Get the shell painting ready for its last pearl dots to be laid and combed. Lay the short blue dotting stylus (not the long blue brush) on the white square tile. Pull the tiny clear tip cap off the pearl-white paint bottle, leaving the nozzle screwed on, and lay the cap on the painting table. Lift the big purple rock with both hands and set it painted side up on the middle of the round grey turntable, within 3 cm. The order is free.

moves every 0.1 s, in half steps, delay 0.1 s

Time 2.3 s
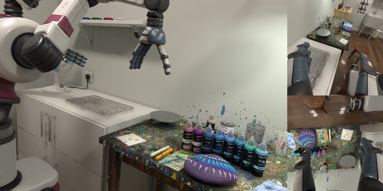C513 R507522462500600500421500561126t500425645i523574647m500574647r477574647e437454497 L406533566584539462462492408126t500576645i523426647m500426647r477426647e278499587

hold
Ri500503499r500503499
Ri500511495r500511495
Ri500517491r500517491
Ri500519489r500519489
Ri500516489r500516489
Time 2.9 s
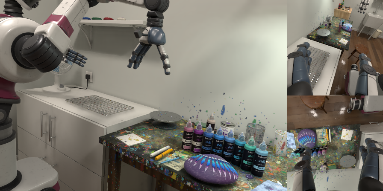C513 R507522462500600500421500561126t500425645i523586641m500574647r477586641e437454497 L406533566584539462462492408126t500576645i523426647m500426647r477426647e278499587

Ri500512491r500512491
Ri500508493r500508493
Ri500505496r500505496
Rt500501500m500499500
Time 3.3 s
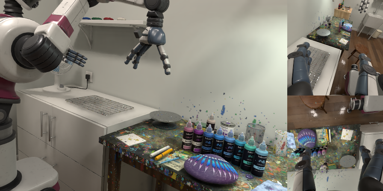C513 R507522462500600500421500561126t500424645i523601630m500574647r477601630e437454497 L406533566584539462462492408126t500576645i523426647m500426647r477426647e278499587

R506514498500502500500t500509500m500491500
R513536494500504500500t500512500m500488500
R522562489501508502500t500511500m500489500
R531582484501510502500t500509499m500490499
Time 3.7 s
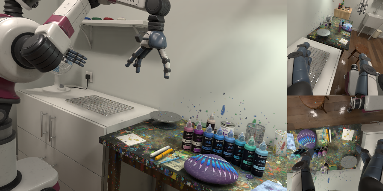C513 R509527462500600500422500563112t500434646i523603629m500563647r477603629e439455498 L406533566584539462462492408126t500576645i523426647m500426647r477426647e278499587

R536594480501512502500t500507499m500489499
R537600482503514500500t500506500m500489500
R537602482503514500500t500507500m500488499
R538602480501514502500t500507500m500487494
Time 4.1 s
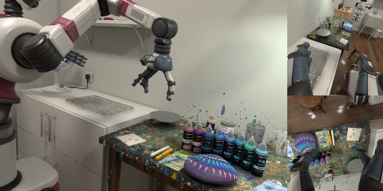C513 R516547458498600502428497570091t500442645i523603629m500550647r477603629e452462497 L406533566584539462462492408126t500576645i523426647m500426647r477426647e278499587

R538602480501512502500t500508500m500488490
R538600480503512500500t500509500m500487486
R538600480503514500500t500509498m500489490
R537600482502514499500t500509495m500490494e564556474
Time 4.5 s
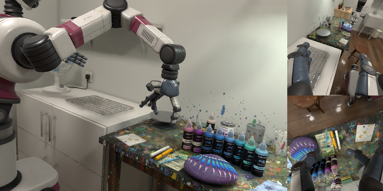C513 R524568454496600504435495576065t500450645i523603629m500533634r477603629e468472494 L406533566584539462462492408126t500576645i523426647m500426647r477426647e278499587

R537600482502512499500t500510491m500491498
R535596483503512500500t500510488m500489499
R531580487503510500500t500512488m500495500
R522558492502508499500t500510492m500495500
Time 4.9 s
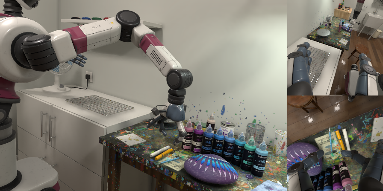C513 R532589450495600505443493582040t500464635i523603629m500521631r477603629e481485489 L406533566584539462462492408126t500576645i523426647m500426647r477426647e278499587

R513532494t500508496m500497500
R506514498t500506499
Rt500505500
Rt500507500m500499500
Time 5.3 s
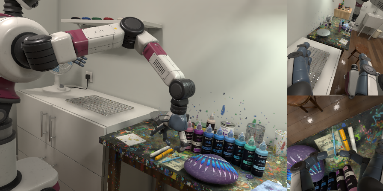C513 R534595449496600506445493583027t500473629i523603629m500518631r477603629e485491486 L406533566584539462462492408126t500576645i523426647m500426647r477426647e278499587

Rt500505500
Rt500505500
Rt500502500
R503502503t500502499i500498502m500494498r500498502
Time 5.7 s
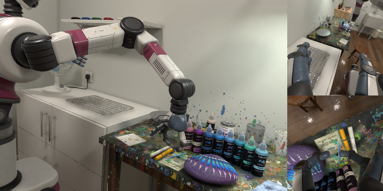C513 R534595449496600506445493583021t500479629i523603629m500517631r477603629e485491486 L406533566584539462462492408126t500576645i523426647m500426647r477426647e278499587

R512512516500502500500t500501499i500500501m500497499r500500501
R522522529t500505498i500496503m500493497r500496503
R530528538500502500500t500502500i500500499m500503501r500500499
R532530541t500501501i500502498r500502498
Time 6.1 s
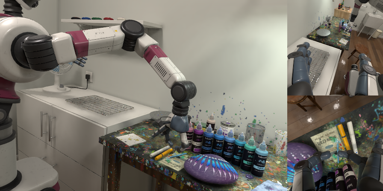C513 R537598453496600506446493584013t500481628i523599632m500512629r477599632e485494487 L406533566584539462462492408126t500576645i523426647m500426647r477426647e278499587

R530532538500502500500i500504496r500504496
R523530530
R516528518i500504496r500504496
R507526508i500504496r500504496
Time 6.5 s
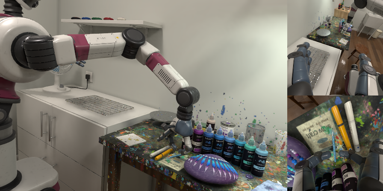C513 R543604460496600505446493584017t500482629i523598633m500516630r477598633e486502489 L406533566584539462462492408126t500576645i523426647m500426647r477426647e278499587

R501526502i500504496r500504496
R500524500
R501514502
hold
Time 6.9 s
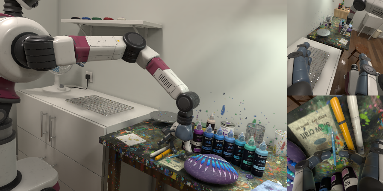C513 R544608461496600506446493584017t500481629i523598633m500516630r477598633e487506488 L406533566584539462462492408126t500576645i523426647m500426647r477426647e278499587

Ri500504496m500502501r500504496
hold
Ri500506494r500506494
hold
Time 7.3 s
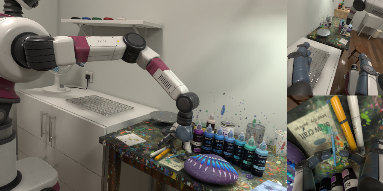C513 R544609461496600506446493584018t500482628i523598633m500517630r477598633e488506488 L406533566584539462462492408126t500576645i523426647m500426647r477426647e278499587

Rt500499501
R498506501i500504496r500504496
R498508501
R498508501
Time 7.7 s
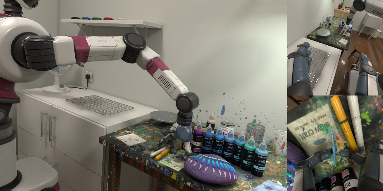C513 R544609461497600505446494584018t500482628i523599632m500517630r477599632e488506488 L406533566584539462462492408126t500576645i523426647m500426647r477426647e278499587

Rt500499502
hold
Rt500498503i500504496m500499500r500504496
hold
Rt500503502m500495500
Rt500503501
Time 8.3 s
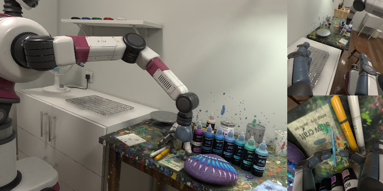C513 R544609461497600505446494584017t500482628i523598633m500516630r477598633e487506488 L406533566584539462462492408126t500576645i523426647m500426647r477426647e278499587

R498508501t500503501m500495500
Rt500503501m500495500
Rm500495500
Rt500502501m500495500
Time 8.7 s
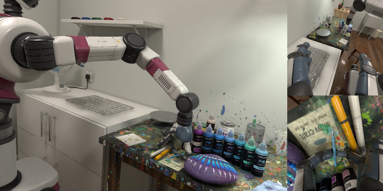C513 R544609461497600505446494584007t500486627i523598633m500510630r477598633e488507488 L406533566584539462462492408126t500576645i523426647m500426647r477426647e278499587

Rt500503501m500495500
Rm500498500
Rt500499501i500504497m500498499r500504497
Rt500501499i500501499m500496497r500501499
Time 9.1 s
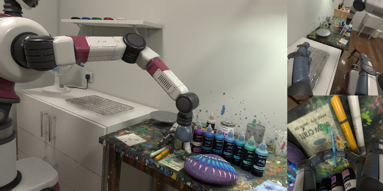C513 R544609461497600505446494584003t500487628i523598633m500508631r477598633e488506488 L406533566584539462462492408126t500576645i523426647m500426647r477426647e278499587

Ri500497502r500497502
Rt500502500i500494505m500495498r500494505
Ri500494505r500494505
Ri500493505r500493505
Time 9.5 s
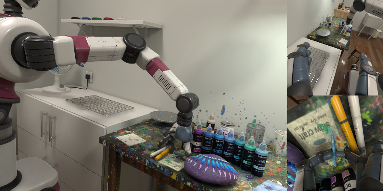C513 R544610461497600506446493584002t500487627i523596635m500507630r477596635e488507488 L406533566584539462462492408126t500576645i523426647m500426647r477426647e278499587

Ri500496503r500496503
R498504501
R500498500i500497502r500497502
R500492500
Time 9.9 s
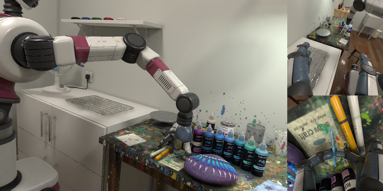C513 R544609461496600506446493584002t500487627i523593637m500506630r477593637e488506488 L406533566584539462462492408126t500576645i523426647m500426647r477426647e278499587

R499486498
R497482500t500503499i500498501r500498501
R500476500e497478500
R501472502i500497501m500496498r500498501
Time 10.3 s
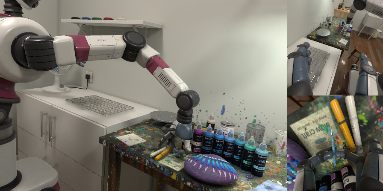C513 R543606461496600506446493584002t500487628i523589640m500506630r477589640e487505488 L406533566584539462462492408126t500576645i523426647m500426647r477426647e278499587

R500472500i500497502r500497502
R500474500i500496502r500497502
R500484500i500496502
R500494500
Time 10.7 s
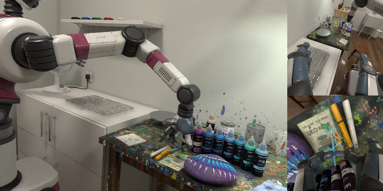C513 R543601461496600506446493584002t500487628i523585642m500506630r477586641e486500489 L406533566584539462462492408126t500576645i523426647m500426647r477426647e278499587

R500498500
hold
R500500500
hold
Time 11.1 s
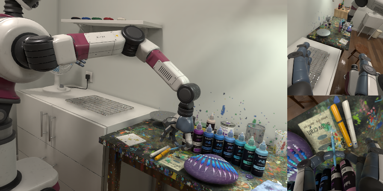C513 R543600461496600506446493584002t500487628i523583643m500506630r477586642e486499489 L406533566584539462462492408126t500576645i523426647m500426647r477426647e278499587

hold
R488500508500496500500
R470500518500488500500
R448498531500478500500
R431498543500468500500
R421498549500464500500
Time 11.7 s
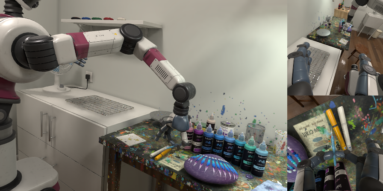C513 R538600464496600506440493579002t500487628i523583643m500506630r477586642e483497492 L406533566584539462462492408126t500576645i523426647m500426647r477426647e278499587

R415498552498462501500
R415498552498462501500e443460538
R415498552500462503500e445464534
R415498552501462502500
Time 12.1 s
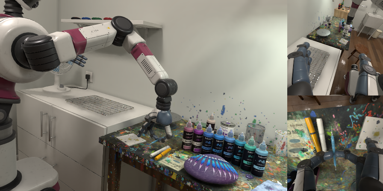C513 R520600475495600504420494560002t500487628i523583643m500506630r477586642e471489502 L406533566584539462462492408126t500576645i523426647m500426647r477426647e278499587

R415498552501464502500
R417498550498464501500
R423498545498466501500e443476523
R439504536501472502500e469472503
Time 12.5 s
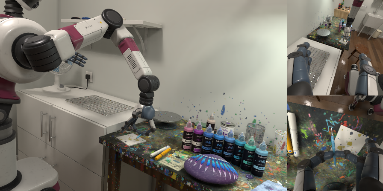C513 R502599485494600502407494537001t500487628i523583643m500506630r477586642e458483509 L406533566584539462462492408126t500576645i523426647m500426647r477426647e278499588

R458514525501482502500e490482495
R476524515500490503500e500498500
R488530508
R497530503500498500500
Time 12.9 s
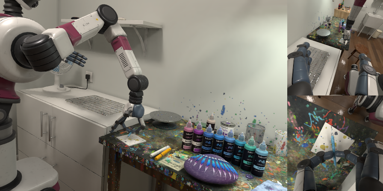C513 R493602491493600501403493522001t500487628i523583643m500506630r477586642e453480509 L406533566584539462462492408126t500576645i523426647m500426647r477426647e278499587

R500528500t500503498i500499500m500496499
R500520500t500502499m500498499
R500510500t500499500i500501500m500500499
Rt500498500i500501500m500502500
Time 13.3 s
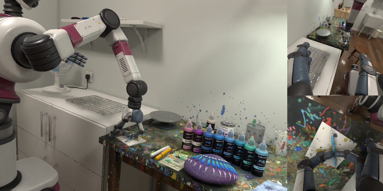C513 R492607492493600501403493521001t500487628i523582643m500506631r477586642e456483510 L406533566584539462462492408126t500576645i523426647m500426647r477426647e278499587

R500502500t500496500m500503500
Rt500495500m500505500
Rt500493500i500506496m500509500r500506496
Rt500493501i500512492r500511493
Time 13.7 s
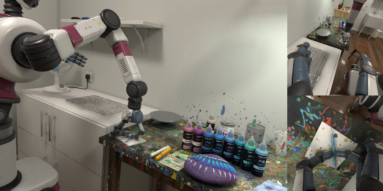C513 R492608492493600501403493521007t500484628i523583643m500509630r477586642e456483510 L406533566584539462462492408126t500576645i523426647m500426647r477426647e278499587

Rt500494502i500513491r500511492
Ri500512491r500510492
Ri500509494r500507494
R500488500t500497501i500505497r500505495
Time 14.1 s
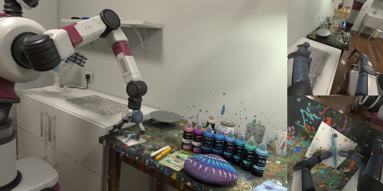C513 R492608492493600501403493521020t500479628i523596634m500516630r477597634e456483510 L406533566584539462462492408126t500576645i523426647m500426647r477426647e278499587

R502470499t500496501i500503498m500502500r500503497
R515454490500506500500t500490500i500501499m500510500
R532446473499512498500t500486504m500518504
R550448460499518498500t500484512m500524516
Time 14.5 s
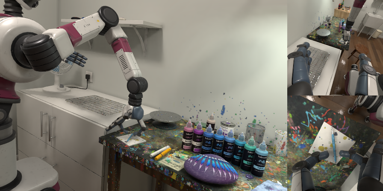C513 R493602491494600502403493523027t500475629i523602630m500519630r477602629e454480509 L406533566584539462462492408126t500576645i523426647m500426647r477426647e278499587

R560452451499522498500t500477515i500502498m500525515r500501500
R567454446497524497500t500475511i500503497m500523509
R568454444497524497500t500470506m500525503
R567454446499524496500t500476502m500525501
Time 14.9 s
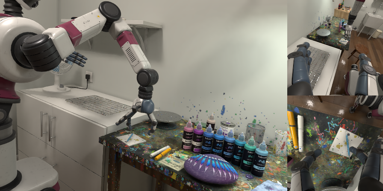C513 R505591481495600501407495537081t500451643i523600631m500549646r477603628e458476505 L406533566584539462462492408126t500576645i523426647m500426647r477426647e278499587

R568454444499524496500t500484500
R565456447496522495500t500492499
R562460449496520495500
R551466459497518497500
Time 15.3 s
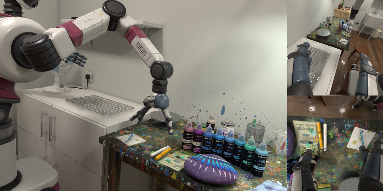C513 R519582470498600501415498552126t500426645i523600631m500574647r477603629e465475499 L406533566584539462462492408126t500576645i523426647m500426647r477426647e278499587

R538476470500512497500
R521486485500508497500
R509494492
hold
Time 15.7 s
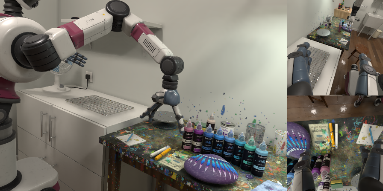C513 R528576463500600500421500561126t500424645i523600631m500574647r477603629e469476496 L406533566584539462462492408126t500576645i523426647m500426647r477426647e278499587

R500500500
hold
hold
hold
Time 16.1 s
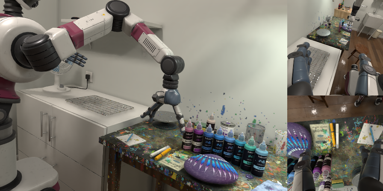C513 R528576463500600500421500561126t500424645i523600631m500574647r477603629e469476496 L406533566584539462462492408126t500576645i523426647m500426647r477426647e278499587

hold
Ri500499501r500495504
Ri500489508r500487510
Ri500479513r500481513
Ri500481512r500478513
Ri500484508r500483509
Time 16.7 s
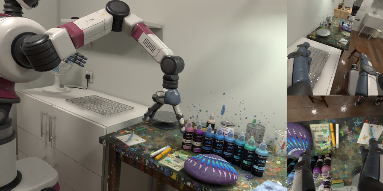C513 R528576463500600500421500561126t500424645i523586641m500574647r477588640e469476496 L406533566584539462462492408126t500576645i523426647m500426647r477426647e278499587

hold
hold
hold
R500502500r500499500 L500502500
R500516500498500501500e505522515 L501516502498500501500e504504505
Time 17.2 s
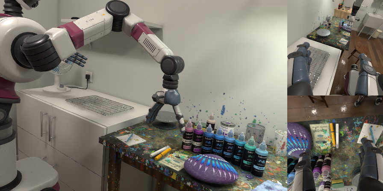C513 R528576463500600500421500561126t500424645i523575647m500574647r477575647e469476496 L406533566584539462462492408126t500576645i523426647m500426647r477426647e278499587

R500534500497500503500e510550533 L503536503e508514509
R501552502497500503500e516572547 L505554506497500503500e509530513
R503558503498500501500e519578547 L505558506e507538515
R500560500e521576543 L500558500e507538515
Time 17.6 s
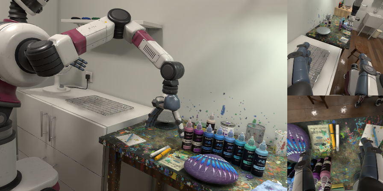C513 R528583463499600498421500561126t500425645i523575647m500574647r477574647e471485502 L407540567584540462463490408126t500576645i523426647m500426647r477426647e280502589

R499550498500500500500e519562534 L499548498500500500500e503536513
R500538500e516550528 L500538500e501538510
R500532500e515542527 L499532498e496548511
R499530498502500499500e516546528 L498530494502502499500e492570512
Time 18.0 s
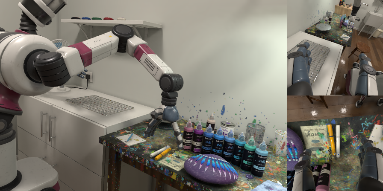C513 R528594463498600498421500561126t500425645i523575647m500574647r477574647e475498509 L407551567584540462463490408126t500576645i523426647m500426647r477426647e280510592

R500524500503500497500e515544529 L499522496e488580510
R501506502503500497500e508526519 L497506497503500497500e488554505
hold
hold
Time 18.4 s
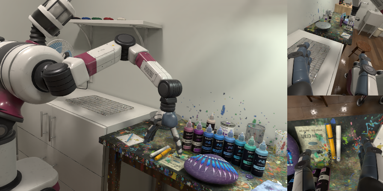C513 R528598463500600499421500561126t500425645i523574647m500574647r477574647e478507515 L406556567584539462463491408126t500576645i523426647m500426647r477426647e279523594

hold
L501506504
R500502500
R499504498t500506500i500493500m500493500r500493500
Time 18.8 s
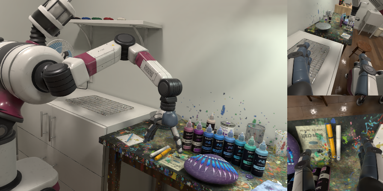C513 R528598463500600500421500561126t500425645i523574647m500574647r477574647e477506515 L406555567584539462462492408126t500576645i523426647m500426647r477426647e278523594

R499520498t500512500i500488500m500488500r500488500
R498532501t500511500i500489500r500489500
R498534501t500509499i500490499m500491499r500490499
R498528501t500507499i500489499m500490499r500489499
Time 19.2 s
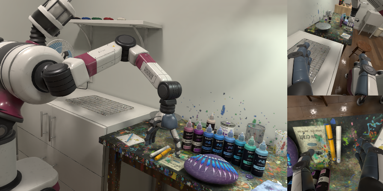C513 R528601463500600500421500561111t500434646i523563647m500563647r477563647e479508515 L406555567584539462462492408126t500576645i523426647m500426647r477426647e278524594

Rt500506500i500489500m500490500r500489500
Rt500506500i500488500m500489500r500488500
Rt500507500i500487500m500488500r500487500
Rt500508500i500488500m500489500r500488500
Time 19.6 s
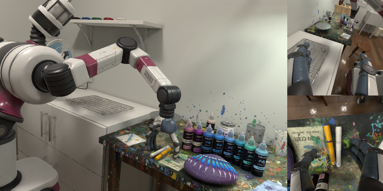C513 R528605463500600500421500561095t500441645i523552647m500553647r477552647e480510515 L406555566584539462462492408126t500576645i523426647m500426647r477426647e278524594

Rt500509500i500488500m500488500r500488500
Rt500510500i500488500m500488500r500488500
Rt500510500i500488500m500488500r500488500
Rt500511500i500488500m500488500r500488500
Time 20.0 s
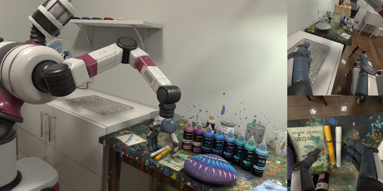C513 R528605463500600500421500561069t500450645i523535647m500537647r477535647e479510515 L406555566584539462462492408126t500576645i523426647m500426647r477426647e278524594

Rt500510500i500488500m500488500r500488500
Rt500511500i500495500m500489500r500495500
Rt500512500i500495500m500494500r500495500
Rt500512500i500496500m500496500r500497500
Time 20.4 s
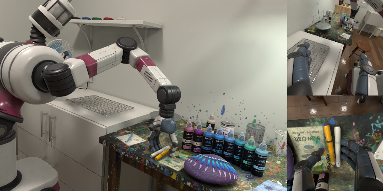C513 R528605463500600500421500561044t500462646i523523647m500523647r477522647e479510515 L406555566584539462462492408126t500576645i523426647m500426647r477426647e278524594

Rt500513499i500497500
Rt500503499m500497500
Rt500505498i500497499m500496499r500496499
Rt500507498i500495499m500495499r500495499
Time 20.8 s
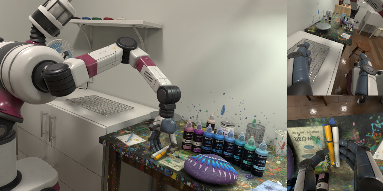C513 R528605463500600500421500561028t500474645i523519647m500519647r477520647e479510515 L406555566584539462462492408126t500576645i523426647m500426647r477426647e278523594

Rt500508497i500495498m500495498r500495498
Rt500507498i500494499m500493498r500494499
R500502500t500507498
Rm500494499
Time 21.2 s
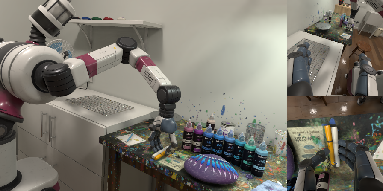C513 R528605463500600500421500561022t500476644i523516646m500516646r477517646e479510515 L406555566584539462462492408126t500576645i523426647m500426647r477426647e278523594

Ri500497499r500495499
R497504505m500495499
R486504520
R476504539t500504499i500499500m500497499r500497499
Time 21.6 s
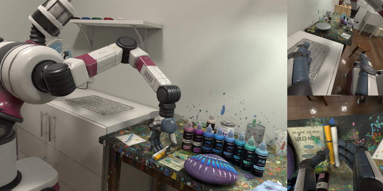C513 R527604463500600500421500561021t500476644i523515646m500515646r477516646e479510515 L406555566584539462462492408126t500576645i523426647m500426647r477426647e278524594

R473504555t500503500i500500501m500499500r500499500
R484504561
R505504561t500504499i500499500
R524504559i500499499r500499500
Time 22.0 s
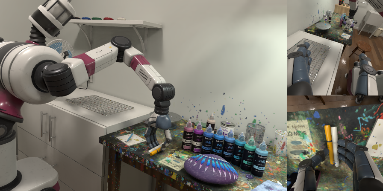C513 R523604473500600499421501561023t500475644i523516647m500515647r477515646e471510521 L406555566584539462462492408126t500576645i523426647m500426647r477426647e278523594

R533504556t500505501i500504500m500504500r500504500
R537504555t500506501i500505500m500505500r500505500
R540504556t500506501m500505500r500505500
R538502554t500506500i500502500
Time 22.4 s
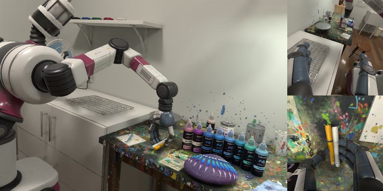C513 R529605484500600499421500561025t500477645i523519647m500519647r477519647e469512524 L406555566584539462462492408126t500576645i523426647m500426647r477426647e278524594

R537502552
R537502552r500499500
R540502553t500504499i500498499m500498499r500498500
R537500550i500497499m500497499
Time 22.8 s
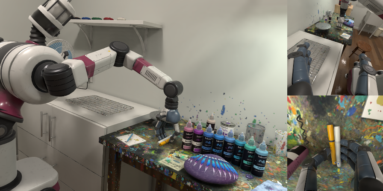C513 R537605495500600499421500561025t500480646i523522647m500522647r477522647e470516525 L406555566584539462462492408126t500576645i523426647m500426647r477426647e278523594

R531502542r500497499
R522502529t500496498i500503499m500504499r500504499
R512502514t500494498i500505499m500505499r500505499
R504502505t500493499i500505500m500505500r500505500
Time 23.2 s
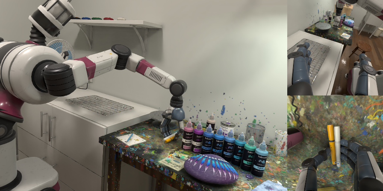C513 R543605504500600499421500561025t500479645i523522646m500522646r477522647e472519524 L406555566584539462462492408126t500576645i523426647m500426647r477426647e278523594

Rm500502500r500502500
R500490500t500495501i500503501m500502501r500504501
R500470500r500502500
R493452492t500493500i500506500m500507500r500507500
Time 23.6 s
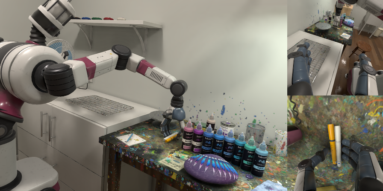C513 R544604505500600500421500561036t500473644i523527646m500526646r477527646e472519524 L406555566584539462462492408126t500576645i523426647m500426647r477426647e278524594

R481444472500494500500m500506500r500505500
R465450451498490501500t500495500
R454462431497486503500
R444470419495482504500
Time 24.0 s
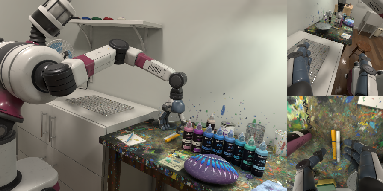C513 R540594499500600500419500558048t500467645i523532647m500532647r477532647e468512524 L406555566584539462462492408126t500576645i523426647m500426647r477426647e278524594

R441474413495480504500
R447476411494478502500t500493500i500506500m500506500r500507500
R465478407494474502500t500485500i500515500m500515500r500515500
R481482419494474502500
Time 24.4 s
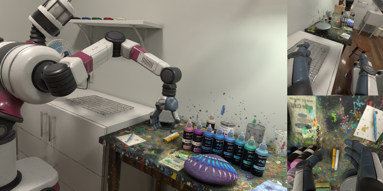C513 R529588482499600497411501546052t500465645i523534647m500534647r477534647e465503522 L406555566584539462462492408126t500576645i523426647m500426647r477426647e278524594

R494492453e511492488 L502500499e500516503
Re505494493 Le498528504
R500502500498500501500 Le500530503
Le500526503
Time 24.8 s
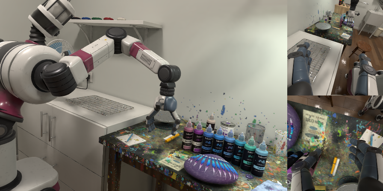C513 R526586471499600495406501535077t500452645i523547647m500547647r477547647e467500518 L406555566584539462462492408126t500576645i523426647m500426647r477426647e278526594

Le497528503
hold
Le498522501
Le500524503
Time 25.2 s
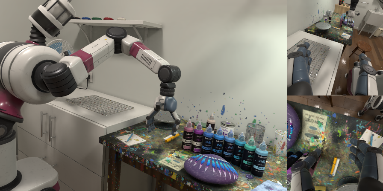C513 R526586471498600494406500535078t500451645i523547647m500547647r477547647e467500518 L406555566584539462462492408126t500576645i523426647m500426647r477426647e278531595

hold
Le501518502
Le501522502
Le501524502
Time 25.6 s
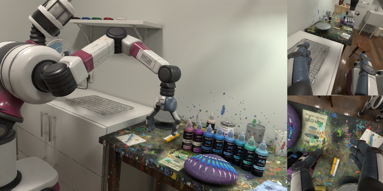C513 R527586471498600494406500535079t500451645i523547647m500547647r477547647e467499518 L406555566584539462462492408126t500576645i523426647m500426647r477426647e278535596

R500500500 Le501520502
Le501520502
Le501522502
R503498492500496500500 L503502497t500495500i500505500m500505500r500505500
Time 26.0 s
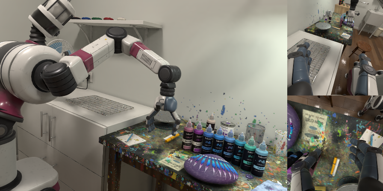C513 R527586471498600494406500535079t500451645i523547647m500547647r477547647e467499518 L406555566584539462462492408126t500576645i523426647m500426647r477426647e278540596

R518498469497482500500 L525506492500502497500t500488500i500512500m500512500r500512500
R535496446496470501500 L550510481502504496500t500488500i500512500m500512500r500512500e557522538
R550498439496464501500 L575516470502506496500t500490500i500511500m500511500r500511500e590528552
R558500442496464501500 L591522464503508495500t500493500i500511500m500511500r500511500e611528555
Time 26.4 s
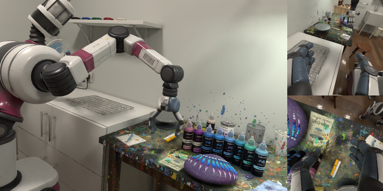C513 R530585465499600493403501524079t500451645i523548647m500547647r477547647e472499514 L411556564584538461461493408111t500566645i523437647m500437647r477437647e284544600

R562500444496464498500 L598522461505508493500t500494500i500511500m500511500r500511500e623524548
R562500444496464498500 L598524455505508493500t500494500i500509500m500509500r500509500e625526538
R562500447496462498500 L595526450505508493500t500493499i500504500m500504500r500504500e623530526
R562502447494462500500 L589530444505508493500t500492499i500503500m500503500r500503500e621536515
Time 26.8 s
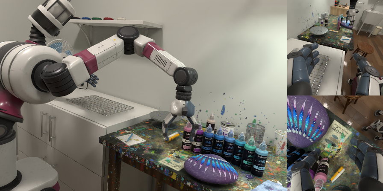C513 R543585453501600490400501498079t500451645i523548647m500547647r477547647e483499504 L431560556583536457455497411091t500558646i523449647m500449647r477449647e309550610

R561502448494464500500 L584532436505508493500t500502500i500501500m500501500r500501500e616544503
R558502450496464498500 L578534428505508493500t500499501i500504500m500504500r500504500
R556502455496464498500 L570536422505510493500t500496500i500501500m500501500r500501500
R553504457496464498500 L563538420506510492500i500502500m500502500r500502500
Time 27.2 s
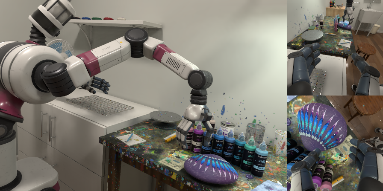C513 R556585442504599487404500471079t500451645i523548647m500547647r477547647e493501493 L449567543581533452449502414086t500555646i523452647m500452647r477452647e334558611

R553506460496464498500 L560540417506510492500i500499500m500499500r500499500
R551508461496462498500 L559540415505508493500t500497500i500501500m500501500r500501500
R549508465496462498500 L559540415505508493500t500499500i500499500m500499500r500499500e585566445
R548508467496464498500 L559540415505510493500e581560441
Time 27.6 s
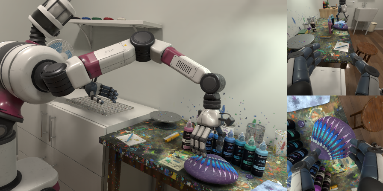C513 R567586433507599486416499446079t500451645i523548647m500547647r477547647e499504482 L462575525579531447443508418079t500550645i523453647m500453647r477453647e354569605

R548506467496464498500 L559540415506510492500e578544441
R549508465497464497500 L560540414506510492500
R549508465497464497500 L560540414505510493500
R547508465496464498500 L559542415506510495500
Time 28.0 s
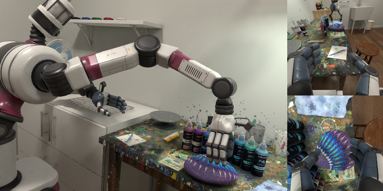C513 R577588426512598486433497426079t500451645i523548647m500547647r477547647e504508472 L475582507577529443437514423080t500550645i523452647m500452647r477452647e371578593

R546508468496464498500 L556540418508508493500
R541508470497468500500 L551536424506508495500
R531506478499476498500 L538528443505506496500
R521502485499484498500 L527518464503504497500
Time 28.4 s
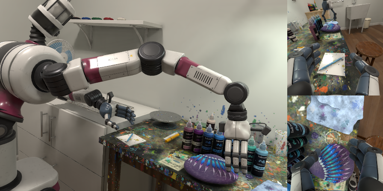C513 R587590420515598487454495411079t500451645i523548647m500547647r477547647e508515461 L486590490574528438433520429080t500550645i523452647m500452647r477452647e385581579

R510500494499490498500 L513512484502502499500
R505502496 L505504493
hold
hold
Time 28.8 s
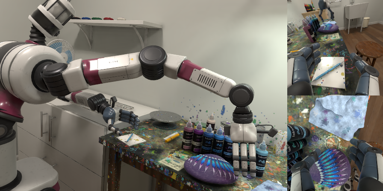C513 R590590417517598488461495408079t500451645i523548647m500547647r477547647e509517457 L490593485573528437432522430080t500550645i523452647m500452647r477452647e389581575

R501504502 L501500502
R503522500503500503500
R503542497504500505500
R500552497
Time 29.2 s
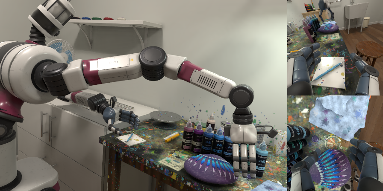C513 R590592418516598488461495408079t500451645i523548647m500547647r477547647e510519456 L490593485573528437432522430080t500550645i523452647m500452647r477452647e389581575

R494546505501500502500
R481530511
R468518515e492466528
R460506518e489454533
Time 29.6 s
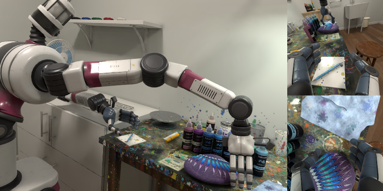C513 R589601418514598489461496408079t500451645i523548647m500547647r477547647e511523457 L490593485573528437432522430080t500550645i523452647m500452647r477452647e389581575

R457502521501500502500
R452504520505500509500
R454506521510498515500
R457512518515498524500t500503500
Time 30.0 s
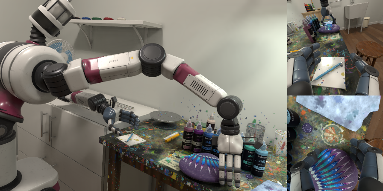C513 R581602422514599491460497408081t500449645i523548647m500547647r477549646e508514462 L490593485573528437432521430080t500550645i523452647m500452647r477452647e389581575

R454514521518498527500r500497500
R453514525515498524500r500496500
R453510528510498518500t500505501r500494500
R452504530r500493501
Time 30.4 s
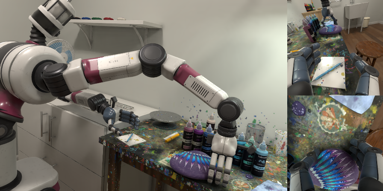C513 R573604426499600502461501408082t500448644i523548647m500547647r477552646e509515460 L490593485573528437432521430080t500550645i523452647m500452647r477452647e389582575

R449500533t500504501i500499500m500499500r500496501
R449500536t500506500i500497500m500497500r500495501e485474550
R449500536t500510500i500495500m500495500r500491501e485478550
R450500537t500511500i500494500m500495500r500488501
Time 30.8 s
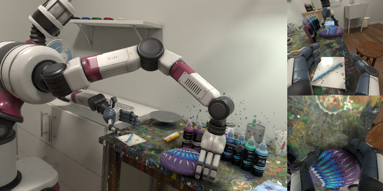C513 R564604432496600503461501408080t500449645i523547646m500547647r477555646e506510467 L490593485573528437432522430080t500550645i523452647m500452647r477452647e389581575

R452500536
R456500532t500508500i500499501r500490501
R461500528503500503500t500505500i500502501m500501500r500490501
R474500519t500503500i500503500m500502500r500491500
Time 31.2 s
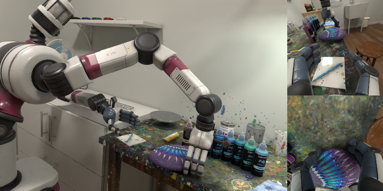C513 R556605438496600503461501408073t500452645i523543646m500542647r477557646e502504475 L490593485573528437432522430080t500550645i523452647m500452647r477452647e389581575

R485502513t500502500i500504500m500503500r500492501
R492502507t500501500
Rm500502500
Rt500500499m500502500r500493501
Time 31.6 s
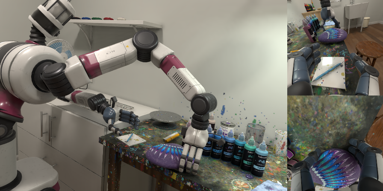C513 R553605440495600503462501408075t500452645i523545646m500544647r477557646e501503477 L490593485573528437432522430080t500550645i523452647m500452647r477452647e389581575

Rt500501500m500501500r500493501
Rt500503500i500501501r500491501
R488500510t500505500i500499500m500498500r500488500 L506504495
R476500521t500506500i500498500 L515512487
R465500530m500497500r500490501 L523518480
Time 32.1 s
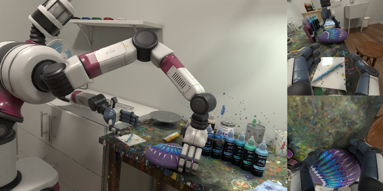C513 R552605441495600503462501408076t500451645i523546646m500545647r477557646e500503477 L491593484573528437432522430080t500550645i523452647m500452647r477452647e389581574

R460500537 L526520478
R460500537t500504500i500500501m500499500r500491501 L524520479
R460500537t500502500i500501501m500501500 L518522487e511504480
R459500538i500502501m500502500r500491501 L510524494e504506486
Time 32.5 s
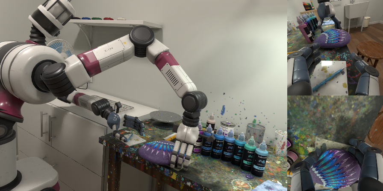C513 R545604447495600503462501408073t500452645i523545646m500543647r477558646e497499482 L497598479573528437432522430080t500550645i523452647m500452647r477452647e394581569

R459500538t500501500e477494541 L505524496500498500500e501508489
R462500535m500502500e480500541 L503516497
R466502531t500503500i500498500m500501500e482498531
R474502525t500505500i500496500m500499500r500490501 L500504500
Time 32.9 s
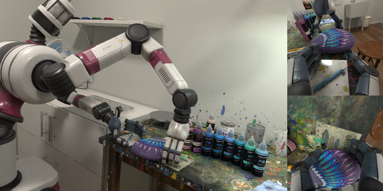C513 R538604453495600503462501408076t500451645i523548647m500545647r477558646e492497489 L498602479573528438432521430080t500550645i523452647m500452647r477452647e394582566

R482500516t500507500i500494500m500497500r500487501
Rr500484501
R495500507r500488501
Rt500505500i500498501r500489501 L498498501
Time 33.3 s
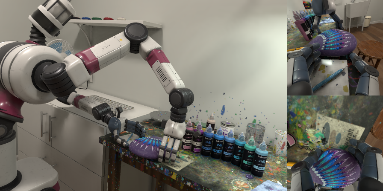C513 R535604455495600503462501408073t500452645i523545646m500543647r477557646e490496492 L498602478573528438432521430080t500550645i523452647m500452647r477452647e394583566

Rt500504500i500499501m500501500r500490501
Rt500503500i500501500m500502500r500491501
R495502507t500501500i500502500m500503500r500492501
R485500507 L494500505
R477500510501500502500i500502500m500502500 L489502509
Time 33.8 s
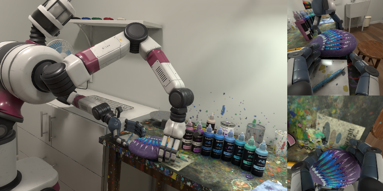C513 R535604455495600503462501408075t500452645i523545646m500544647r477557646e490496492 L498602479573528438432522430080t500550645i523452647m500452647r477452647e394583566

R469500510m500501500 L486502512
R471498509t500504500i500499500m500499500r500489500e486498520 L487502509
R475498508t500506500i500497500m500498500r500489500e490506522 L493500504
R484500509t500508500i500496500e493508519 L502500499
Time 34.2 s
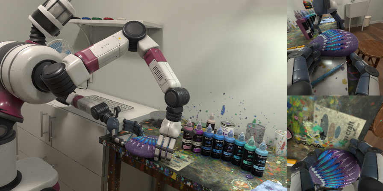C513 R531604456495600503462501408078t500450645i523547646m500545647r477555646e488495494 L495603480573528438432522430080t500550645i523452647m500452647r477452647e392584568

R488500508r500492500e496506511 L509500495t500498500
R487498509t500506500i500499501r500493501e492498509 L510498494
R484498512m500501500r500493501e492496507 L511498491t500496500
R481498511t500504500i500501500r500493501e494498505 L512498490t500494500m500501500
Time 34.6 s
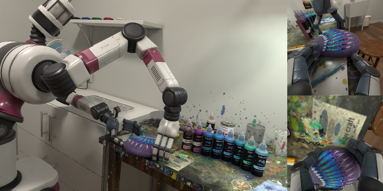C513 R530604457496600503461501408076t500450645i523544646m500544647r477556646e487496497 L495603481573528438432522430084t500553645i523452647m500451647r477452647e392583569

R479500513t500503500 L515498487
R479500513m500501500 L517498486t500492501
R479500513t500504500 Lt500490501m500502501
Rt500506500i500499500m500499500r500490501 Lt500489501r500500499
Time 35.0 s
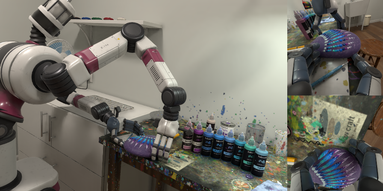C513 R529604457496600503461501408077t500450645i523545646m500545647r477559646e486496497 L496603481573528438432523431086t500555644i523452647m500451646r477452647e393583569

Rt500507500r500488501 Lt500488502m500503502
Rt500509500i500498500m500498500r500487501 Lt500487502r500501500
Lt500486502
R481494511 L515494487t500485502m500504502
R480484514 L515484490496498501500t500484501m500505502
R482476516t500508500 L516474491t500490501i500501500m500504501r500502500
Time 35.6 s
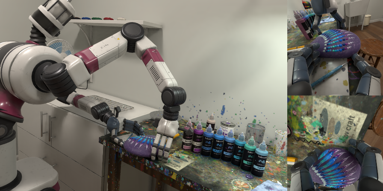C513 R529604457496600503460501408075t500450645i523544646m500543647r477560645e486495497 L496603481573529438432523431087t500555644i523452647m500450646r477452646e393583569

R483470517t500507500 L516464491t500489501i500503500m500504500r500503500
R482468516t500506500i500501500m500501500r500487501 L515460490
R483472514t500505500e480490514 L515462490
R483478514t500504500r500487502e484500519 L514470488
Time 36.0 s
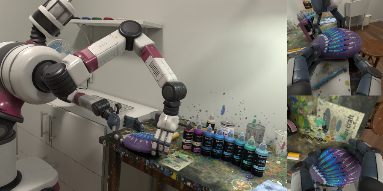C513 R529599459496600503461501408075t500451645i523544646m500543647r477561645e483494499 L496598482573530438432523431088t500558644i523454647m500453646r477455646e393581570

R485486513m500501500e487506522 L515478487t500488502i500499500r500500501
R484492512e492506515 Lt500489502m500501501
Rt500506500e492500509 Lt500490502m500500501r500499501
Rt500508500i500499500m500499500r500485502 Li500499500
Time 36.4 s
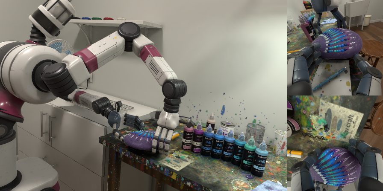C513 R529597459496600503461501408076t500450645i523544646m500544647r477562645e482495502 L496597482573530438432522430088t500559644i523454647m500454646r477456646e394579571

Rt500509500r500484502 Li500499500r500497501
Rt500509500i500498500m500498500r500483502 Lt500490501i500498500m500499500
Rt500509500
Le507512481
Le502524475
R485494516t500508500m500499500r500484502 L512482490e499526474
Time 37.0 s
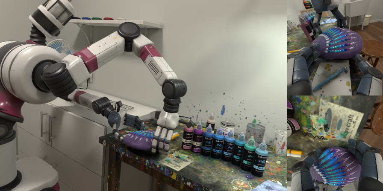C513 R529597459496600503461501408075t500451645i523542646m500543647r477563645e482495502 L496597482573530438432522430091t500561643i523452647m500452647r477457646e394579570

R485484534t500507500i500501500 L512472508e498506494
R486474557503498503500 L510464531e500482518
R486464578m500499500 L512454553e499462538
R486460591 L512450563496498495500e495448546
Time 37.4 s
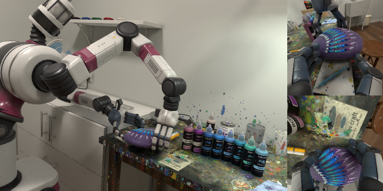C513 R529596462496600503462501408074t500451645i523543646m500543647r477563645e479494505 L496596485573530438432522430091t500561643i523452647m500452647r477457646e392580573

R488458597503496503500 L515448569e496436548
R491460597 L516452571496498495500e497426545
R498466599 L524456571t500489502
R505472601503496503500 L530460572496496495500
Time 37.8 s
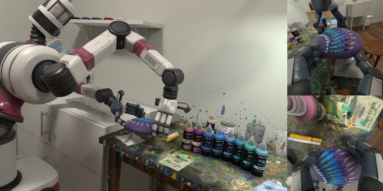C513 R529589478496600503463501407075t500451645i523543646m500543647r477563645e469494513 L496589501573530439432522430091t500561643i523452647m500452647r477457646e388568585

R512478600 L537466571m500501500
R518484598503494503500 L544474570496496495500t500488502i500501500r500498501
R525488597 L551478569496494495500t500487502m500502500
R528490597503494503500 L554482567496494495500t500486502
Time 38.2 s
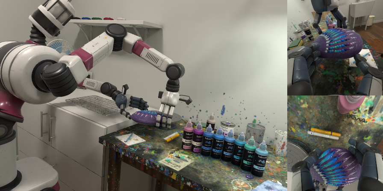C513 R535585499496600503465501406075t500451645i523543646m500543647r477563645e466497518 L501584521574530440434522428091t500561643i523452647m500452646r477456646e386563589

R530492596503494503500 L554484567496494495500i500501500
R530494596501494502500 L556486565496494495500t500487502e524524464
R531492595501494502500 L556484565496494495500m500501500e531514460
R531492595503494503500 L555486564496494495500t500488502e537502457
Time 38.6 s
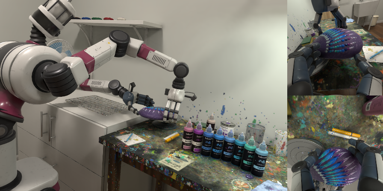C513 R544585517495600503467501406075t500451646i523543646m500543647r477563645e470504519 L510584538576530442436521427090t500561643i523453647m500453646r477457646e387568586

R530492593503494503500 L556484562498492494500r500497501e544490457
R526492588501494502500 L552486558t500489502i500499500m500499500e547482454
R518492574503494500500 L543484544499494496500e546476455
R507490554504494502500 L535484525e537476460
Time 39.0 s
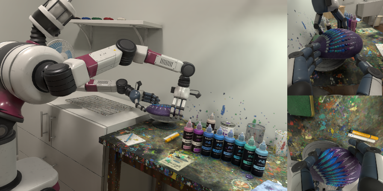C513 R553585534495600502469500405075t500451645i523543646m500543647r477563645e478513517 L518584554577529444438521425090t500561643i523453647m500453646r477457646e394567579

R496488532 L524484503t500489502
R489490520 L518486493
hold
Lt500488502
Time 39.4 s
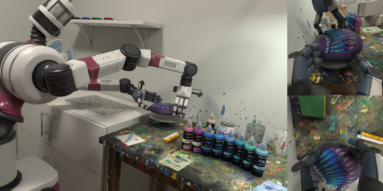C513 R556585540495600503470501404075t500450645i523543646m500543647r477562646e483518515 L521584560578530445438522424091t500561643i523453647m500452646r477457646e398564576

hold
Lm500501501
R485490513
Lt500487502m500501500
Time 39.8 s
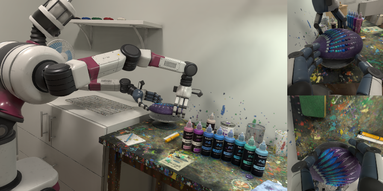C513 R556585540495600503471501404075t500450645i523543646m500543647r477562645e483518515 L522584560578530445439522424091t500561643i523453647m500452647r477457646e398564576

L511482482496498495500i500501500e507482496
Lt500486502r500497501e507472502
Lm500501500e508470501
Le510474497
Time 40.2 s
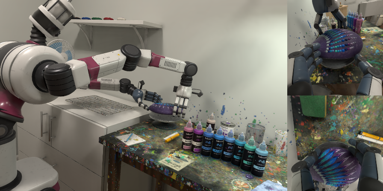C513 R556585540495600503471502404075t500450645i523543646m500543647r477562645e483518515 L522584560578529445439522424090t500561643i523453647m500453647r477457646e397562577

Lt500487502e512472495
R484492512 L513490484t500488502i500499500m500499500
R485502513 L514498485r500496501
R486512515 L514508485t500489502
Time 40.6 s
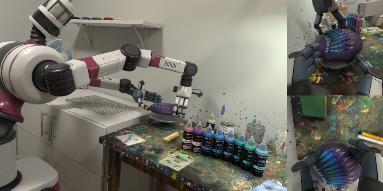C513 R556585540495600503471502404075t500450645i523543646m500543647r477562645e483518515 L522584560578529445439522424090t500561643i523453647m500453647r477457646e398557579

R486512515 L514508485
R485506513 L513502484
R484502512 L511498482t500488502
R482502510 L511500482r500497501
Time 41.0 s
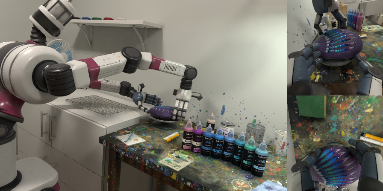C513 R557589540495600503471502404075t500450645i523543646m500543647r477562645e484520515 L522588561578529445439522424091t500561643i523453647m500453647r477457646e399559576

R484502512 Lt500487502
Lt500486502i500501500m500502500r500499500
Lt500484502i500502500m500504500r500501500
Rt500509499i500499500r500484501
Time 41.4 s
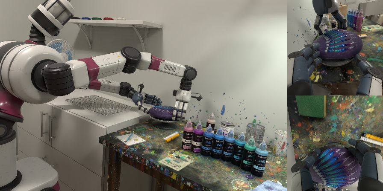C513 R556590540495600504471503404075t500450645i523543646m500543647r477562645e484521515 L522588560579528445439523424092t500560643i523453647m500451646r477455646e399560575

hold
R489498509 L509496489m500504501
R494498505t500507500r500487502 L505496493
R500496503t500503500r500495501 L500496497t500486502m500504501r500500501
R503496500t500500501i500501500m500501500r500501500 L498496501t500491501i500497500m500502500r500498500
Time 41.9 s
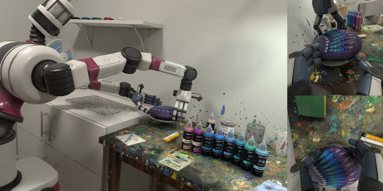C513 R557590540495600504471503404075t500450644i523542646m500543647r477562645e484521515 L521589560579528445439523424091t500559644i523454647m500449646r477454646e399560576

R503496497t500498500i500502500m500502500r500502500 L498496504t500495501i500494500m500499500r500494500
R505496496t500499500i500501500m500501500r500501500 L498496504m500498500
R506496498t500498500i500502500m500502500r500501500 L497494503t500499501i500494500m500496500r500494500
R506496498t500498500i500505500m500505500r500501500 L497494503t500498501i500497500m500498500r500497500
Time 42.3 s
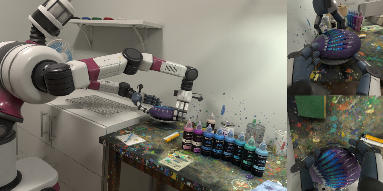C513 R557590540494600504472502404077t500450645i523543646m500544647r477563645e486522514 L520589561579528445439522424088t500556645i523450647m500449647r477450647e397561578

R509496495t500489500i500516500m500516500r500508501 L492494507t500507500i500491500m500491500r500491500
R513492491i500515500r500505501 L487494509t500508500
R512474492r500500501 L479482513t500508500
R506450495t500502501i500497500m500498500r500495501 L473464515t500503500
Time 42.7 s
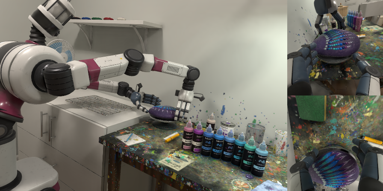C513 R559590539494600504472502404096t500442645i523556647m500556647r477569646e488523512 L519588562579527446440522423100t500560645i523442647m500442647r477442647e395560581

R499436493499508498500t500517500i500488500m500489500r500488501 L464444520
R495436488499516498500t500514500i500488500m500489500r500487500 L456432519500500503500i500499500m500499500r500499500
R491456484499526498500t500507500i500488500m500489500r500489500 L446434504499494508500t500509500i500490500m500490500r500490500
R489478478498534501500t500501500i500488500m500489500r500489500 L433442481497486515500t500511501m500490501
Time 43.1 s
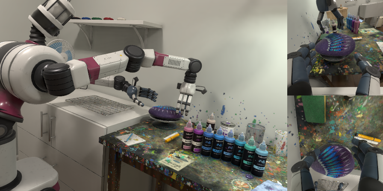C513 R560578537495600503467501406081t500451645i523549647m500550647r477558647e487518511 L512578566579528446440521423105t500563645i523440647m500440647r477440647e386554591

R488494474497538500500t500501500i500488500m500489500r500488500 L425454459495482522500i500491500r500492500
R488502474497538500500t500504500i500495500m500489500r500488500 L420462447494480526500t500506500i500494500m500494500r500494500
R488504474499538498500t500507499i500495500m500495500r500488500 L421468444494478526500t500503499
R488504474499538498500t500508500i500496500m500495500r500488500 L424470449494478526500i500499500
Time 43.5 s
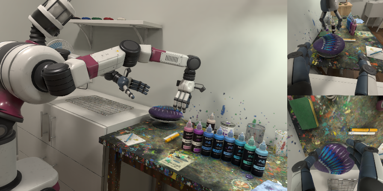C513 R557576532495600503443500418067t500453646i523537647m500538647r477545647e482513514 L497568559581538455448511415126t500574646i523427647m500428647r477428647e374529601

R488504474497538500500t500509500r500495500 L441476459495484522500
R488504474497538500500t500504500r500495500 L460484471496490517500
R488506476496538498500t500505500 L479492484498496510500
R488504476496538498500t500502500i500499500m500499500r500499500 L491496492501498504500
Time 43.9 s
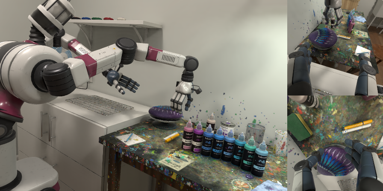C513 R555577526497600503423500436055t500461645i523533647m500533647r477535647e478511516 L484563551580548465459500409126t500575645i523426647m500425647r477426647e369501594

R488502476497538500500t500508498i500496499m500496499r500496499
R488502474499538498500t500502500i500499500m500499500r500499500
R488504474499538498500t500501500i500501500m500501500
R488506476497538500500
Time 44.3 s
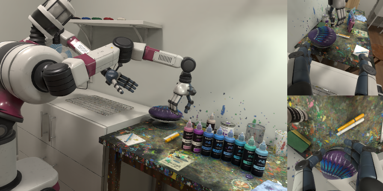C513 R552578521499600502408500460048t500466645i523531646m500531646r477532646e474510519 L483563550580550466460500408126t500575645i523426647m500425647r477426647e369498592

R489510475497538500500
R488512476497536500500t500502500i500499500m500499500r500498500
R489514478497536500500t500504500i500498500m500498500
R489516478498538501500t500502500
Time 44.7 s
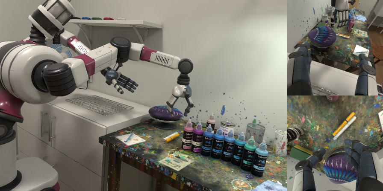C513 R550580516500600501401500487050t500465645i523533647m500533647r477533647e471510521 L483563550580550465460500408126t500575645i523426647m500425647r477426647e369498592

R489520478498538501500
R489522478500538500500
R489526481499538498500
R492528481499538498500
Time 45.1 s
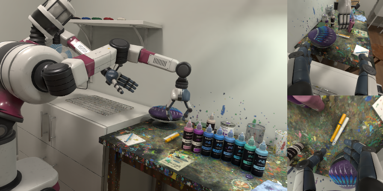C513 R547584511500600501401500515046t500467645i523531647m500531647r477531647e470512523 L483563550580550465460500408126t500575645i523426647m500425647r477426647e369498592

R492534481500538500500
R490538482498538501500
R491538484498538501500
R493534485500534500500
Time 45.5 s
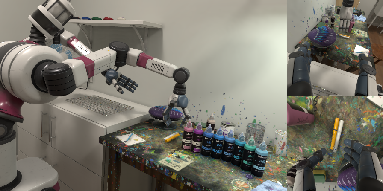C513 R546591507500600500409500542046t500467645i523531647m500531647r477531647e470516524 L483563550580550465460500408126t500575645i523426647m500425647r477426647e369498592

R494528487500528500500
R495520491500520500500
R496512495500510500500
R499504498500504500500
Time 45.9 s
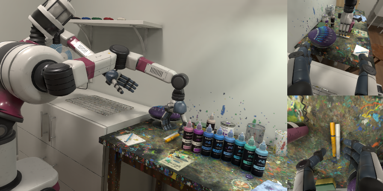C513 R544597505500600500420500560046t500467645i523531647m500531647r477531647e470519525 L483563550580550465460500408126t500575645i523426647m500425647r477426647e369498592

R500500500
hold
hold
R498514501
R496528501
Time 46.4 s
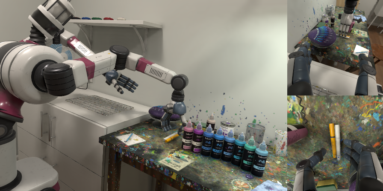C513 R544598505500600500421500561046t500467645i523531647m500531647r477531647e470520525 L483563550580550465460500408126t500575645i523426647m500425647r477426647e369498592

R496534501
R496530501
R498518501
R500506500
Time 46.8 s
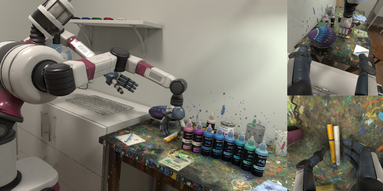C513 R543604505500600500421500561046t500467645i523531647m500531647r477531647e470523526 L483563550580550465460500408126t500575645i523426647m500425647r477426647e369498592

hold
Rt500504500i500496500m500496500r500496500
Rt500512500i500488500m500488500r500488500
Rt500503500i500499500m500498500r500498500
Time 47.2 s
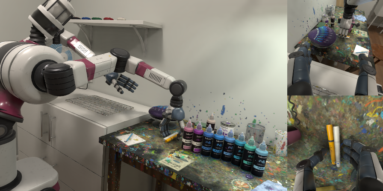C513 R543605505500600500421500561043t500469645i523529647m500529647r477529647e470523526 L483563550580550465460500408126t500575645i523426647m500425647r477426647e369498592

Rt500507498i500497499m500496499r500496499
Rt500511497i500495499m500494499r500494499
Ri500493499m500493499r500493499
Rr500495499
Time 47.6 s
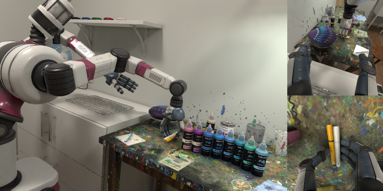C513 R543605505500600500421500561025t500479643i523523646m500522646r477522646e470523526 L483563550580550465460500408126t500575645i523426647m500425647r477426647e369498592

Rt500506498i500496499m500495499r500496499
Ri500496499r500496499
Rr500496499
R500502500
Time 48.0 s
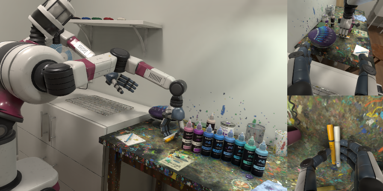C513 R543605505500600500421500561023t500480643i523521646m500521646r477521646e470523526 L483563550580550465460500408126t500575645i523426647m500425647r477426647e369498592

hold
hold
hold
hold
Rt500506499
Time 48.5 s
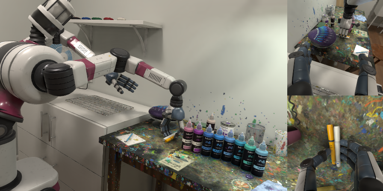C513 R543605505500600500421500561023t500480643i523521646m500521646r477521646e470523526 L483563550580550465460500408126t500575645i523426647m500425647r477426647e369498592

hold
hold
Rt500507498r500496499
Ri500496499m500495499
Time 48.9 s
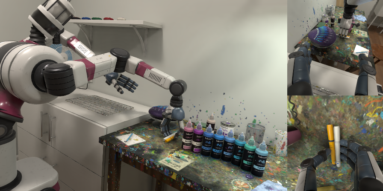C513 R543605505500600500421500561023t500480644i523521646m500521646r477520646e470523526 L483563550580550465460500408126t500575645i523426647m500425647r477426647e369498592

hold
hold
hold
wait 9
Ri500496500
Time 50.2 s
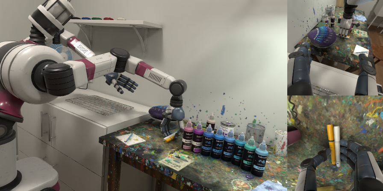C513 R543605505500600500421500561023t500480644i523521646m500520646r477520646e470523526 L483563550580550465460500408126t500575645i523426647m500425647r477426647e369498592

hold
hold
Ri500496499
R497502497
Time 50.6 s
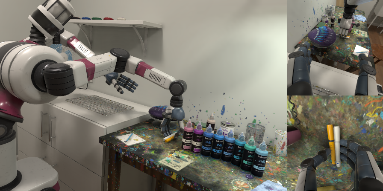C513 R543605505500600500421500561023t500480644i523521647m500520646r477520646e470523526 L483563550580550465460500408126t500575645i523426647m500425647r477426647e369498592

R488502484
R477502467e494484500
R468502454
R463502448
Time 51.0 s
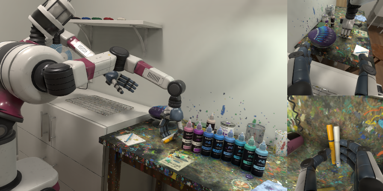C513 R540605500500600500421500561023t500480644i523520646m500520646r477520646e469521526 L483563550580550465460500408126t500575645i523426647m500425647r477426647e369498592

R463502448
R463502448
R463502448
R462502446
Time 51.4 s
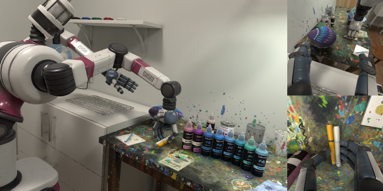C513 R532605489500600500421500561022t500480644i523520646m500520646r477520646e468518526 L483563550580550465460500408126t500575645i523426647m500425647r477426647e369498592

R462502446
R464502446
R473502444
R483502441
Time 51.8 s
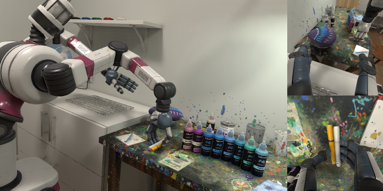C513 R525605478500600500421500561022t500480644i523520646m500520646r477520646e468515525 L483563550580550465460500408126t500575645i523426647m500425647r477426647e369498592

R502502441r500497500
R519502442
R526504451
R526502462t500506498i500497499m500497499
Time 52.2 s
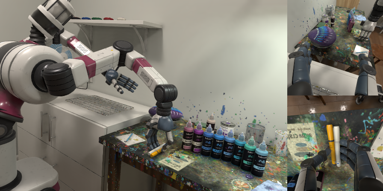C513 R526605466500600500421500561023t500480644i523520646m500520646r477521647e475514520 L483563550580550465460500408126t500575645i523426647m500425647r477426647e369498592

R516502479t500502500i500499500m500499500r500499500
R506502492t500499500i500501500m500501500r500501500
Rt500498500i500502500m500502500r500502500
Rt500496500i500503500m500503500r500503500
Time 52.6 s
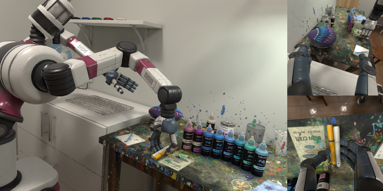C513 R528605463500600500421500561025t500479644i523522647m500522647r477522647e480515517 L483563550580550465460500408126t500575645i523426647m500425647r477426647e369498592

Rt500496500i500504500m500503500r500503500
Ri500503500r500503500
Rr500503500
R500498500t500497500i500502500m500503500r500505500
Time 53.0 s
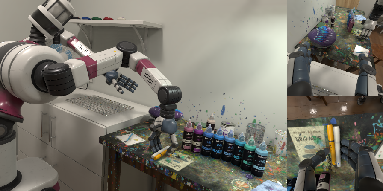C513 R528605463500600500421500561032t500475644i523525647m500524647r477524647e480515517 L483563550580550465460500408126t500575645i523426647m500425647r477426647e369498592

R500482500t500496501i500502500m500503500r500505500 L500500500
R500466500i500502500m500503500r500503500
R500472500r500501500e494460487
Rt500498500r500499500e501446473
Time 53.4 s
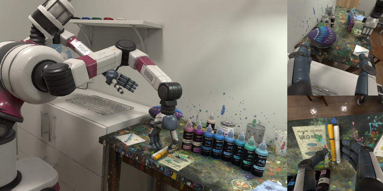C513 R528600463500600500421500561038t500472645i523527647m500527647r477529647e478513517 L483563550580550465460500408126t500575645i523426647m500425647r477426647e369498592

Re504438462
R500498503500502500500t500497500i500502500m500502500r500501500e503442461
R490480513500508500500t500489500i500511500m500510500r500510500e483452483
R478458524500516500500t500488500i500512500m500512500r500512500
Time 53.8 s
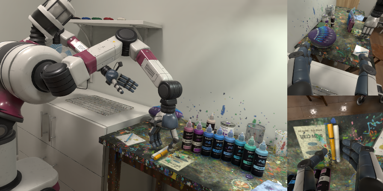C513 R528599463500600500422500562042t500470645i523529647m500529647r477529647e479501510 L483563550580550465460500408126t500575645i523426647m500425647r477426647e369498592

R467448539500524500500
R461448547500530500500
R461452547500530500500
R461458544501528502500
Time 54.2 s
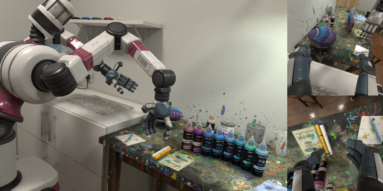C513 R521589471501600500434501575063t500460645i523539647m500540647r477540647e468495515 L483563550580550465460500408126t500575645i523426647m500425647r477426647e369498592

R469468535500524503500
R478478524500516503500
R490488513500508500500
hold
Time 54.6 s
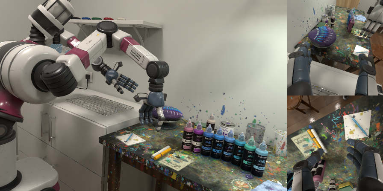C513 R515583478500600500446500584063t500459645i523540647m500540647r477540647e456494521 L483563550580550465460500408126t500575645i523426647m500425647r477426647e369498592

hold
R500500500
hold
R500500500501508502500
R500500500501528502500
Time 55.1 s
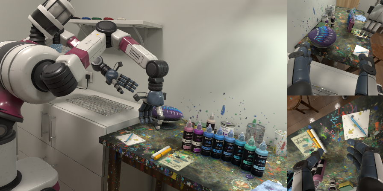C513 R515582478500600500447500585063t500459645i523540647m500540647r477540647e455494521 L483563550580550465460500408126t500575645i523426647m500425647r477426647e369498592

R500500500500550500500
R500500500500574500500e499512508
R500502500500590500500e501504502
R502500499500596500500e502500499
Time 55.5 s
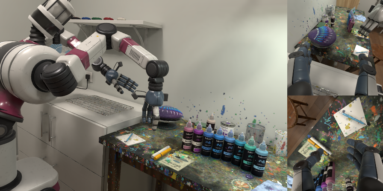C513 R515582478500600500486500599063t500459645i523540647m500540647r477540647e455496522 L483563550580550465460500408126t500575645i523426647m500425647r477426647e369498592

R500500500500598500500e502496496
R500500500500598500500e500500500
R500500500500598500500e500500500
R500500500500600500500e500500500
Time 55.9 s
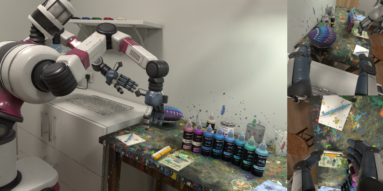C513 R515583478500600500554500584063t500459645i523540647m500540647r477540647e456496522 L483563550580550465460500408126t500575645i523426647m500425647r477426647e369498592

R500500500500600500500e500500500
R500500500500598500500e500500500
R500500500500596500500e500500500
R500500500500594500500e500500500
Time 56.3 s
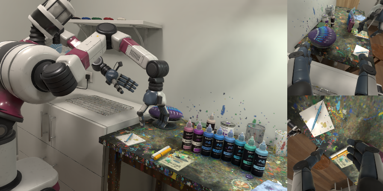C513 R515582478500600500596500528063t500459645i523540647m500540647r477540647e455496522 L483563550580550465460500408126t500575645i523426647m500425647r477426647e369498592

R500500500500584500500e502496496
R500500500500564500500e500496497
R503500503502544499500
R511498509506526495500
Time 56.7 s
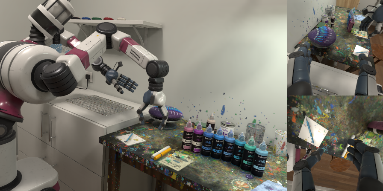C513 R515582478500600500597500474063t500459645i523540647m500540647r477540647e456496522 L483563550580550465460500408126t500575645i523426647m500425647r477426647e369498592

R520496517513516491500
R529494525520516486500
R535494531523518483500
R537494534525520483500
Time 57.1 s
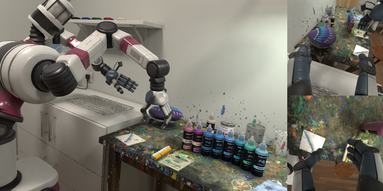C513 R520582482508599510592497460063t500459645i523540647m500540647r477540647e456495521 L483563550580550465460500408126t500575645i523426647m500425647r477426647e369498592

R539494533527522482500
R539494533526522481500
R537494534526522481500
R538494536526522481500
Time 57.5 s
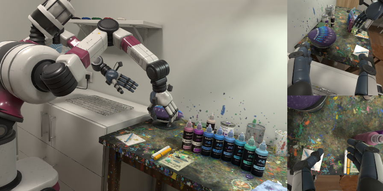C513 R529580490523594525584494446064t500459645i523540647m500540647r477540647e458492518 L483563550580550465460500408126t500575645i523426647m500425647r477426647e369498592

R539496533526522481500
R539496533526520481500
R539496533526520481500e508490488
R542496530524522479500e507490489
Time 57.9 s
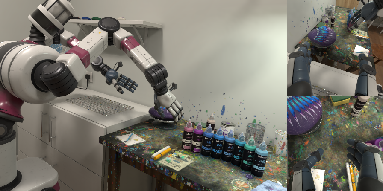C513 R537579497540584537574495433064t500459645i523540647m500540647r477540647e459491517 L483563550580550465460500408126t500575645i523426647m500425647r477426647e369498592

R542498527521522479500
R542500524521522479500
R544502523520522477500
R547504518519524476500
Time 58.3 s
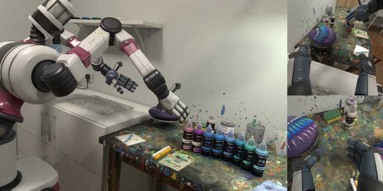C513 R547578503557570542561497421064t500459645i523540647m500540647r477540647e460491516 L483563550580550466460500408126t500575645i523426647m500425647r477426647e369498592

R548506516518524474500
R549508514516524473500e510538521
R550508512515522471500e516534513
R550508510513522473500e519536510
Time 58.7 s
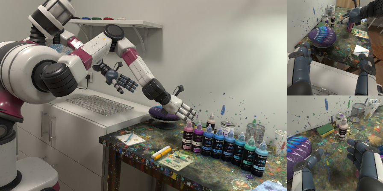C513 R557579506575554538546498411064t500459645i523540647m500540647r477540647e462498520 L483563550580550466460500408126t500575645i523426647m500425647r477426647e369498592

R551510507512524474500e516544515
R550510510512524474500e513554521
R545510509510520475500e512548516
R532506507507516481500e509530508
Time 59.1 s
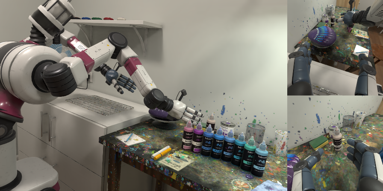C513 R568581508589535529531499405064t500459645i523540647m500540647r477540647e466506523 L483563550580550465460500408126t500575645i523426647m500425647r477426647e369498592

R520502504505510488500e508520503
R510504502e505514503
Re501506502
hold
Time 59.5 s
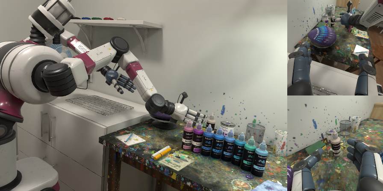C513 R572582508593528524525500403064t500459645i523540647m500540647r477540647e468511524 L483563550580550465460500408126t500575645i523426647m500425647r477426647e369498592

hold
hold
hold
hold
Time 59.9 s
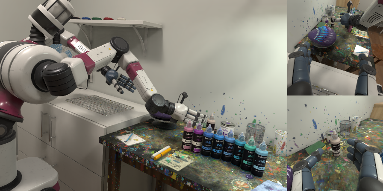C513 R572581508593528524525500403064t500459645i523540647m500540647r477540647e468511524 L483563550580550465460500408126t500575645i523426647m500425647r477426647e369498592

Li500496498r500497498
Li500487494r500488494
Li500480489r500480489
Lr500477486
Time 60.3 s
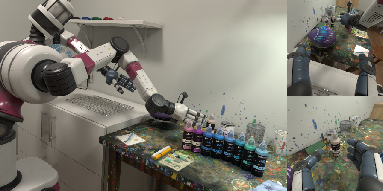C513 R572581508593528524525500403064t500459645i523540647m500540647r477540647e468511524 L483563550580550465460500408126t500575645i523418644m500425647r477419643e369498592

Li500487491
Li500488491r500490492
hold
hold
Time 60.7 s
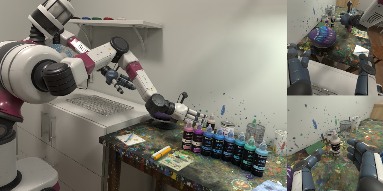C513 R572581508593528524525500403064t500459645i523540647m500540647r477540647e468511524 L483563550580550465460500408126t500576645i523400632m500425647r477399630e369498592

R514516504t500501500i500498500m500498500r500498500 Lt500498500m500503500
R531534508t500503500 Lt500489500m500512500
R543548510t500501500 Lt500488500m500512500
R544546512t500504500i500498500m500498500r500498500 Lt500489499m500510499
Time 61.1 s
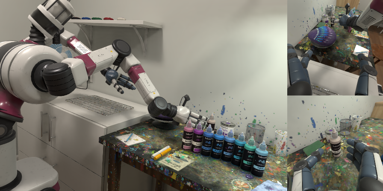C513 R576586509593528524525500403061t500460645i523538647m500539647r477539647e470514523 L483563550580550466460500408118t500569646i523397629m500434647r477398629e369498592

R542534512t500501500i500499500m500499500r500499500 Lt500492499m500510499
R538522510t500499500i500501500 Lt500494500m500511500
R535514510t500499500i500501500 Lt500494500m500512500
R532510507 Lt500494500m500512500
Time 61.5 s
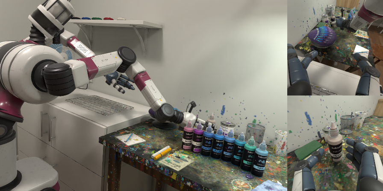C513 R585592512593528524525500403059t500461645i523538647m500538647r477538647e477521521 L483563550580550466460500408095t500560645i523397629m500447647r477398629e369498592

R520506504 Lt500492500m500512500
Lt500492500m500512500
Lt500491500m500512500
Lt500491500m500512500
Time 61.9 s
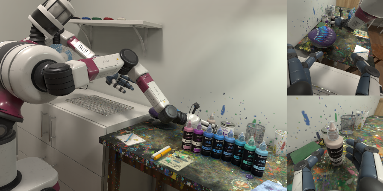C513 R588594513593528524525500403060t500461645i523538647m500538647r477538647e479524520 L483563550580550465460500408073t500552645i523397629m500461647r477398629e369498592

Lt500491500m500512500
Lt500491500m500512500
Lt500491500m500505500
Lt500489500m500505500
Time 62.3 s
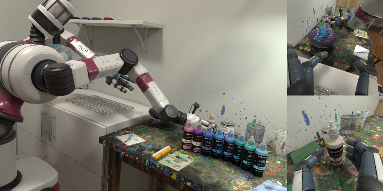C513 R588594513593528524525500403060t500461645i523538647m500538647r477538647e479524520 L483563550580550465460500408052t500543645i523397629m500474647r477398629e369498592

Lt500488500
Lt500488500
Lt500491500
Lt500491498i500502501m500514496r500501501
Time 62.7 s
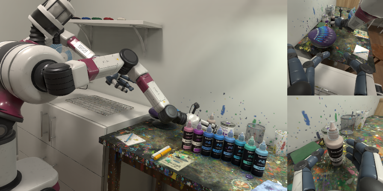C513 R588594513593528524525500403060t500461645i523538647m500538647r477538647e479524520 L483563550580550465460500408034t500530646i523397629m500478647r477398629e369498592

Lt500497500i500501500m500501500r500500499
Rt500505500i500495500m500495500r500495500 Lt500496500i500499499
hold
Rt500505500i500495500m500495500r500495500 Lr500498498
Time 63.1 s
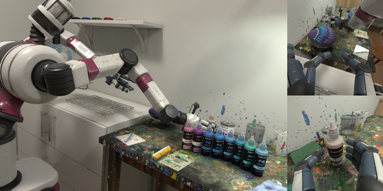C513 R588594513593528524525500403056t500462645i523536647m500536647r477536647e479524520 L483563550580550465460500408025t500524645i523398629m500481646r477401632e369498592

Rt500505500i500495500m500495500r500495500 Lr500498498
Rt500505500i500495500m500495500r500495500 Lm500499500
Rt500505500i500495500m500495500r500495500
Rt500505500i500495500m500495500r500495500 Lr500495496
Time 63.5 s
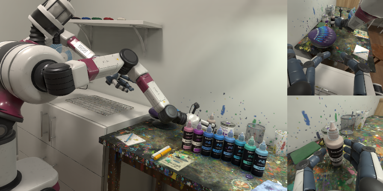C513 R588594513593528524525500403045t500468645i523530647m500530647r477530647e479524520 L483563550580550465460500408025t500523645i523397629m500480647r477402634e369498592

Rt500505500i500495500m500494500r500495500
Rt500505500i500495500m500494500r500495500 Lr500496496
Rt500501500i500495500m500499500r500495500 Lr500497497
Rt500503499i500499499m500498499r500499499 Lr500497497
Rt500512496i500496498m500494498r500495498
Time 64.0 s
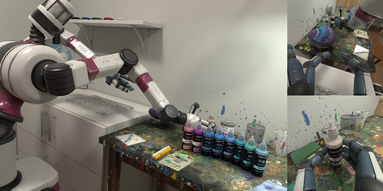C513 R588594513593528524525500403038t500470646i523525647m500526647r477525647e479524520 L483563550580550465460500408026t500523645i523397629m500479647r477401632e369498592

Rt500520493i500492497m500490497r500492497
Rt500523492i500489497m500488497r500489497
Lr500496496
Rr500489497
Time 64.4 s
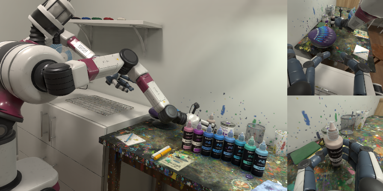C513 R588594513593528524525500403035t500473644i523525646m500526647r477525646e479524520 L483563550580550465460500408026t500523645i523397629m500479647r477400631e369498592

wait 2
R500476500e491488505
R497452500
R483438499500498500500
R465444496500494500500
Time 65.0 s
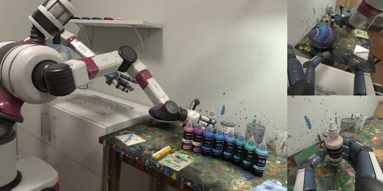C513 R588587512593528524525500403035t500473644i523525646m500526647r477525646e478520520 L483563550580550465460500408026t500523645i523397629m500479647r477400631e369498592

R435464492500486500500
R410486490500480500500e470468508
R394498491500476500500
R392500490502476499500
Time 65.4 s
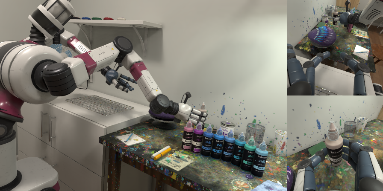C513 R573581511590528534535500407035t500473644i523525646m500526647r477525646e472510520 L483563550580550465460500408026t500523645i523397629m500479647r477400631e369498592

R390502494502474499500e479490510
R391504499500470500500e482500513 L503500497
R392504509500468500500e484504512 L518496484498502501500
R394504517500466500500e490502506 L539492466501504502500
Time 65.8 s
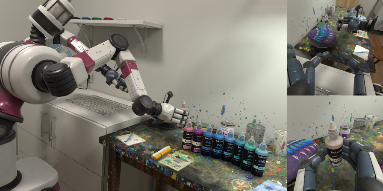C513 R549581510582528550553500415035t500473644i523525646m500526647r477525646e467508523 L484563550579550465460500408026t500523645i523397629m500479647r477400631e369498592

R396506526500462500500e503492495 L561490445503504503500
R400510533500460500500e509492492 L576490435503504503500
R405508537501462502500e513488484 L582486430501506502500
R411506537501464502500e513486484 L576484432501506502500
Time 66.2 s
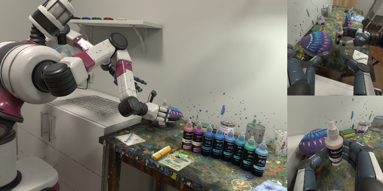C513 R528583516566528569572500431035t500473644i523525646m500526647r477525646e466506523 L497561538577552463457500410026t500523645i523397629m500479647r477400631e381497583

R431506530503470500500e518486484 L559488446500504503500
R454506521502478499500e513496491 L541492462
R476502512500488500500 L523496483
R488500505500494500500 L508496493
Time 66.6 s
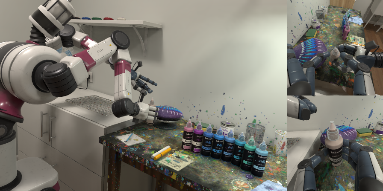C513 R515584522553527580583500445035t500473644i523525646m500526647r477525646e468504520 L508559528575553461454499411026t500523645i523397629m500479647r477400631e392500573

hold
hold
Rm500487496 L500500500500502500500
hold
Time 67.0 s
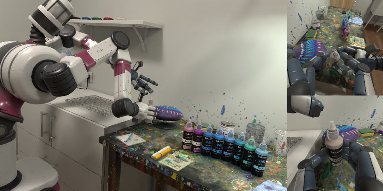C513 R514584522552527581584500446035t500473644i523525646m500526647r477525646e468504520 L509559528575553461454499411026t500523645i523397629m500479647r477400631e393500571

hold
hold
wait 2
Le498506507
Le499512511
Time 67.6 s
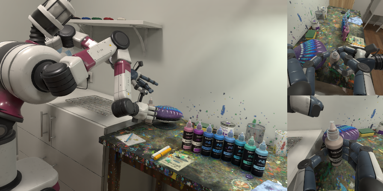C513 R514584522552527581584500446035t500473644i523525646m500526647r477525646e468504520 L509558528575553460453499412026t500523645i523397629m500479647r477400631e393501572

L506506498t500499500m500501500e505516506
L516514488e516524497
L521522482e522526489
L518526484
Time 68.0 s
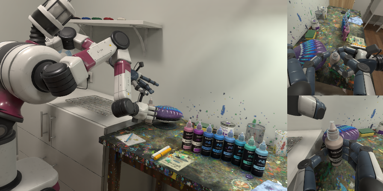C513 R514583522552527581584500446035t500473644i523525646m500526647r477525646e468504520 L510560527575553460453499412024t500522645i523397629m500480647r477400631e395504573

L512522492
L506522495
L503516497
L500510500
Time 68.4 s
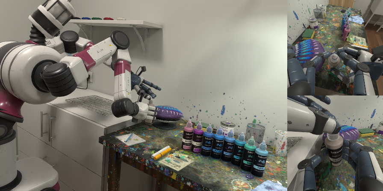C513 R514583522552527581584500446035t500473644i523525646m500526647r477525646e468504521 L513565524575553460453499412024t500522645i523397629m500480647r477400631e398508571

hold
L500500500
Lt500495500m500505500r500498498
hold
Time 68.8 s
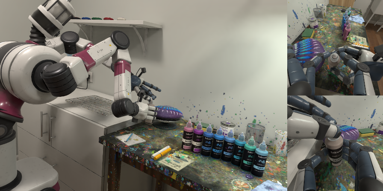C513 R514584522552527581584500446035t500473644i523525646m500526647r477525646e468504520 L513566524575553460453499412023t500522645i523397629m500480647r477400631e398509571

Lt500495500m500505500
Lt500495500m500505500r500497497
Lt500495500m500505500
Lt500495500m500505500
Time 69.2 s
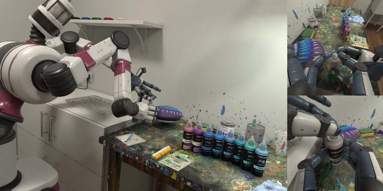C513 R514584522552527581584500446035t500473644i523525646m500526647r477525646e468504521 L513566524575553460453499412012t500516645i523397629m500486647r477401632e398509571

Lt500494500m500503500
Lt500495498i500502502m500509496r500497497
Lt500490495i500506505m500518491r500501500
Lt500486492i500506505m500524487r500504503
Lt500491495i500506505m500515493r500505504
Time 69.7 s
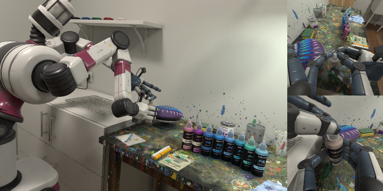C513 R514584522552527581584500446035t500473644i523525646m500525647r477525646e468504520 L513566524575553460453499412007t500513645i523399631m500488647r477402634e398509571

Lt500492496i500506505m500514494r500504503
Li500506505r500502502
Li500507505r500502501
hold
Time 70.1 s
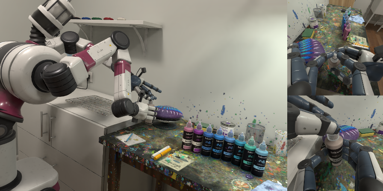C513 R514584522552527581584500446035t500473644i523525646m500525647r477525646e468504521 L513566524575553460453499412006t500513644i523406636m500489646r477410639e398509571

Lt500493497i500502501m500511495
Lt500497499i500498499m500504498
Lt500501500i500496498m500499500
Lt500502500m500498500
Lt500503500m500498500
Lt500504500m500497500
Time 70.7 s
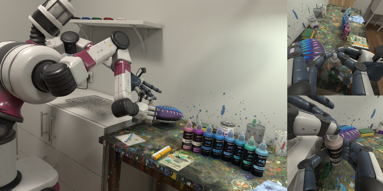C513 R514584522552527581584500446035t500473644i523525646m500525647r477525646e468504521 L513566524575553460453499412010t500515645i523408638m500486646r477411639e398509571

hold
Lt500502500
hold
L498500501t500501500i500494496m500499500r500494496
Li500492494r500490493
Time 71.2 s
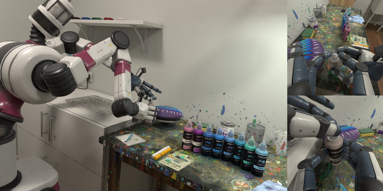C513 R514584522552527581584500446035t500473644i523525646m500525647r477525646e468504520 L513566524575553460453499412016t500518645i523409638m500484647r477411639e398509571

L498500501t500501500i500492494r500490492
Lt500497500i500493494m500503500r500492493
Lt500496500m500505500
Lt500496500m500505500
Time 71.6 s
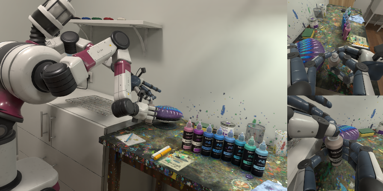C513 R514584522552527581584500446035t500473644i523525646m500525647r477525646e468504520 L513566524575553460453499412015t500517645i523401632m500484647r477402633e398509571

Lt500496500i500497497m500505500
Lt500495500m500506500
Lt500499500m500502499
Lt500493497i500499499m500512494r500498498
L500500500t500486493i500501501m500523488r500501501
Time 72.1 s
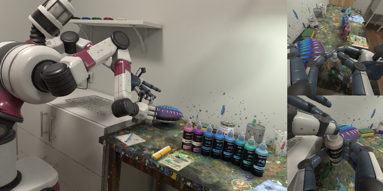C513 R514584522552527581584500446035t500473644i523525646m500525647r477525646e468504521 L513566524575553460453499412009t500514645i523400632m500487647r477401632e398509571

Lt500483491i500505504m500527485r500504503
Lt500489495i500507505m500519491r500506505
Lt500493497i500507505m500514494r500507505
Li500507505r500507505
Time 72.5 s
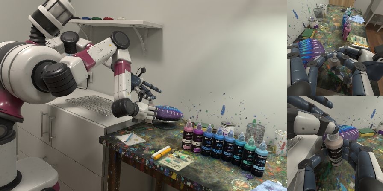C513 R514584522552527581584500446035t500473644i523525646m500525647r477525646e468504521 L513566524575553460453500412006t500512644i523407637m500488646r477406636e398509571

Li500507504
Li500506504r500505503
Rt500520494r500488497 L500498500
L500496500i500504502
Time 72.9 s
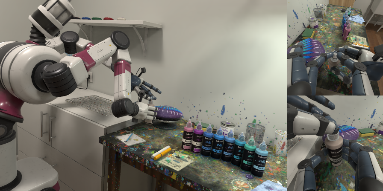C513 R514584522552527581584500446035t500473644i523525646m500525647r477525646e468504521 L513566524575553460453500412007t500513644i523414641m500488646r477413641e398509571

L500492500i500502501r500503502
L500490500
L500486500t500492497i500502501m500516493
L498486501t500490496m500517492r500500499
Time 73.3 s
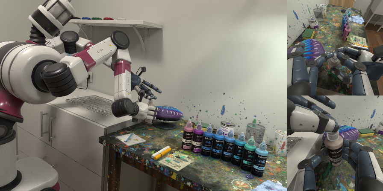C513 R514583522552527581584500446035t500472645i523524646m500525646r477524646e468504520 L513564524575553460453499412004t500512644i523416643m500491646r477416643e398508571

L500482500t500492497m500512495r500499499
L500476500t500494497i500502501m500509496r500501500
L499478498t500494498m500508497r500503502
Li500501500m500509496
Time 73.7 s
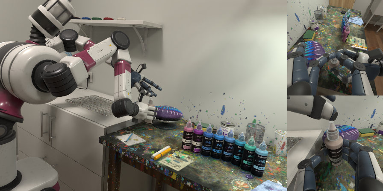C513 R514584522552527581584500446035t500472645i523524646m500525646r477524646e468504521 L513560524575553460453499412000t500509643i523419644m500496644r477416643e397506571

L500496500t500499502i500478485m500499503r500481486
Lm500500503
Lt500498501r500483487
Lt500499500m500501500
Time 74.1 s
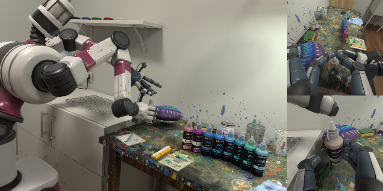C513 R514584522552527581584500446035t500472645i523524646m500525646r477524646e468504520 L513559524575553460453499412000t500510645i523401632m500494647r477402633e397505571

Lt500491496i500501500m500514493r500500501
Lt500483492i500504503m500525486r500504503
Lt500481490i500505504m500528483r500505504
Lt500489493i500502502m500517489r500502502
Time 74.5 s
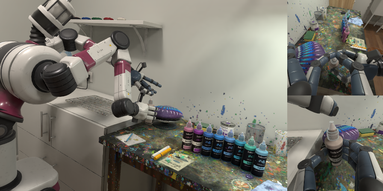C513 R514584522552527581584500446035t500472645i523524646m500525646r477524646e468504521 L513559524575553460453499412000t500508645i523401632m500497646r477401632e397505571

Lt500503498i500498499m500498497r500497498
Lt500513500i500495496m500484500r500496496
Lt500514501m500483502r500497497
Lt500511501
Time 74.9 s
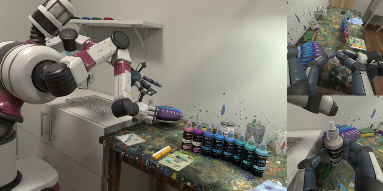C513 R514584522552527581584500446035t500472645i523524646m500525646r477524646e468504520 L513559524575553460453499412007t500514644i523399630m500489645r477399631e397505571

Lm500494501
Lt500502500
hold
L500508500m500501500
L500516500t500499500
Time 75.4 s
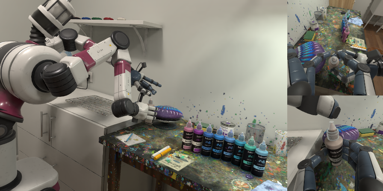C513 R514584522552527581584500446035t500472645i523524646m500525646r477524646e468504520 L513559524575553460453499412024t500522645i523398629m500480647r477398629e397505571

L499522498
L499522498
L500520500
L500518500
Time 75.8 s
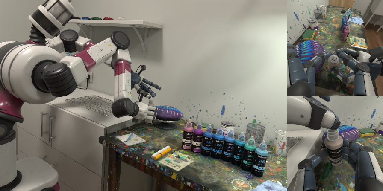C513 R514584522552527581584500446035t500472645i523524646m500525646r477524646e468504521 L513563524575553460453499412023t500521645i523398629m500481647r477398629e397507571

hold
L500504500502500499500
hold
Lt500496501m500505500
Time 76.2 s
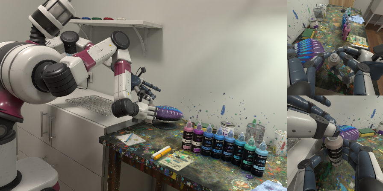C513 R514584522552527581584500446035t500472645i523524646m500525646r477524646e468504520 L513566524575553460453500412023t500521645i523398629m500481647r477398629e398508571

hold
Lt500496500m500505500
Lt500494500m500506500
Lt500494500m500505500
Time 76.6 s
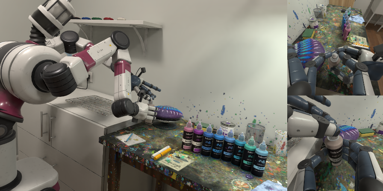C513 R514584522552527581584500446035t500472645i523524646m500525646r477524646e468504520 L513566524575553460453500412015t500518645i523398629m500485647r477398629e398508571

Lt500495500m500506500
Lt500499499m500502499
Lt500491496i500501501m500515493r500502502
Lt500482491i500504504m500528484r500505504
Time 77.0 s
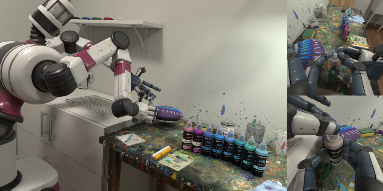C513 R514584522552527581584500446035t500472645i523524646m500525646r477524646e468504520 L513566524575553460453500412009t500514646i523398629m500488648r477398629e398508571

Lt500475486i500507506m500537476r500506505
Li500507506m500537475r500506505
Lt500476487i500507505m500538475r500506505
Lt500476487i500507505r500507505
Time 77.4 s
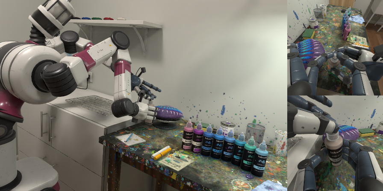C513 R514584522552527581584500446035t500472645i523524646m500525646r477524646e468504521 L513566524575553461453500412004t500512644i523403634m500490646r477403634e398508571

Lt500475486i500505504m500538474r500507504
Li500507504m500538473r500507504
Li500504503m500539473r500507504
L498498501i500501500r500507504
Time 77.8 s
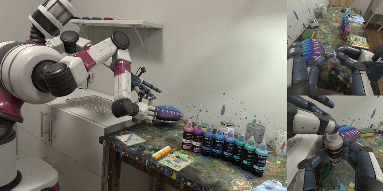C513 R514584522552527581584500446035t500472645i523524646m500525646r477524646e468504521 L513566524575553461453500412003t500511644i523410640m500490646r477412640e398508571

L498494501r500507504
L500492500r500507503
L500492500
L499494498t500475486m500536475
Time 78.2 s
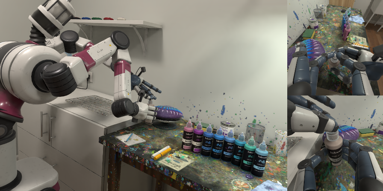C513 R514584522552527581584500446035t500472645i523524646m500525646r477524646e468504521 L513564524575553461453500412001t500511644i523416643m500493645r477420644e398507571

L500492500
hold
Lt500478488m500534478
Lt500483492i500496498m500526485r500502501
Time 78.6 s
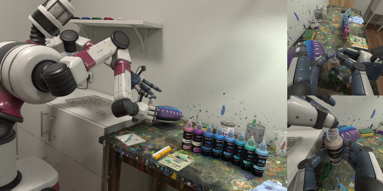C513 R514583522552527581584500446035t500472645i523524646m500525646r477524646e468504521 L513563524575553461453500412001t500511644i523416643m500492645r477423645e398507571

Lt500489495i500497498m500518491r500503502
Lt500490496i500497498m500517492r500502501
L500498500t500489495i500498498r500499500
L500494500i500501500
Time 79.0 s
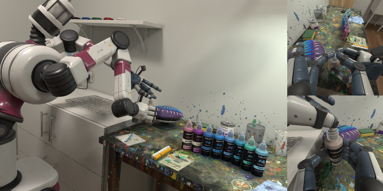C513 R514584522552527581584500446035t500472645i523524646m500525646r477524646e468504521 L513563524575553460453500412002t500511644i523414642m500492646r477425646e397507571

L500490500
L500488500i500505502
L500490500
L500490500i500505502
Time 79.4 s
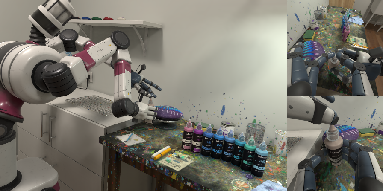C513 R514584522552527581584500446035t500472645i523524646m500525646r477524646e468504520 L513562524575553460453500412002t500511644i523416642m500492646r477423646e397506570

L500492500i500505502
hold
hold
hold
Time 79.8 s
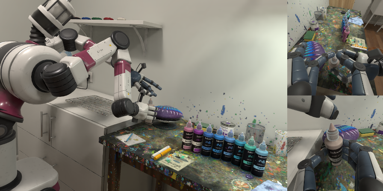C513 R514584522552527581584500446035t500472645i523524646m500525646r477524646e468504520 L513560524575553460453500412002t500511644i523422645m500492646r477423646e397505570

R521500490500508500500
R544500481500518500500
R569498470500528500500
R578498468500532500500e514488483
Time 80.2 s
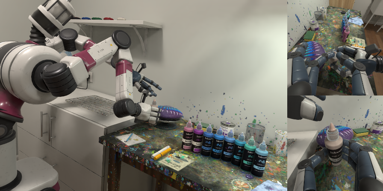C513 R520584520558527576579500439035t500472645i523524646m500525646r477524646e469503519 L513560524575553460453500412002t500511644i523423645m500492646r477423646e397505570

R554498477500522500500e508496491 Le498508507
R521500490 Le500520516
Le500528521
Le500530521
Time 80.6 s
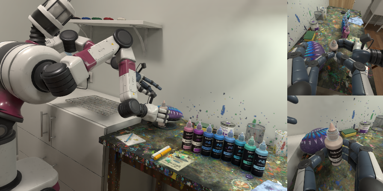C513 R529584515567527569571500430035t500472645i523524646m500525646r477524646e472502517 L513560524575553461453500412002t500511644i523423645m500492646r477423646e397507572

Le498534523
Le501546526
Le499554527
L500500500e501564526
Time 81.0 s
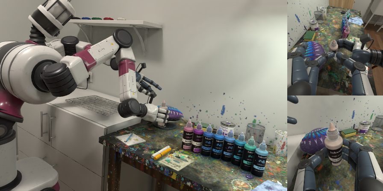C513 R529583516568527568571500430035t500472645i523524646m500525646r477524646e471502517 L513560524575553460453500412002t500511644i523423645m500492646r477423646e397514577

Le503572521
Le503578516
Le505584509
Le507588502
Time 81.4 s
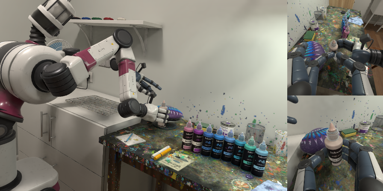C513 R529583516568528568571500430035t500472645i523524646m500525646r477524646e471502517 L513560524575553460453500412002t500511644i523423645m500492646r477423646e397529581

R512500495500504500500 L498506501500498500500e506574498
R549500484500518500500 L490522503504492499500t500487494m500520490r500499499
R586500474500530500500 L480540504509486498500t500486493m500521489
R603500475500536500500e511494488 L471556506511480498500
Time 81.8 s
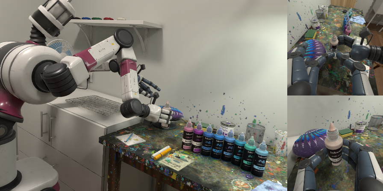C513 R536584513573528563565500424035t500472645i523524646m500525646r477524646e472501516 L511563525577554465457502410002t500511644i523423645m500492646r477423645e397543582

R606500483500534500500e511500491 L467566507513478500500t500485493m500522488
R607500493500532500500e510504494 L470572505513478500500t500484492m500524486
R609500498500530500500e513512497 L477574498514476501500t500481490m500528483
R610502506500528500500 L484586493515474503500t500480490m500530482
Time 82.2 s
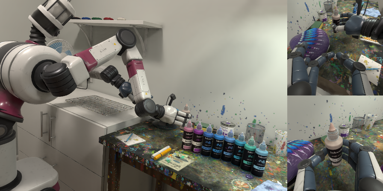C513 R559584510585527545546501411035t500472645i523524646m500525646r477524646e476501513 L505577526581555482471511405001t500511644i523423645m500492646r477422645e394546585

R608504510499526498500 L491592489517474501500t500482491m500527484r500501501
R601502511499524498500 L495584485516478500500t500479488m500531480
R587504509500520500500 L498572486511482501500t500477487m500535477
R562512508498514501500e512534505 L498556491507488502500t500480489m500531481
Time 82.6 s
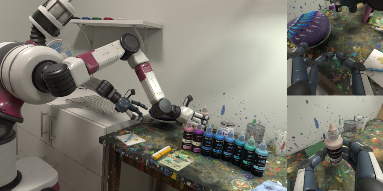C513 R581585512592527529531500405035t500472645i523524646m500525646r477524646e480506512 L503595525582557502488521403001t500511644i523423645m500492646r477423645e397556579

R538520504498510501500 L499540496504492502500t500486493i500503501m500523487r500503501e504528480
R518524503 L499532498t500490496i500502501m500517492r500502501
R508532501 L500528500i500501501r500501500
R503532500 L500520500t500489495i500499500r500499499
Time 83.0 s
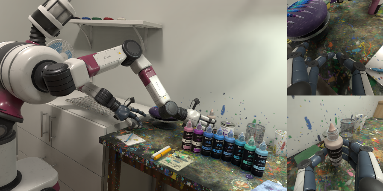C513 R588589513593528524525500403035t500472645i523524646m500525646r477524646e483513513 L503604524582557507492523403002t500511644i523424646m500492646r477425646e399562575

R499524498 L500512500
R497514500 L500506500
Rt500514496i500494499m500492498r500493498 Lt500487494i500499499m500520489r500498500
Rt500503500i500499500m500498500r500498500 Lt500485493m500525486
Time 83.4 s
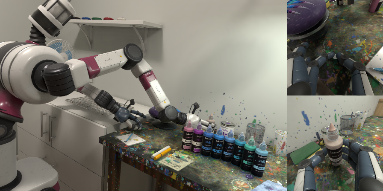C513 R588594512593528524525500403035t500472645i523524646m500525646r477524646e484517513 L503605524582557507492523403002t500511644i523424646m500491646r477424645e399564575

Rt500499500i500501500m500501500r500501500 Lt500482491m500529483
Rt500498500i500502500m500502500r500502500 Lt500480489i500499500m500532479
Rt500497500i500503500m500503500r500503500 Lt500477487m500535476
Rt500495500i500506500m500506500r500507500 Lt500476486m500537474
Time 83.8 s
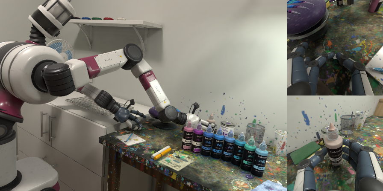C513 R588594513593528524525500403040t500470645i523526647m500527647r477526647e484517513 L503605524582557507492523403001t500510644i523422645m500492646r477422645e399564574

Rt500488500i500512500m500512500r500513500 Lr500500499
Rt500491500
hold
hold
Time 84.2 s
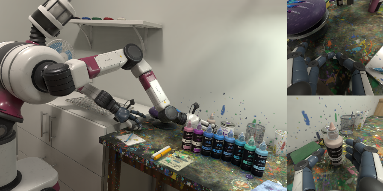C513 R588594513593528524525500403059t500461645i523537647m500538647r477538647e484517514 L503605524582557507492523403000t500510643i523422645m500492646r477423645e399564574

Ri500502500
Rt500499500
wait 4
R486486496 Lt500484492m500526485
R469470492 Lt500496498m500507497
R460458490 Lt500501500m500499500
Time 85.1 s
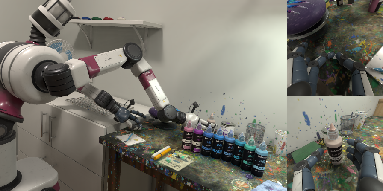C513 R586592512593528524525500403062t500459645i523539647m500539647r477539647e484516514 L503605524582557507492523403001t500510643i523422645m500491646r477422645e399564574

R457458490e465454509 L500502503
R456456488 L498500501t500502500m500500499
R453452488 L498498501t500501500
R449442486 L500492500t500508501i500494497m500493500r500494497
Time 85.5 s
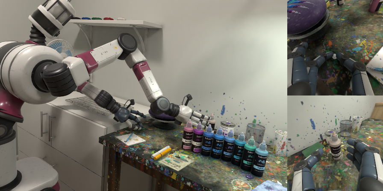C513 R577582510593528524525500403062t500459645i523539647m500539647r477539647e477506515 L503605524582557507492523403006t500512643i523422645m500488646r477422645e399564575

R446436486 L500486500t500513501i500486492m500489500r500485492
R453444488e453450498 L500470500t500512501i500486492r500485491
R467462492 L497456500t500505501i500487491m500496500r500488492
R485482497 L490446501491500502500t500508500i500489493m500492500r500491493
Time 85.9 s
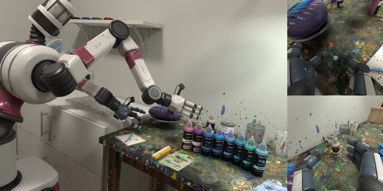C513 R566571507593528524525500403062t500459645i523539647m500539647r477539647e468494514 L503600524582557507492523403026t500522644i523410638m500479646r477409637e399562575

R494494500 L479438503484500506500t500507500i500492494
R498498501 L467432505477500510500t500506500i500494495r500496497
L460432505475500511500i500497497
L467446505478500508500i500498498r500498499
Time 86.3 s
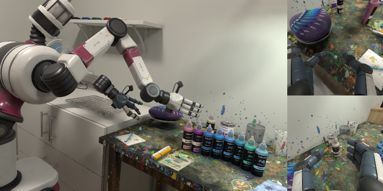C513 R565569507593528524525500403062t500459645i523539647m500539647r477539647e465491514 L498587524579561500492511401039t500529645i523402633m500472646r477402632e397556580

L479464503484500506500r500498499
L489482502491500505500r500498499
Li500495495r500498498
L498498501498500501500
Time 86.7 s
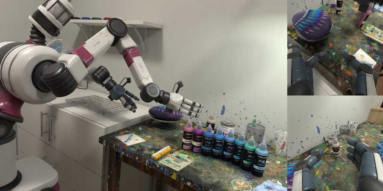C513 R565569507593528524525500403062t500459645i523539647m500539647r477539647e465491514 L493581525576564494492501400040t500529645i523403634m500472646r477399630e394552585

L500500500r500499499
hold
hold
hold
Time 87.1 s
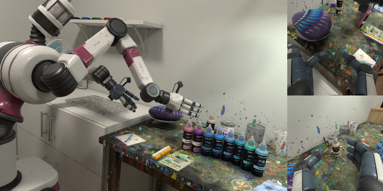C513 R565569507593528524525500403062t500459645i523539647m500539647r477539647e465491514 L493581525576564494492500400040t500529645i523402634m500472646r477397629e394552585

hold
hold
hold
hold
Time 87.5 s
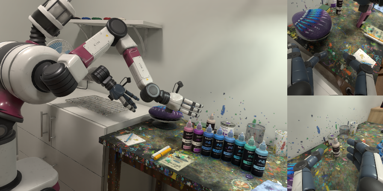C513 R565569507593528524525500403062t500459645i523539647m500539647r477539647e465491514 L493581525576564494492500400040t500529645i523402634m500472646r477397629e394552585

hold
hold
hold
hold
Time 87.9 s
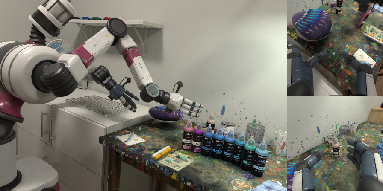C513 R565569507593528524525500403062t500459645i523539647m500539647r477539647e465491514 L493581525576564494492500400040t500529645i523402634m500472646r477397629e394552585

done
